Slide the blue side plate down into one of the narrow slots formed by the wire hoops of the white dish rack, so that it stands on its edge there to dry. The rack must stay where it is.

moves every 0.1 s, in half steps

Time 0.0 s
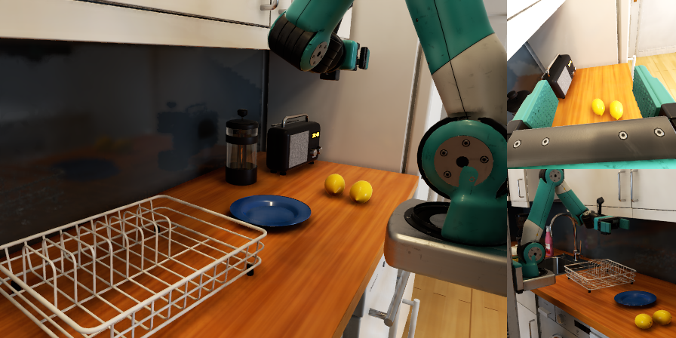C516 R549501475541509591591501458094e548446394

R500500500500500500460
R499504498498500504460
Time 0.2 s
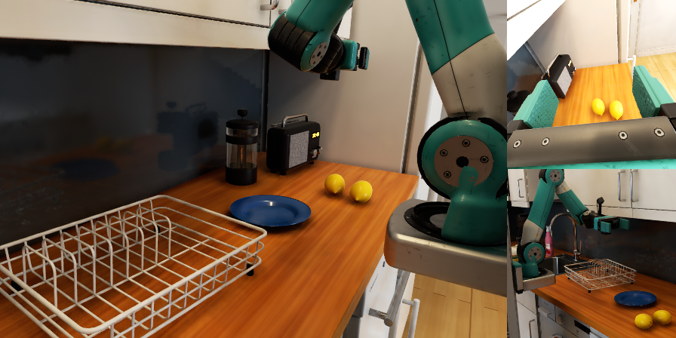C516 R549501475541509591591501458082e548446394

R499512496495502511460
R498522494492504520479
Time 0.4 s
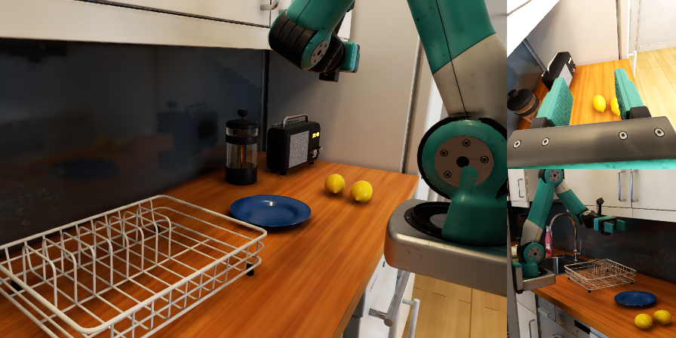C516 R549503475542513590590505457050e548446393

R497530492490506527500
R499534491488508531500
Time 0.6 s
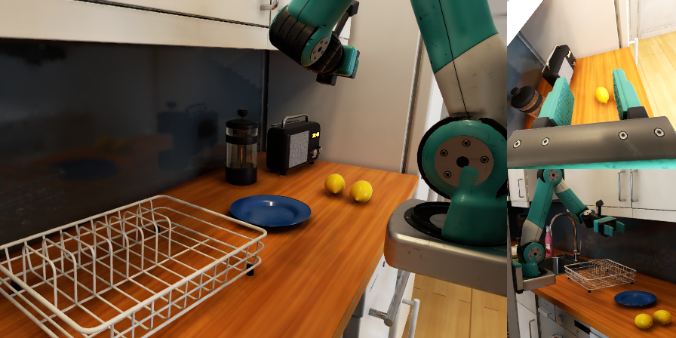C516 R549507474542521588588513455050e550446393

R499536491486508532500
R500534493489508533500
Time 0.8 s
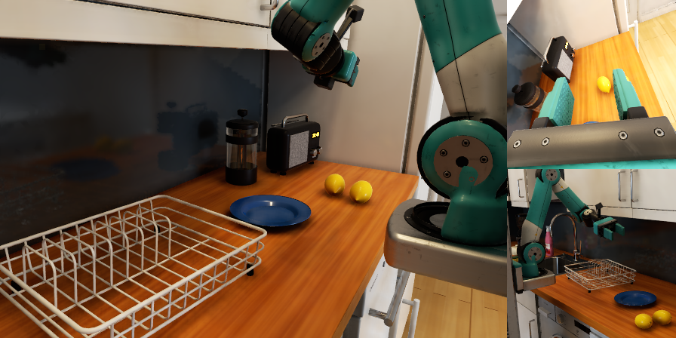C516 R549510473542530586585521452050e551445392

R498534494489510533500
R498534494488512531500
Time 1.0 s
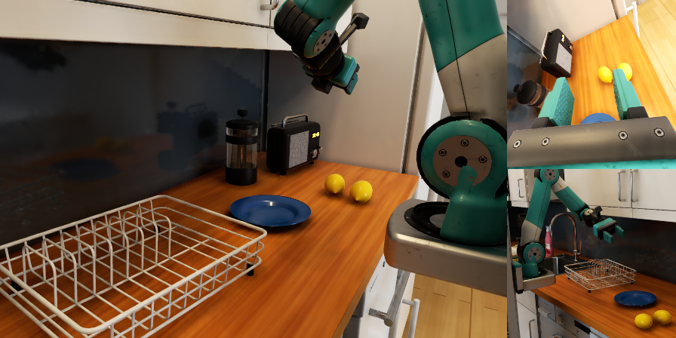C516 R548514472541538583580529447050e553444391

R498532494488514531500
R498528494490512527500
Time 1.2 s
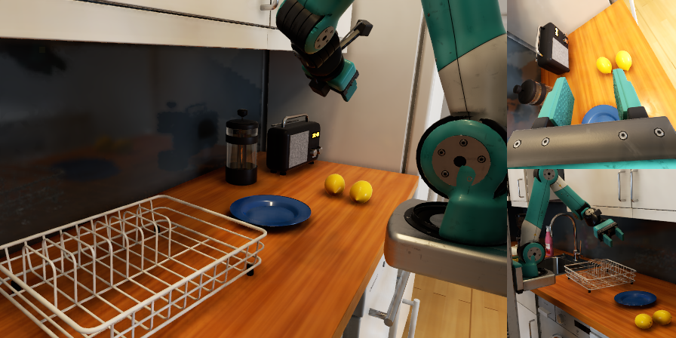C516 R548517472540546579573535442050e554444391

R499524496492510523500
R499516496493506515500
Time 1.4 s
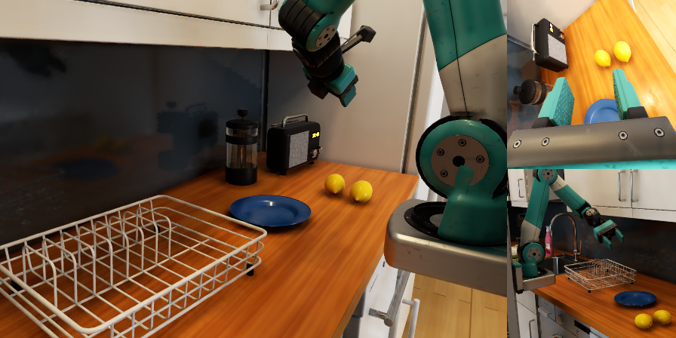C516 R548520471539551576569539439050e555444391

hold
hold
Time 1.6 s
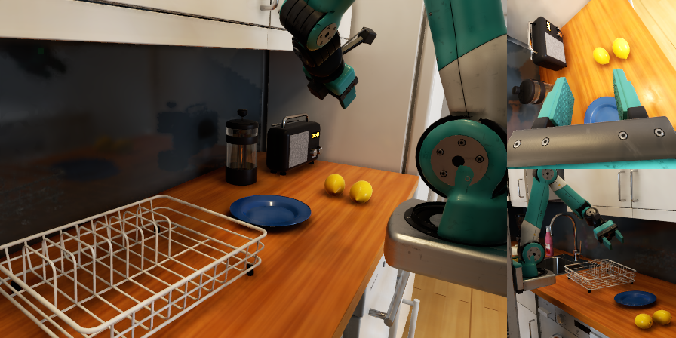C516 R548520471539553576568539438050e556444391

hold
R500508500499504508500
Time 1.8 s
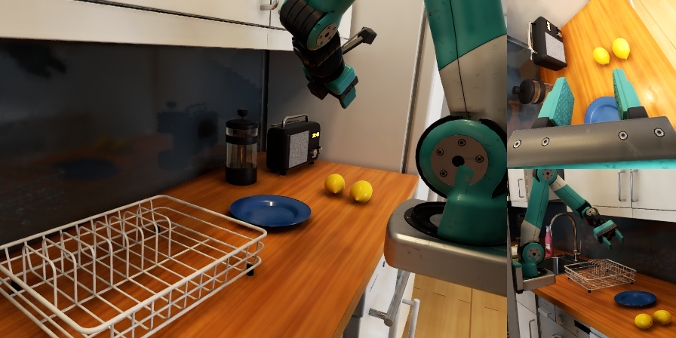C516 R548520471539553576568539438050e556444391

R500516497496510515500
R499524496492514523500
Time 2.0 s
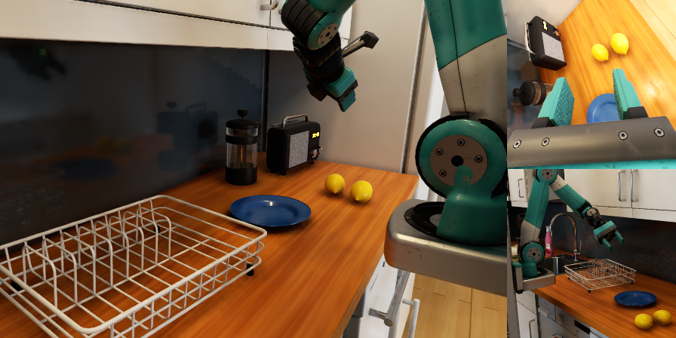C516 R548522471538557573562542434050e556444391

R498530494490516530500
R498532494491518531500
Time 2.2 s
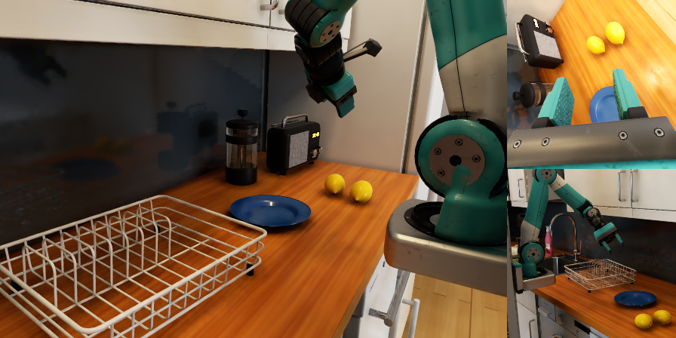C516 R548526470536564568553547429050e557444391

R498534494491520531500
R496534495489522533500
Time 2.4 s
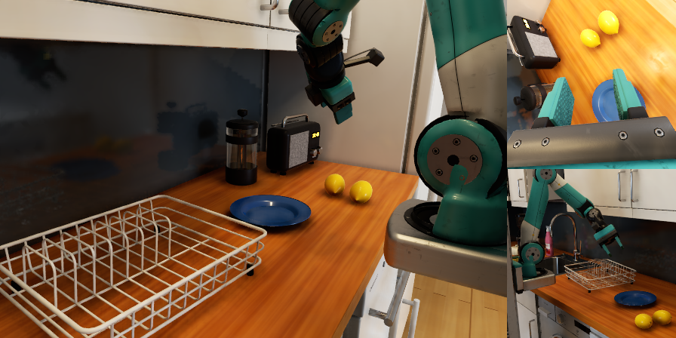C516 R548529470533570563541549424050e558443392

R498532494489522533500
R496530495490522530500
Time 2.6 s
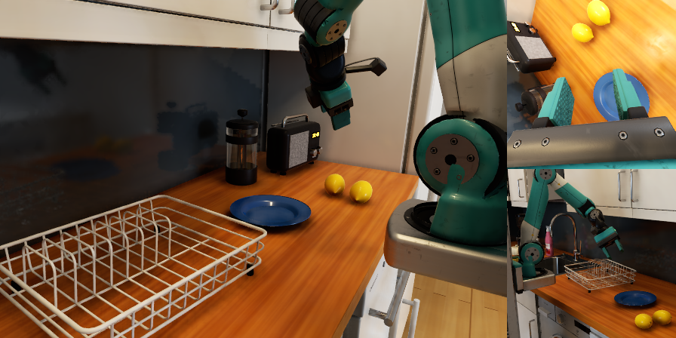C516 R547533469529576558529551419050e559443392

R498530494490524530500
R496530495490524530500
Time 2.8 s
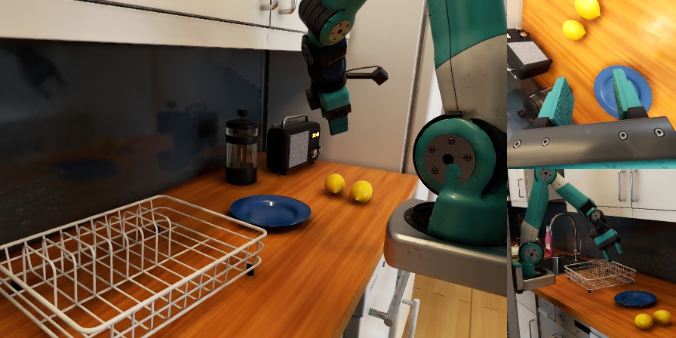C516 R547536469526581552516550415050e559444393

R498530494491524529500
R496530495491524529500
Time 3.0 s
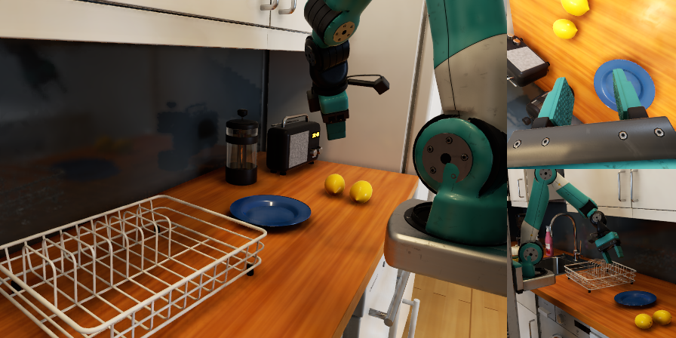C516 R547539468522585548503548412050e560444395

R498528497490524527500
R498526497490524527500
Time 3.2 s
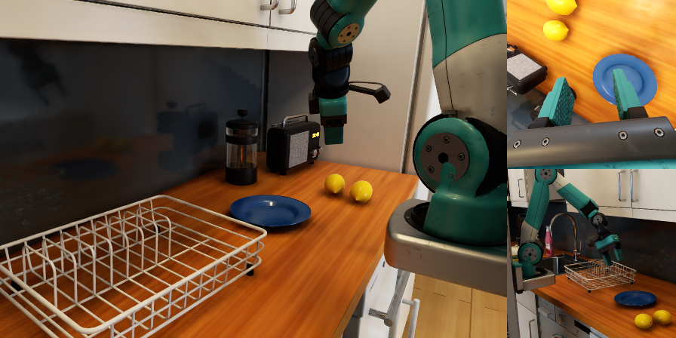C516 R546542468517589543491544411050e560444396

R496528495490526527500
R496528495490526527500
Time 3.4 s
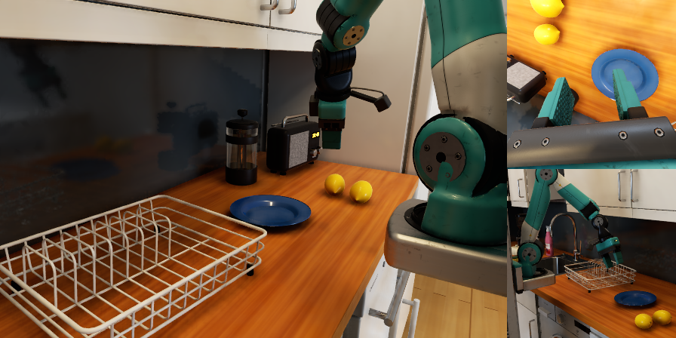C516 R546545467512592538477539411050e561444398

R498528497490526527500
R498526497490526527500
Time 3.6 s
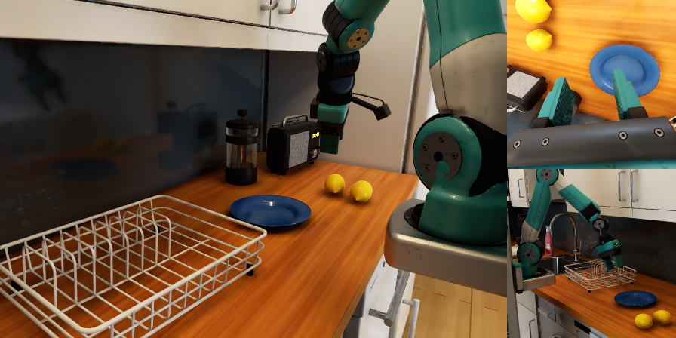C516 R546548467506594534465533412050e562445400

R498526497490526527500
R495526496489526525500
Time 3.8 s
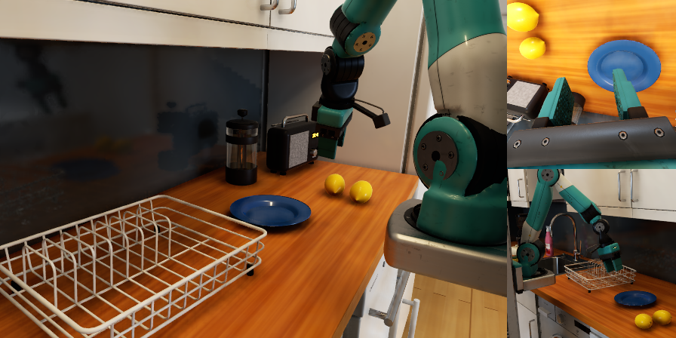C516 R545551467500596530454526415050e563445402

R495524496489526525500
R496526498489528525500
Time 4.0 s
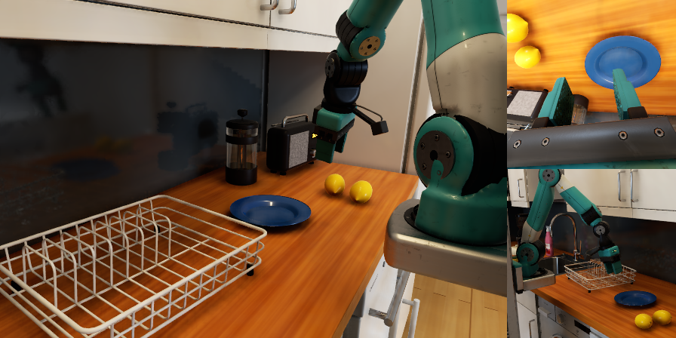C516 R545554466494596526444518419050e563446404

R498526497489528525500
R496524498490528524500
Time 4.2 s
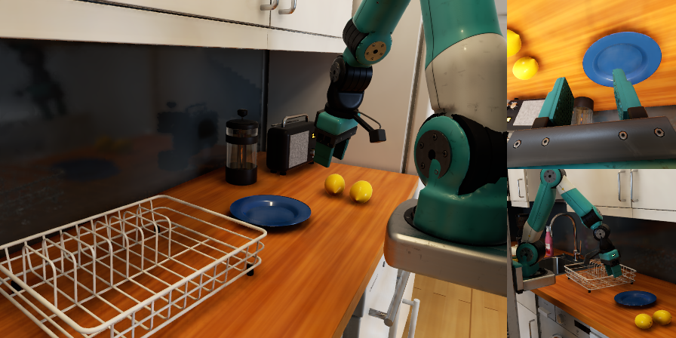C516 R545557466487597523434509425050e564447407

R498524497490528524500
R496524498490526524500
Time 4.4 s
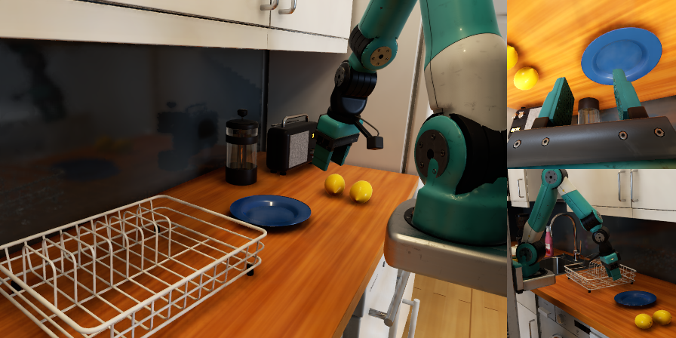C516 R544559466481596521426500433050e566448410

R497524500489528525500
R497522500488528524500
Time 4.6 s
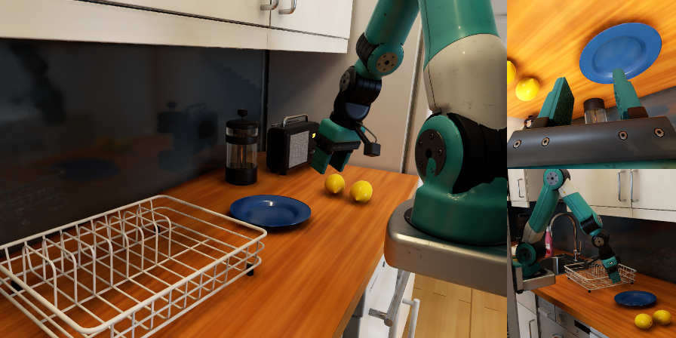C516 R544562466475595519420491441050e567449414

R496524498488528524500
R496524498489528525500
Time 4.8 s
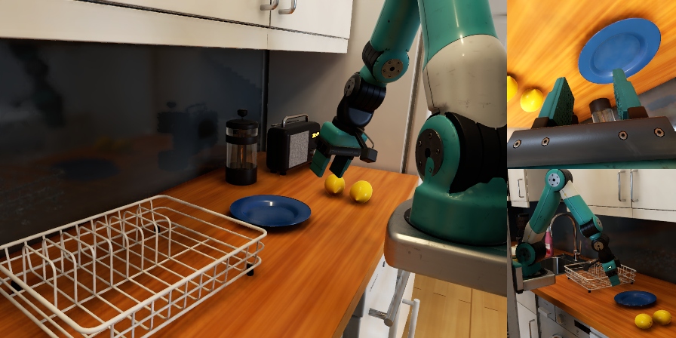C516 R543564466468593518416481450050e569451417

R497524500489528525500
R497522500488526524500
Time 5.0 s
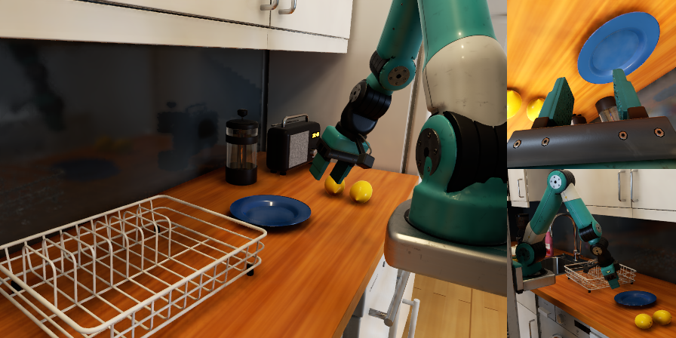C516 R543567466461591518413471460050e571453421

R496522498488526524500
R497522500488528524500
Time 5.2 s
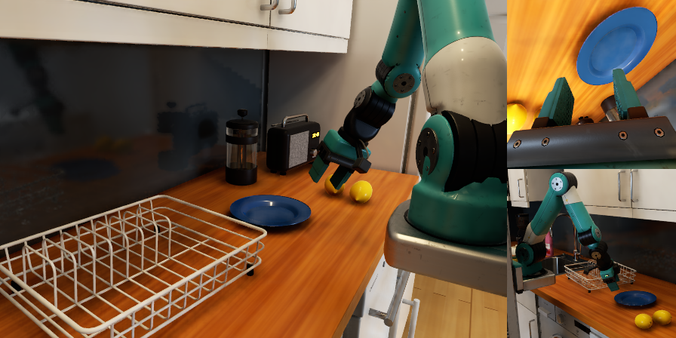C516 R543569466455588517413461470050e573455425

R497524500488528524500
R497522500488526524500
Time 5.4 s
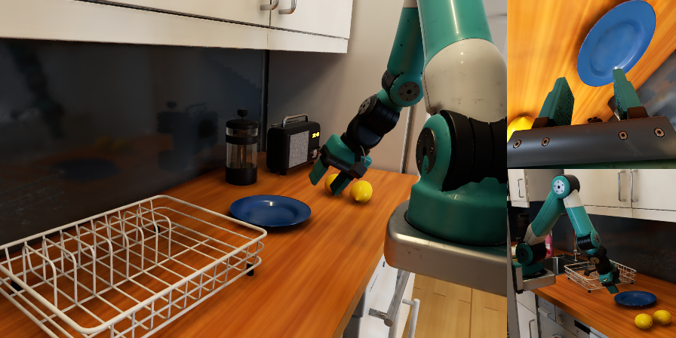C516 R542572466450585518414453481050e575458429

R497522500489526525500
R496522501487526527500
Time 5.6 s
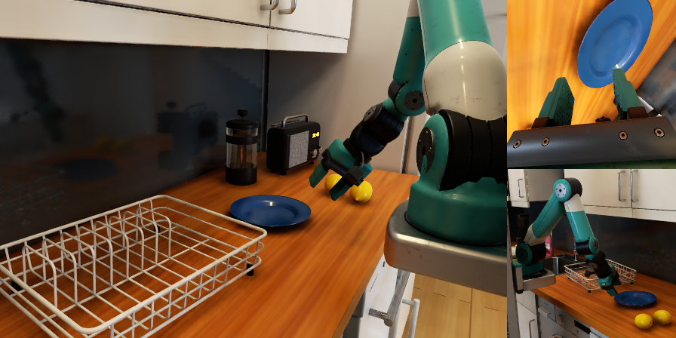C516 R542574466444580520417444492050e578461433

R496522501486526525500
R498522501486526525500
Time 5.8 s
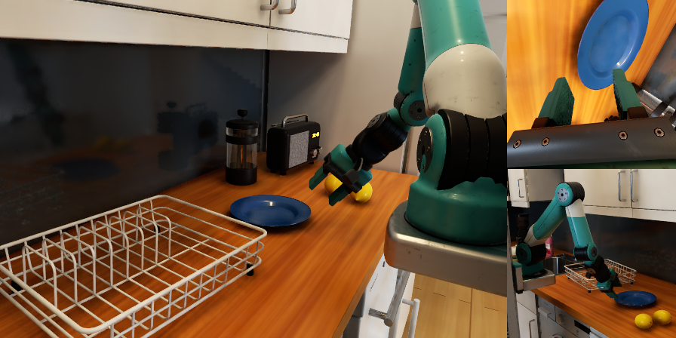C516 R542576466439576521423437503050e581465437

R498520501489526525500
R498518501489524523500
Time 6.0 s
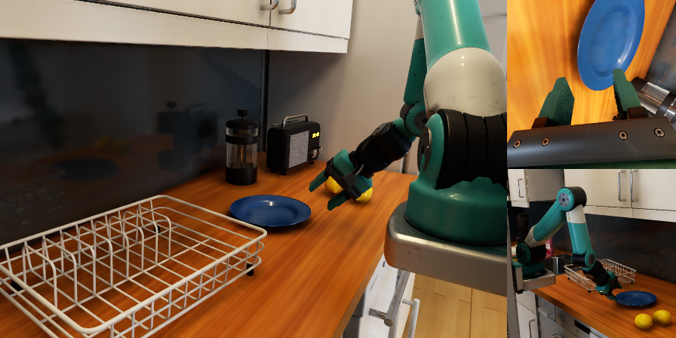C516 R541578466434571524429430513050e585470441

R498516501490520520500
R498514501492516516500
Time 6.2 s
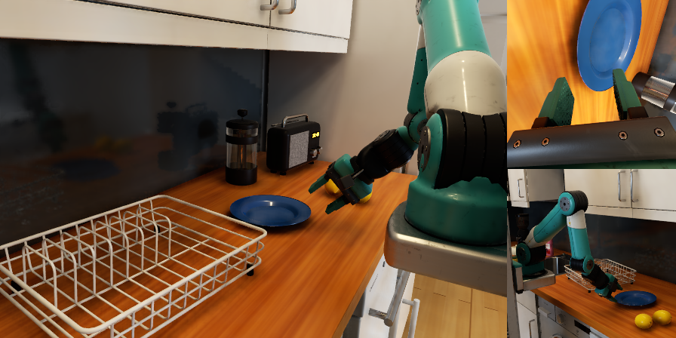C516 R541580466431567526436426520050e588474443

R500510500494512512500
R500504500497506507500
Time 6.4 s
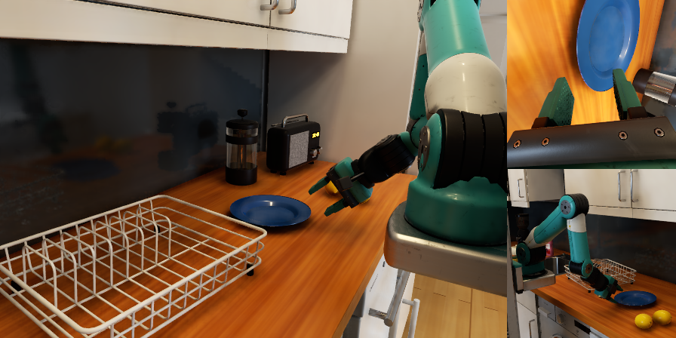C516 R541581466430565528439424524050e589477445

hold
hold
hold
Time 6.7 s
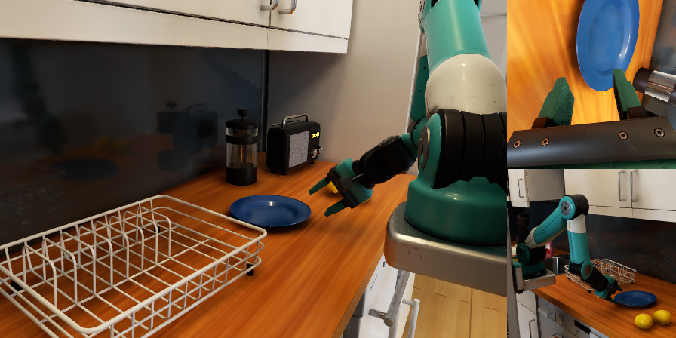C516 R541581466429565528440424524050e590477446

R485516503
R471532508502498499500
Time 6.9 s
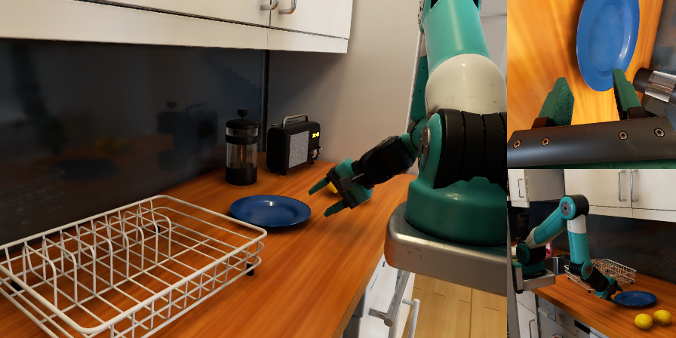C516 R540582466429565528440424524050e589478447

R462536513
R461530514
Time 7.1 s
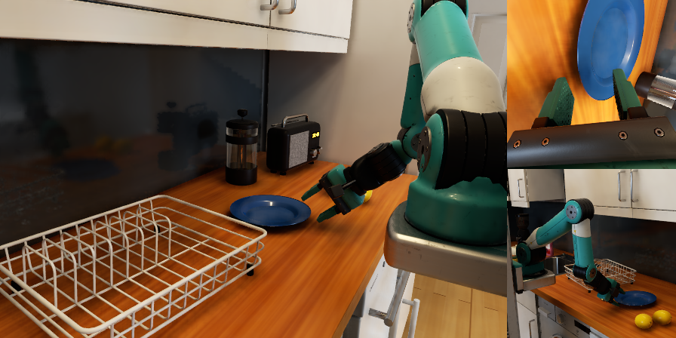C516 R536586468429565528439424523050e586482450

R463520514
R471510511
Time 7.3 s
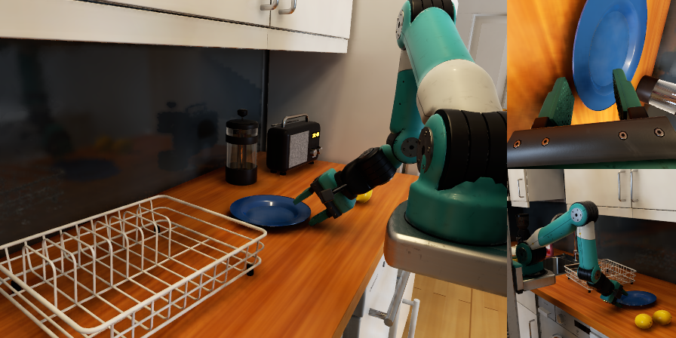C516 R532589469429565528439424523050e582485452

R481504508
R489502505
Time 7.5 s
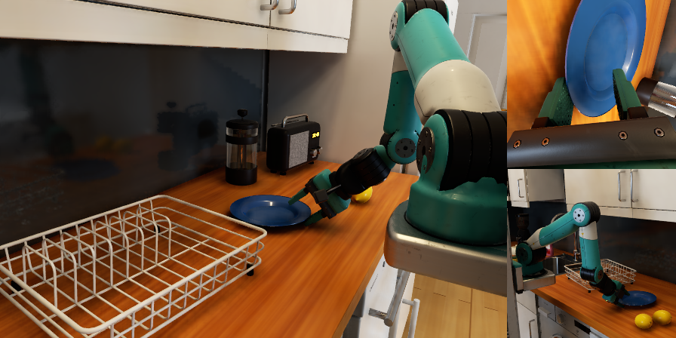C516 R530589470429565528439424523050e580485452

hold
hold
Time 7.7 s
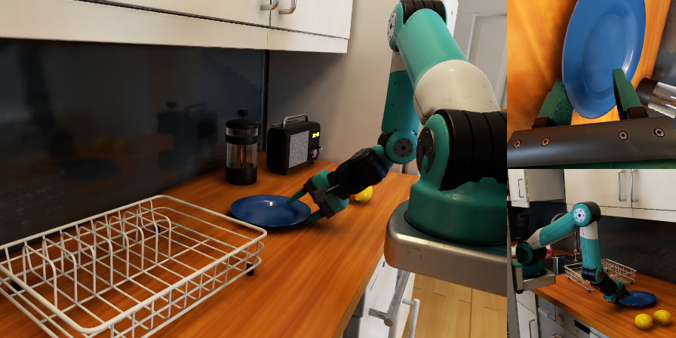C516 R530589471429565528439424523050e579485452

hold
R498500501500500500460
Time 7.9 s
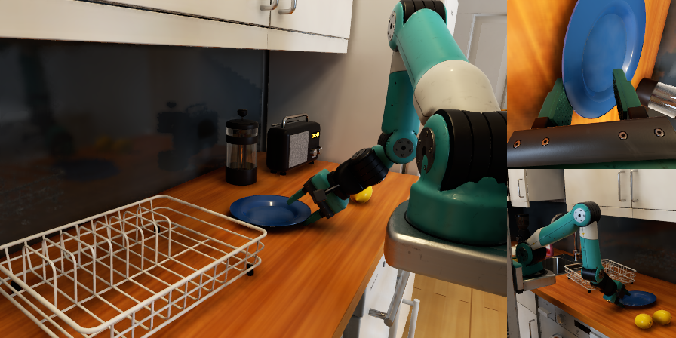C516 R530589471429565528439424523050e579485452

R498500501500500500460
R498498501500500500460
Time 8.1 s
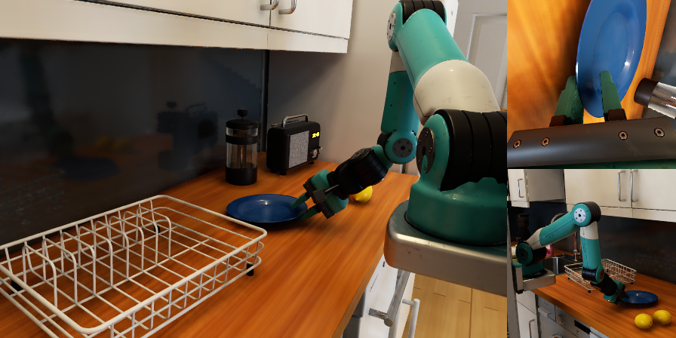C516 R529589471429565528439424523013e579485452

R500498497500500500477
R500500497
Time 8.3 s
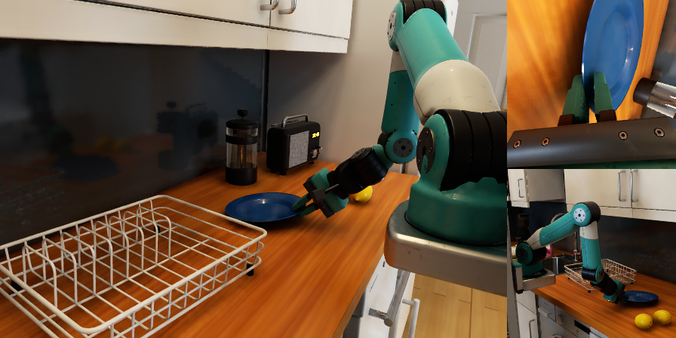C516 R529589471429565528440424523010e579485452

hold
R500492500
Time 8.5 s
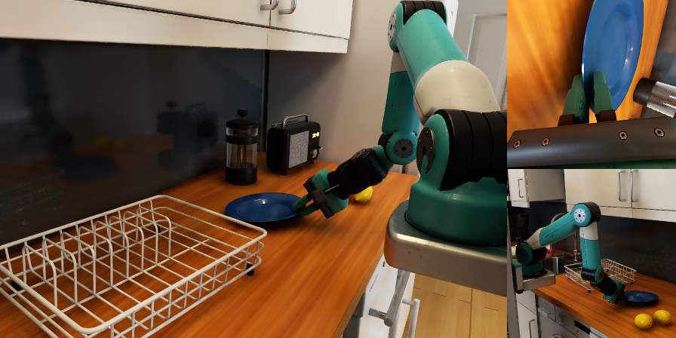C516 R529589471429564528440423523010e579485453

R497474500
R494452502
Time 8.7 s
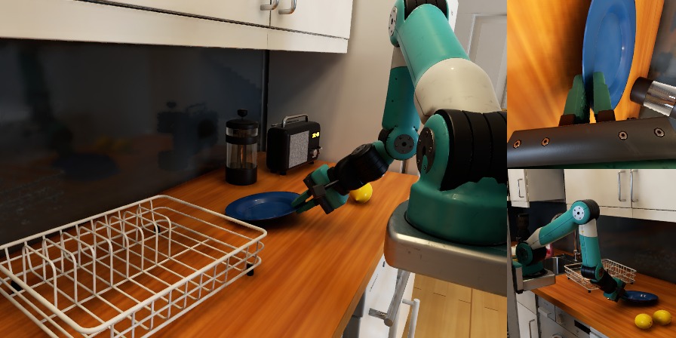C516 R529585471429564528440423523008e579483451

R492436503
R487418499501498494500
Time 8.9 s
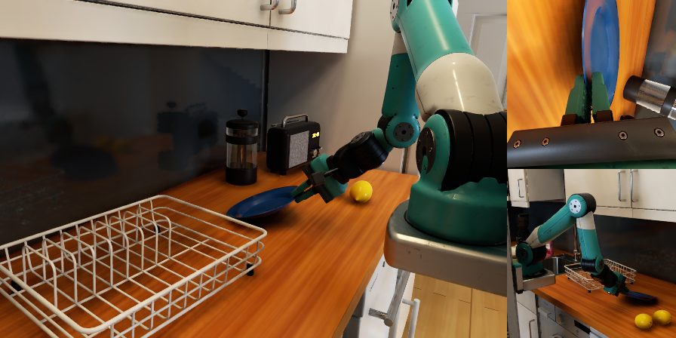C516 R528578471429565528439424523007e578477447

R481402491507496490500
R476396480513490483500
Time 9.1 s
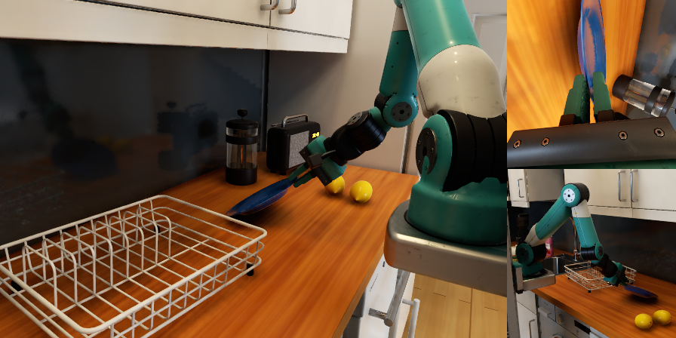C516 R526567470431567529436426519009e574467439

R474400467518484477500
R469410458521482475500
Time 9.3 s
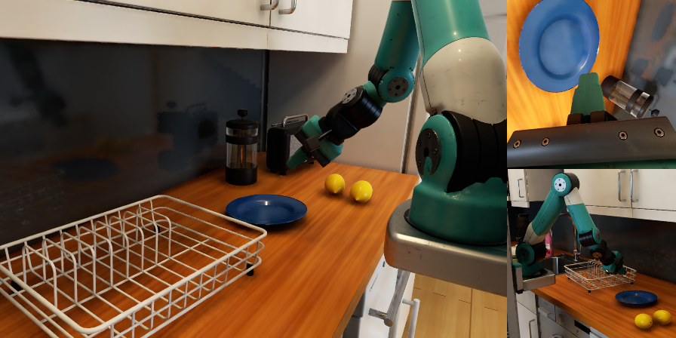C516 R523557466436571529428431509000e570456426

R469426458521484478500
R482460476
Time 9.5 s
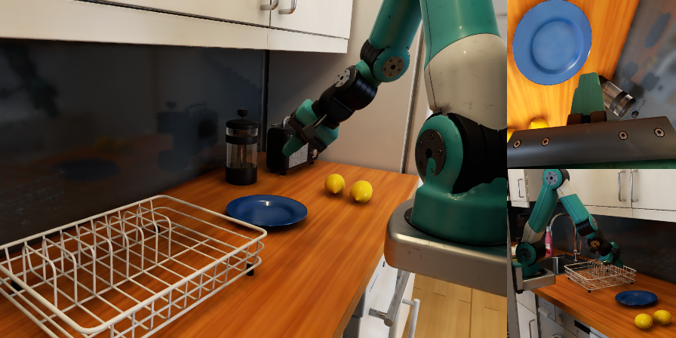C516 R520549462439573531423436501000e567449413

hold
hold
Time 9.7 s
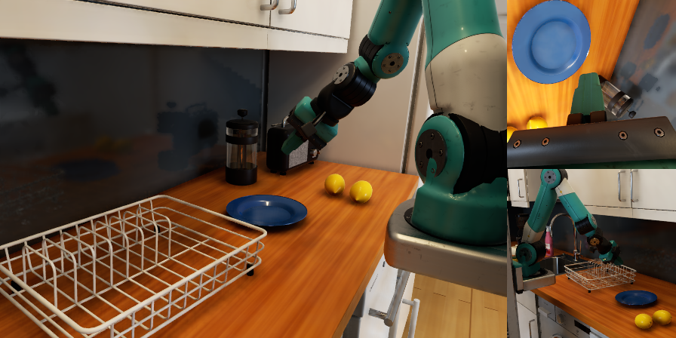C516 R520549462440573531423436501000e567448410

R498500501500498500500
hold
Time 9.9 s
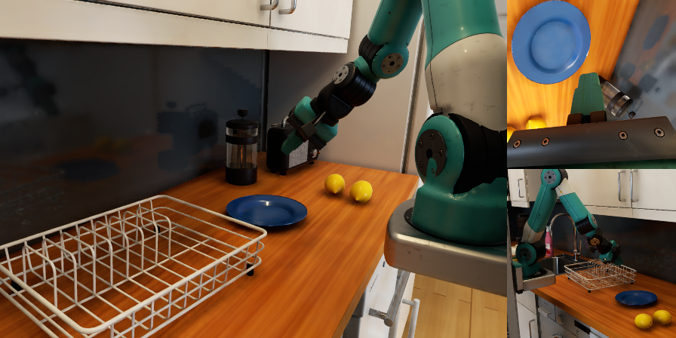C516 R520549462439573531423436500000e567448411

hold
hold
R516514505497502502540
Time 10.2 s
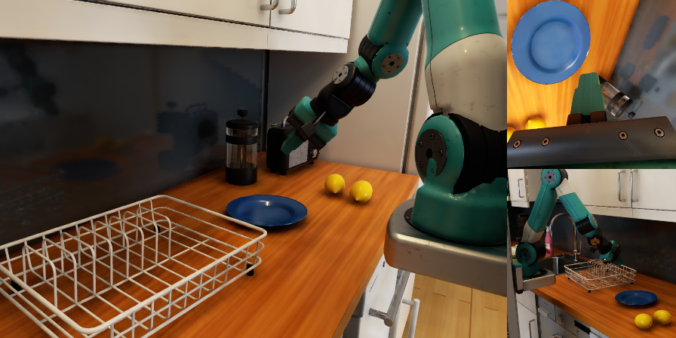C516 R520549462439573531423436500000e567448411

R534532510491502504540
R551552515487504507540
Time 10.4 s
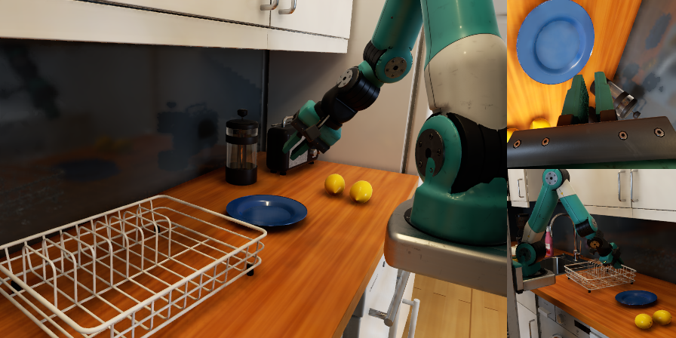C516 R523552463439573529424435503023e569450415

R559564517485508511527
R562572517485510513500
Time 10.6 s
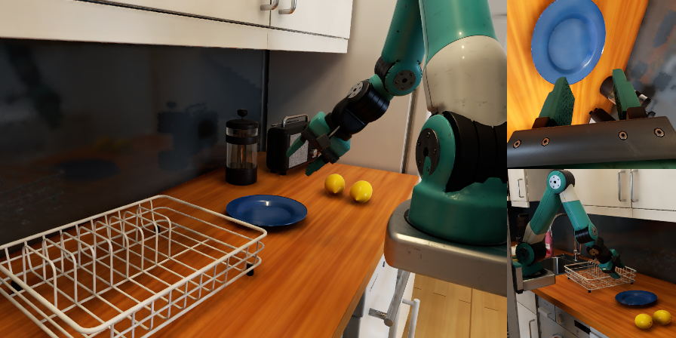C516 R529559465437573527426433508050e573454423

R558576512486510515500
R546572506489510515500
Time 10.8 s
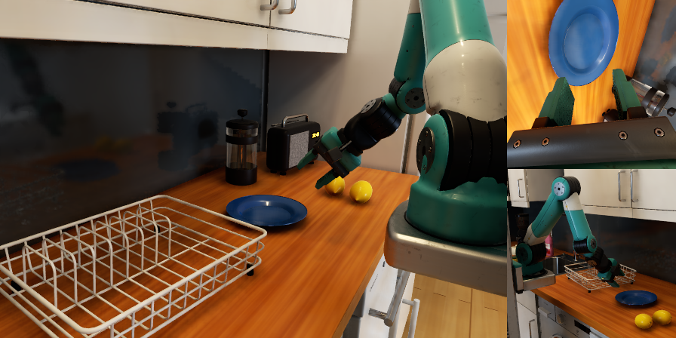C516 R535567466434570525431430515050e580462433

R536566501492512513500
R522556496494510512500
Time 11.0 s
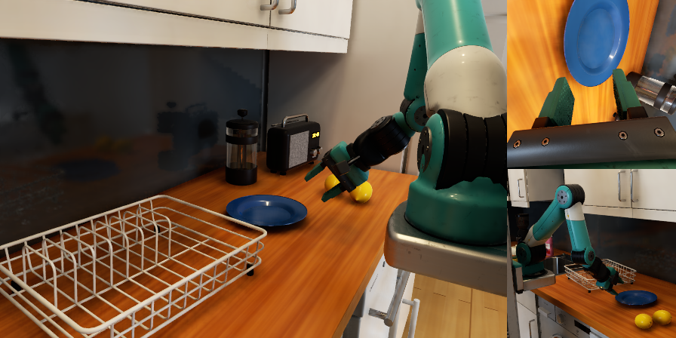C516 R539574467431568526435427520050e585469440

R510542493497508510500
R504522495
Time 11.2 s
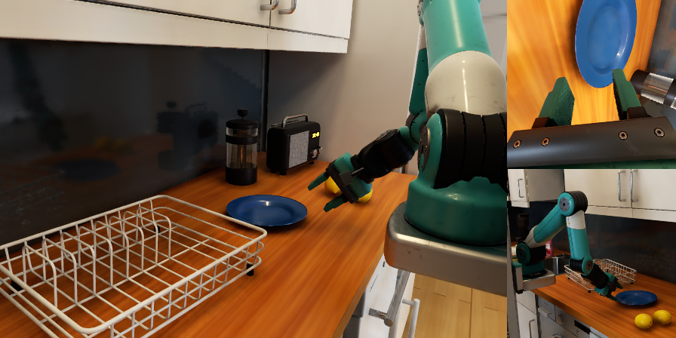C516 R541579466429565527439424523050e589475444

R500508497498502501500
hold
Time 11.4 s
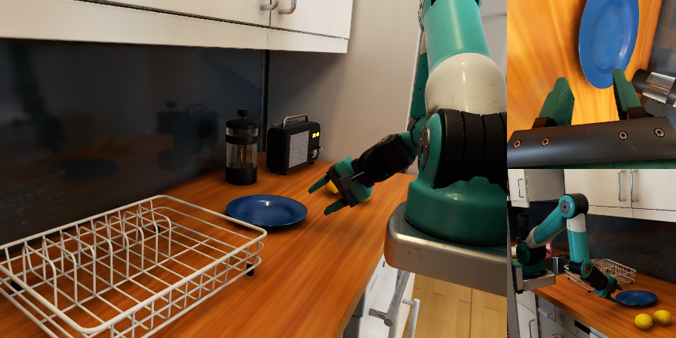C516 R541580466429565527439424523050e590476445

hold
R480520507
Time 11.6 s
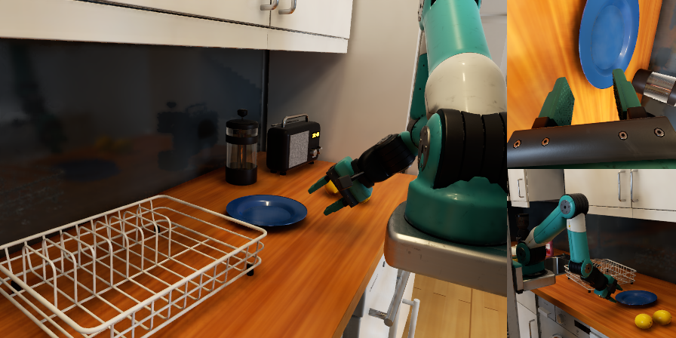C516 R541580466429565527439424524050e589476445

R462538515502498499500
R452542520
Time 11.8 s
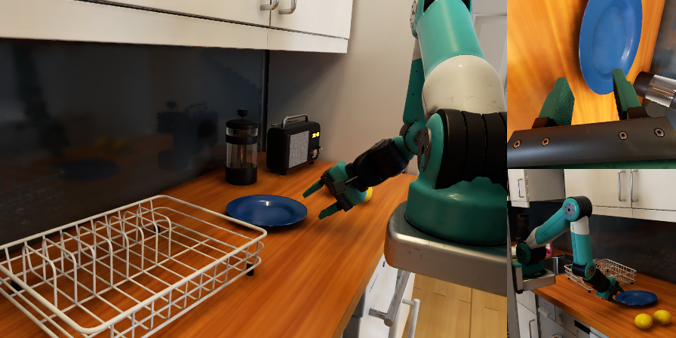C516 R537585467429565527439424523050e586480449

R459528515
R463520514
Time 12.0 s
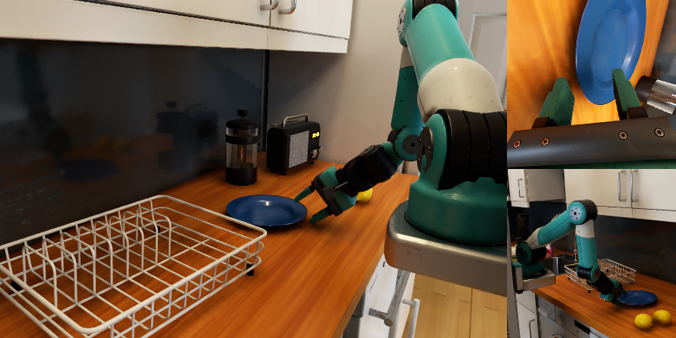C516 R532588469429565527439424523050e582483451

R471510511
R480504507
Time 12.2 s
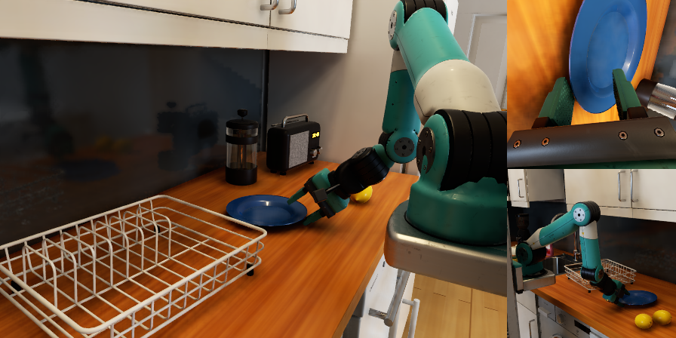C516 R529589470429565527439424523050e579485452

R486500505
hold
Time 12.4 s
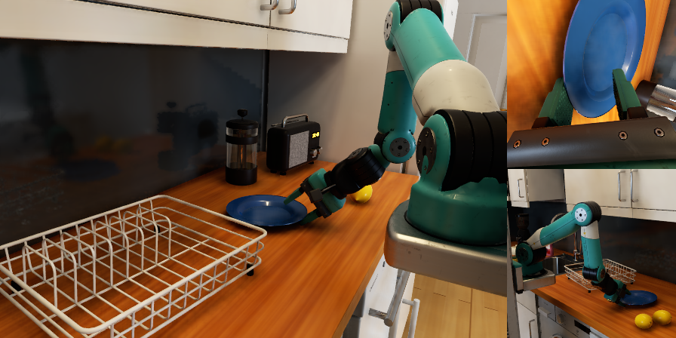C516 R527589471429565527439424523050e577485452

hold
hold
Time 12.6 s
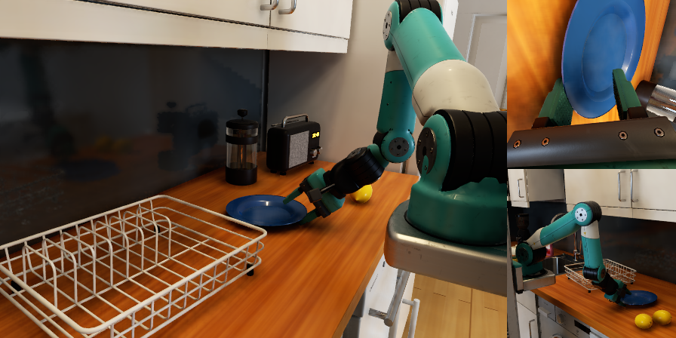C516 R527589471429565527439424523050e577485452

R500500500500500500460
R500500500500500500460
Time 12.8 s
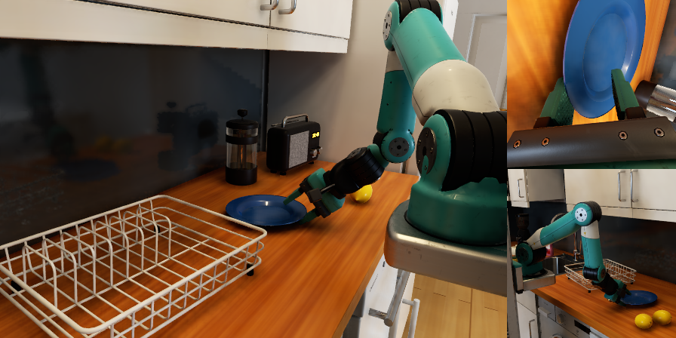C516 R527589471429565527439424523036e577485452

R500500500500500500460
R500500500500500500475
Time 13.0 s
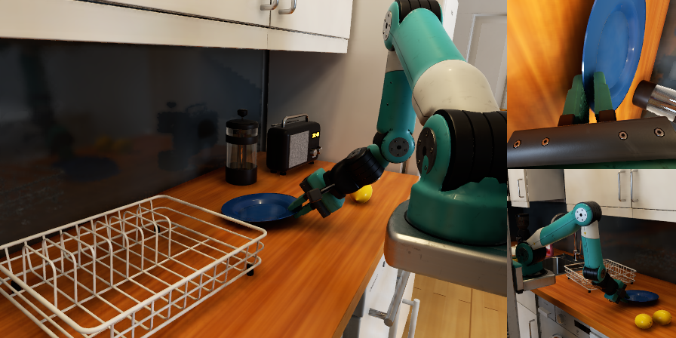C516 R527589471429565527439424523010e577485452

hold
hold
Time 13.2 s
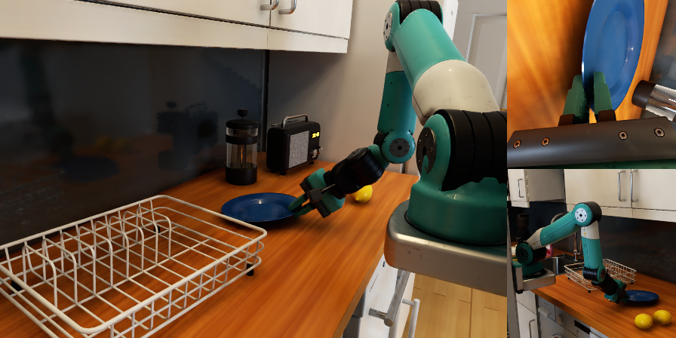C516 R527589471429565527440424523010e577485453

R500492500
R497474500
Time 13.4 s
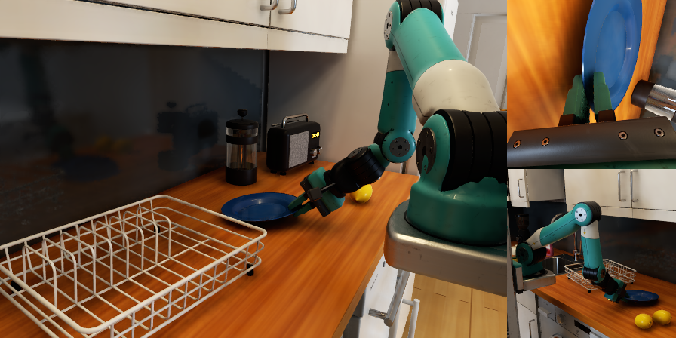C516 R527588471428564527440423523009e577485452

R494452502
R491434501
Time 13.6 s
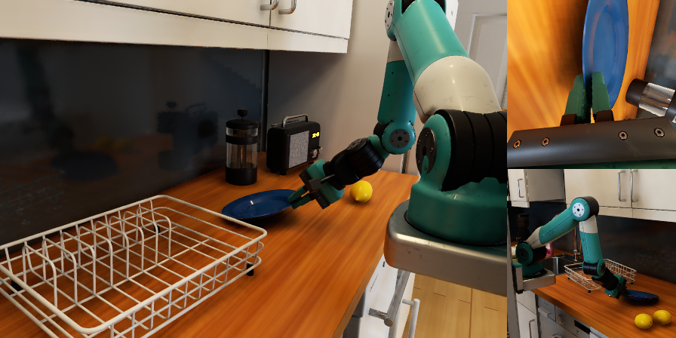C516 R526582471428564527440423523006e576480450

R487418499501498494500
R484404492506494488500
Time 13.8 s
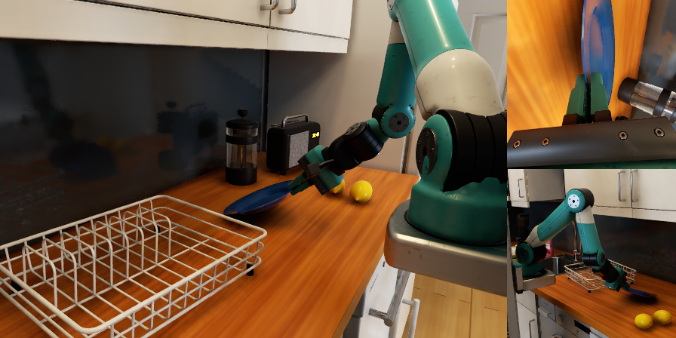C516 R525573471430566527438425522004e574472443

R476394480514490485500
R474398467520486480500
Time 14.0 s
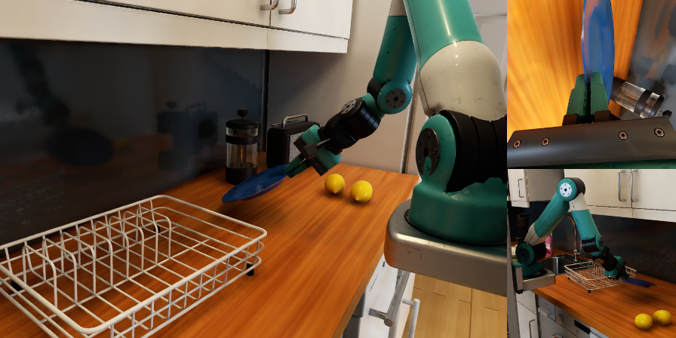C516 R522562468434569528432429515004e571461432

R469406458522482476500
R466414453522480476500
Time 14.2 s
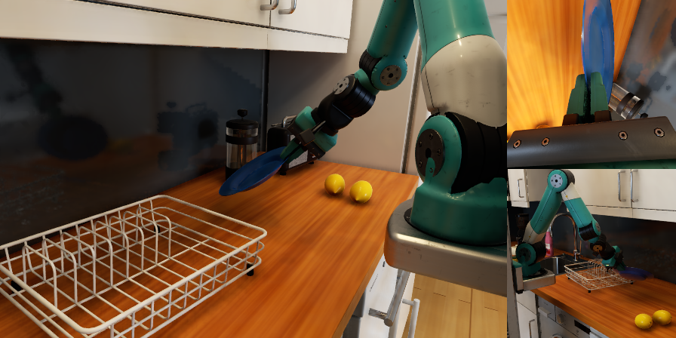C516 R519552464439573529424435504004e567452419

R461418447525480477500
R458424439525480477500
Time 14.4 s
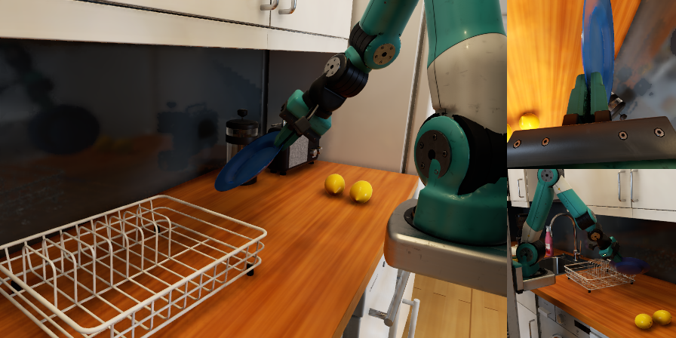C516 R515544458444576532418443493004e565446405

R455432434524480478500
R454438430524480478500
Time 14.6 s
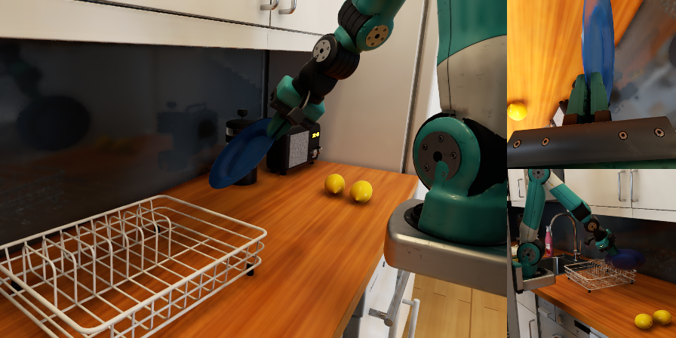C516 R510538451448579534414451483004e566443392

R450444425524478478500
R449450423524478478500
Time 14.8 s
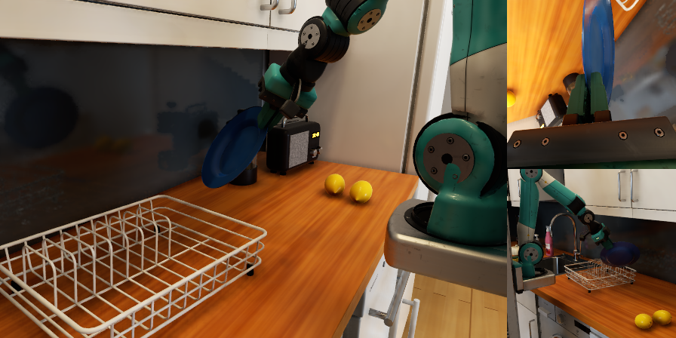C516 R505532443453580537412461472004e569441382

R447458420522478479500
R446464416522476479500
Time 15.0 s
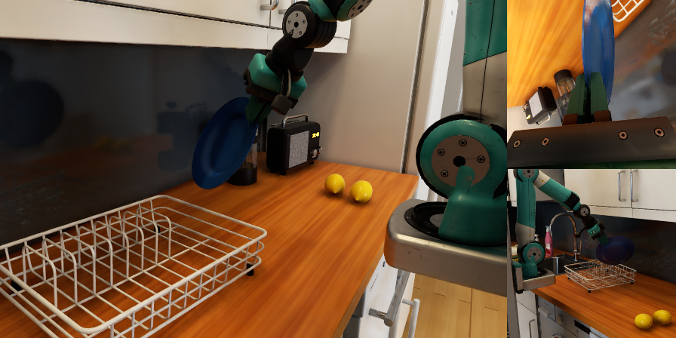C516 R500528434457581540412471463004e572441378

R445474414522476479500
R443478411524476478500
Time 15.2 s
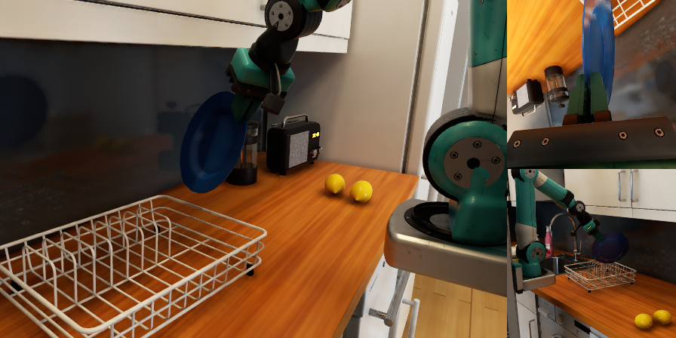C516 R494525425460581543413482453004e573441377

R444486412522476479500
R441492409522474479500
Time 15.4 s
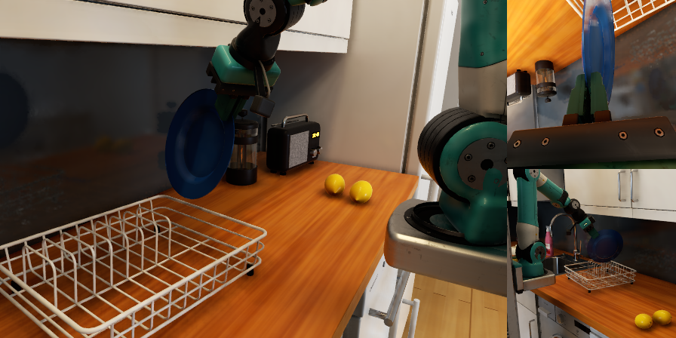C516 R488524415463581546417494445004e570441377

R448500414520478480500
R451504419520480483500
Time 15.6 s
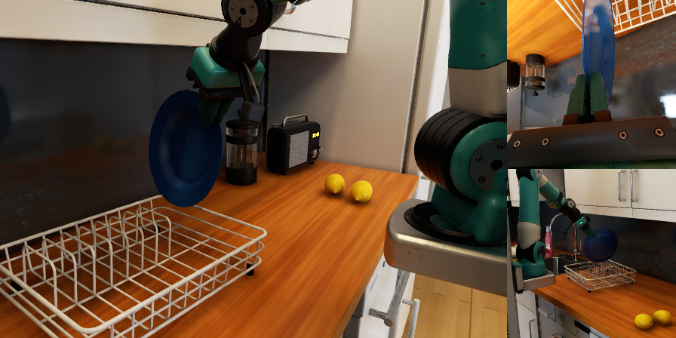C516 R483524406466580550421505438004e564441376

R459508433518482487500
R471508450511486492500
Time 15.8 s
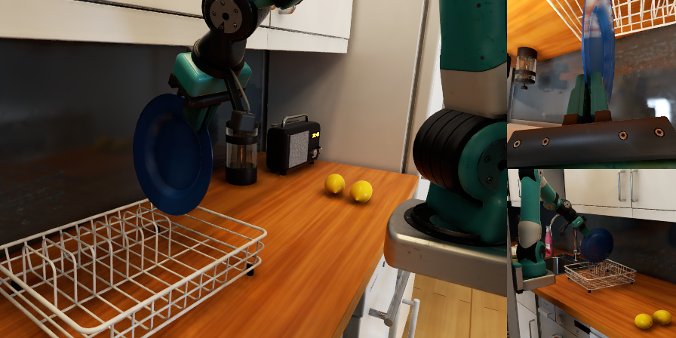C516 R479525400466578552426512434004e558442374

R482506469506492495500
R492502486
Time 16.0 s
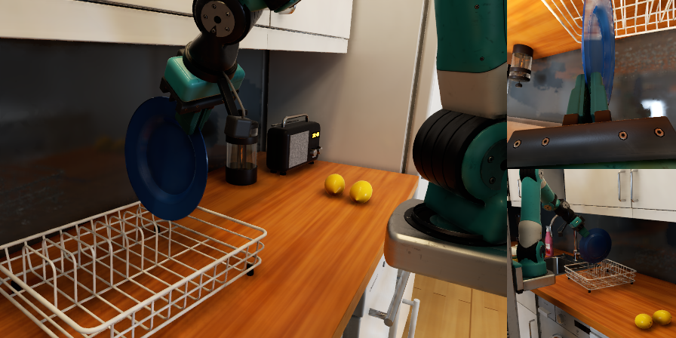C516 R477526397466578553428514433004e555443372

hold
hold
hold
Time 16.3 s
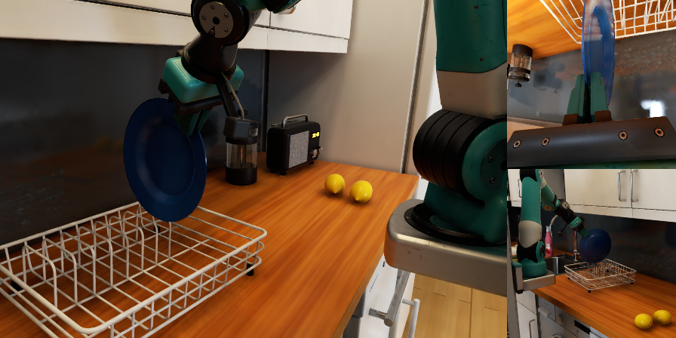C516 R477526397466578553428514433004e554443372

R491512509
R479526515502502503500
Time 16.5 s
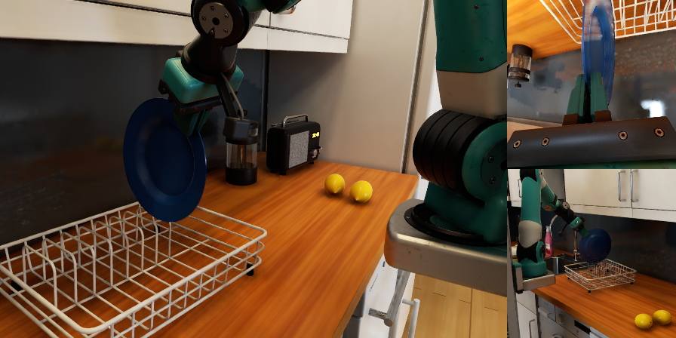C516 R477527397466578553428514432004e553443372

R471536518
R469538518501500502500
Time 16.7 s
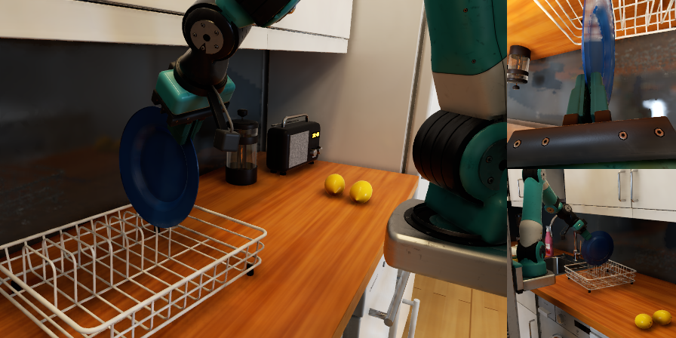C516 R474531399466577553427514433004e548444371

R463540517
R461542514
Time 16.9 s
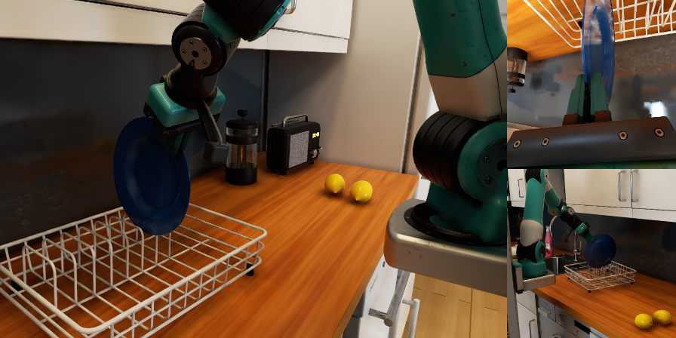C516 R470536401466577553427514433004e542446372

R461542514
R463542514
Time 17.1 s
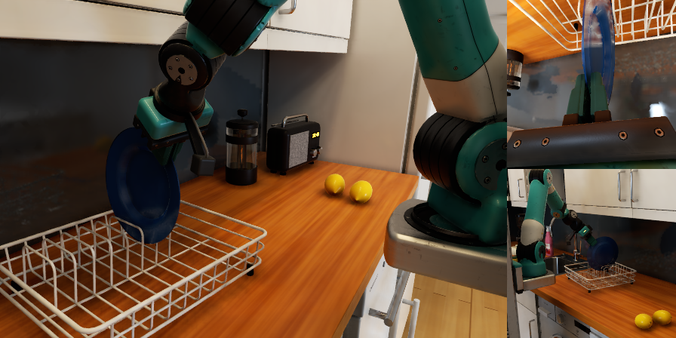C516 R465540403466577553427514433004e536449372

R469536515
R477532512
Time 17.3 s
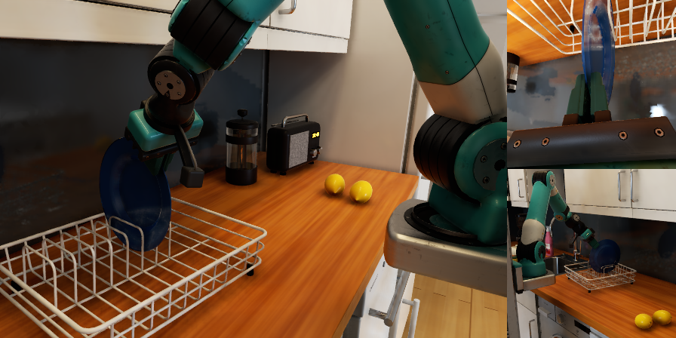C516 R462545404466577553427514433004e531452372

R486524508
R496518501
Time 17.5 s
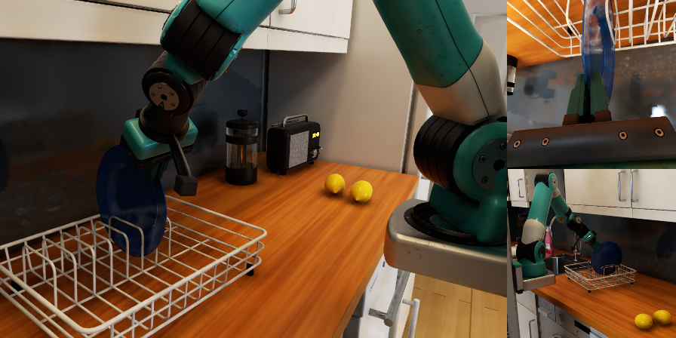C516 R460548405466578553427514433004e528453372

R500510500
R500508497
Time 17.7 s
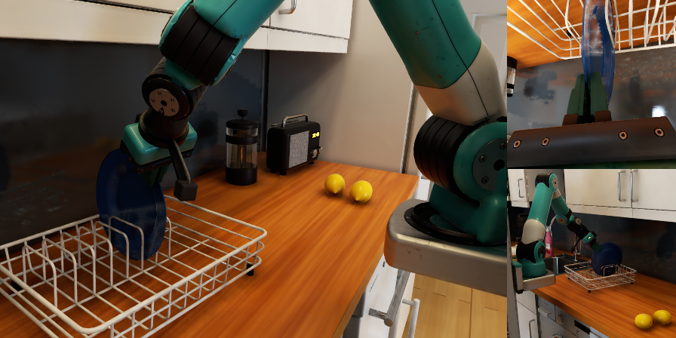C516 R460549405466577553427514433004e527454372

hold
hold
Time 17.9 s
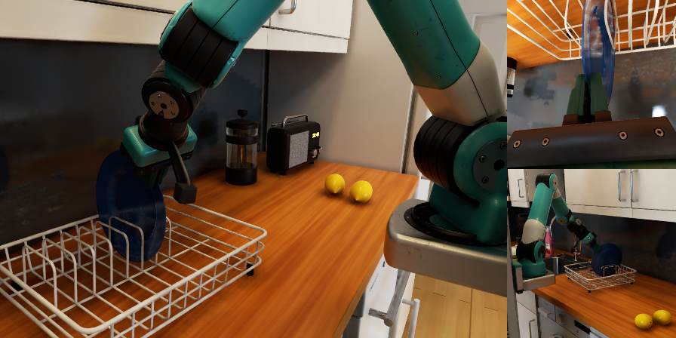C516 R460550405466577553427514433004e527454372

hold
R500500500500500500530
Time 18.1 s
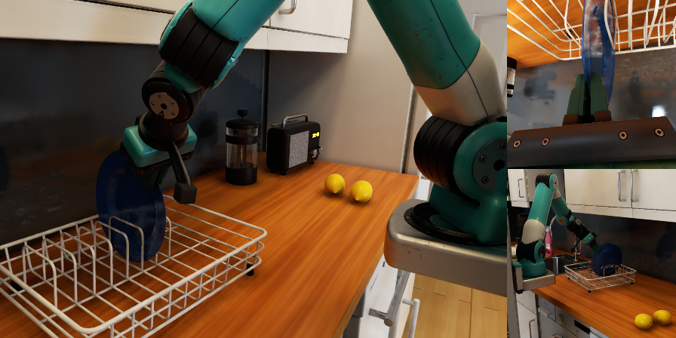C516 R460550405466577553427514433004e527454372

hold
hold
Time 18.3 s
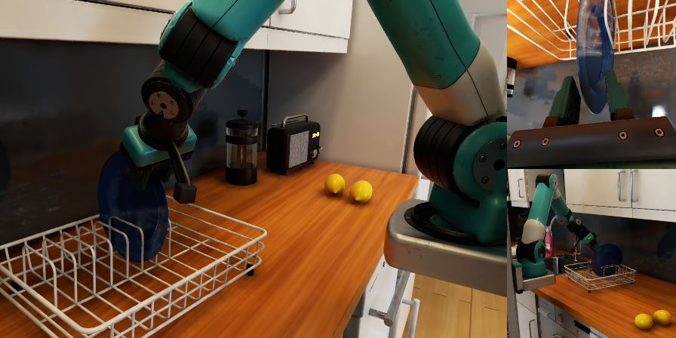C516 R460550405466577553427514433034e527454372

hold
R506492491500500500516
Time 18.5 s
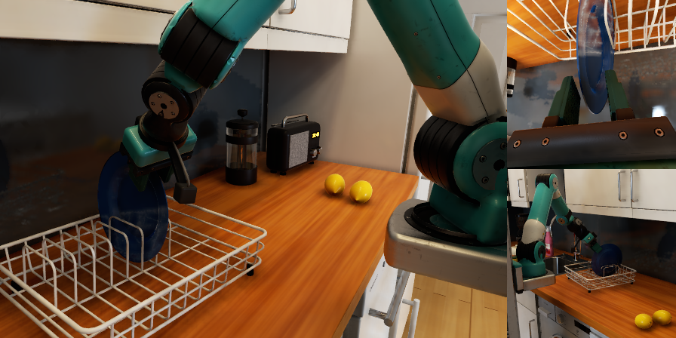C516 R460550405466577553427514433044e527454372

R515478477
R528462457
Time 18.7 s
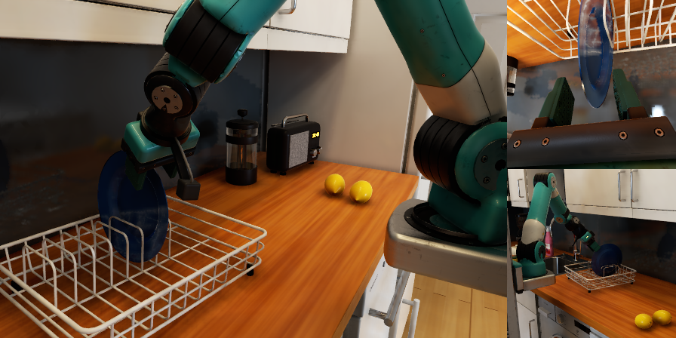C516 R462547402466577553427514433050e529453371

R539448442
R540442436
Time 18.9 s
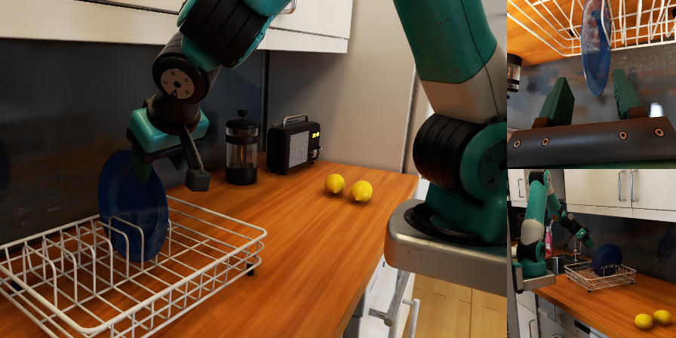C516 R467541395465577553427514433050e535450369

R536450444
R526466461
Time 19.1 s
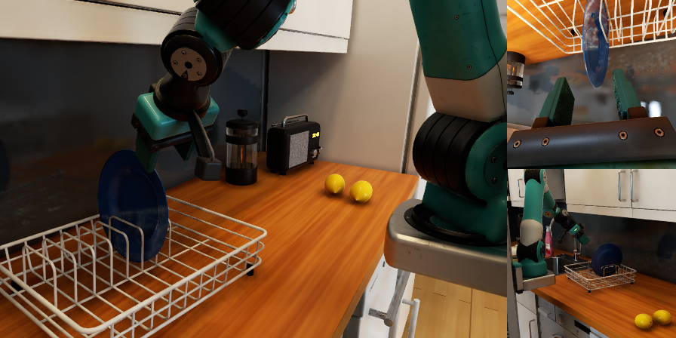C516 R470536389465577553427513433050e541447367

R513484483
hold
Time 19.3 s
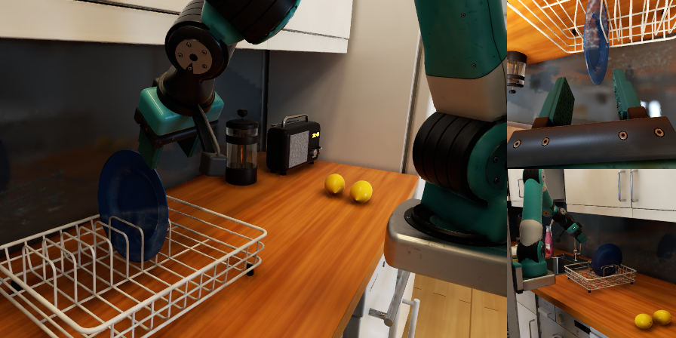C516 R471535388466577553427514433050e544446367

hold
hold
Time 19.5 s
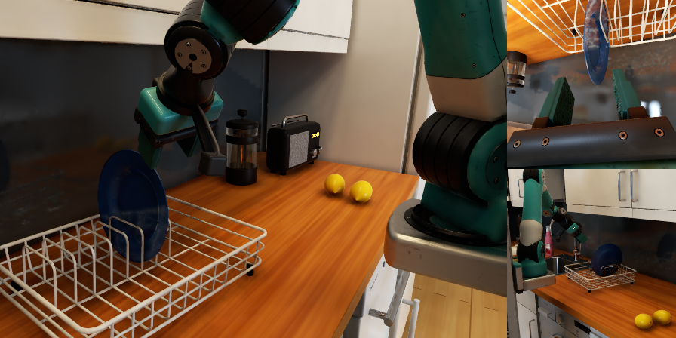C516 R471535388466577553427514433050e544446367

hold
hold
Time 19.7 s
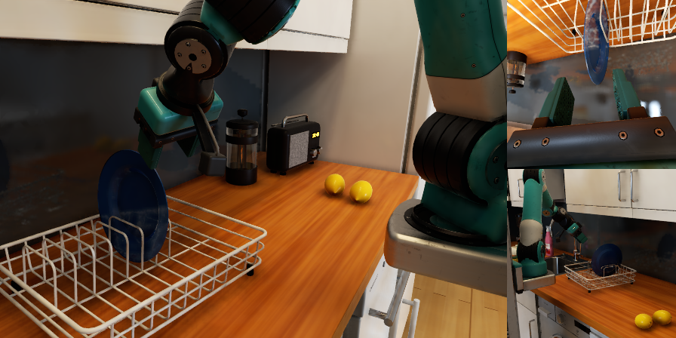C516 R471535388466577553427514433050e544446367

hold
hold
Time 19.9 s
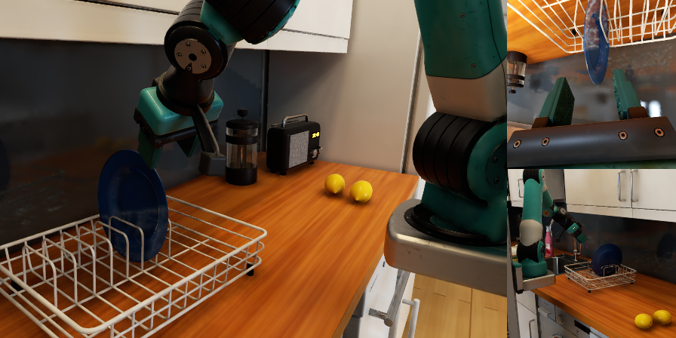C516 R471535388466577553427514433050e544446367

done
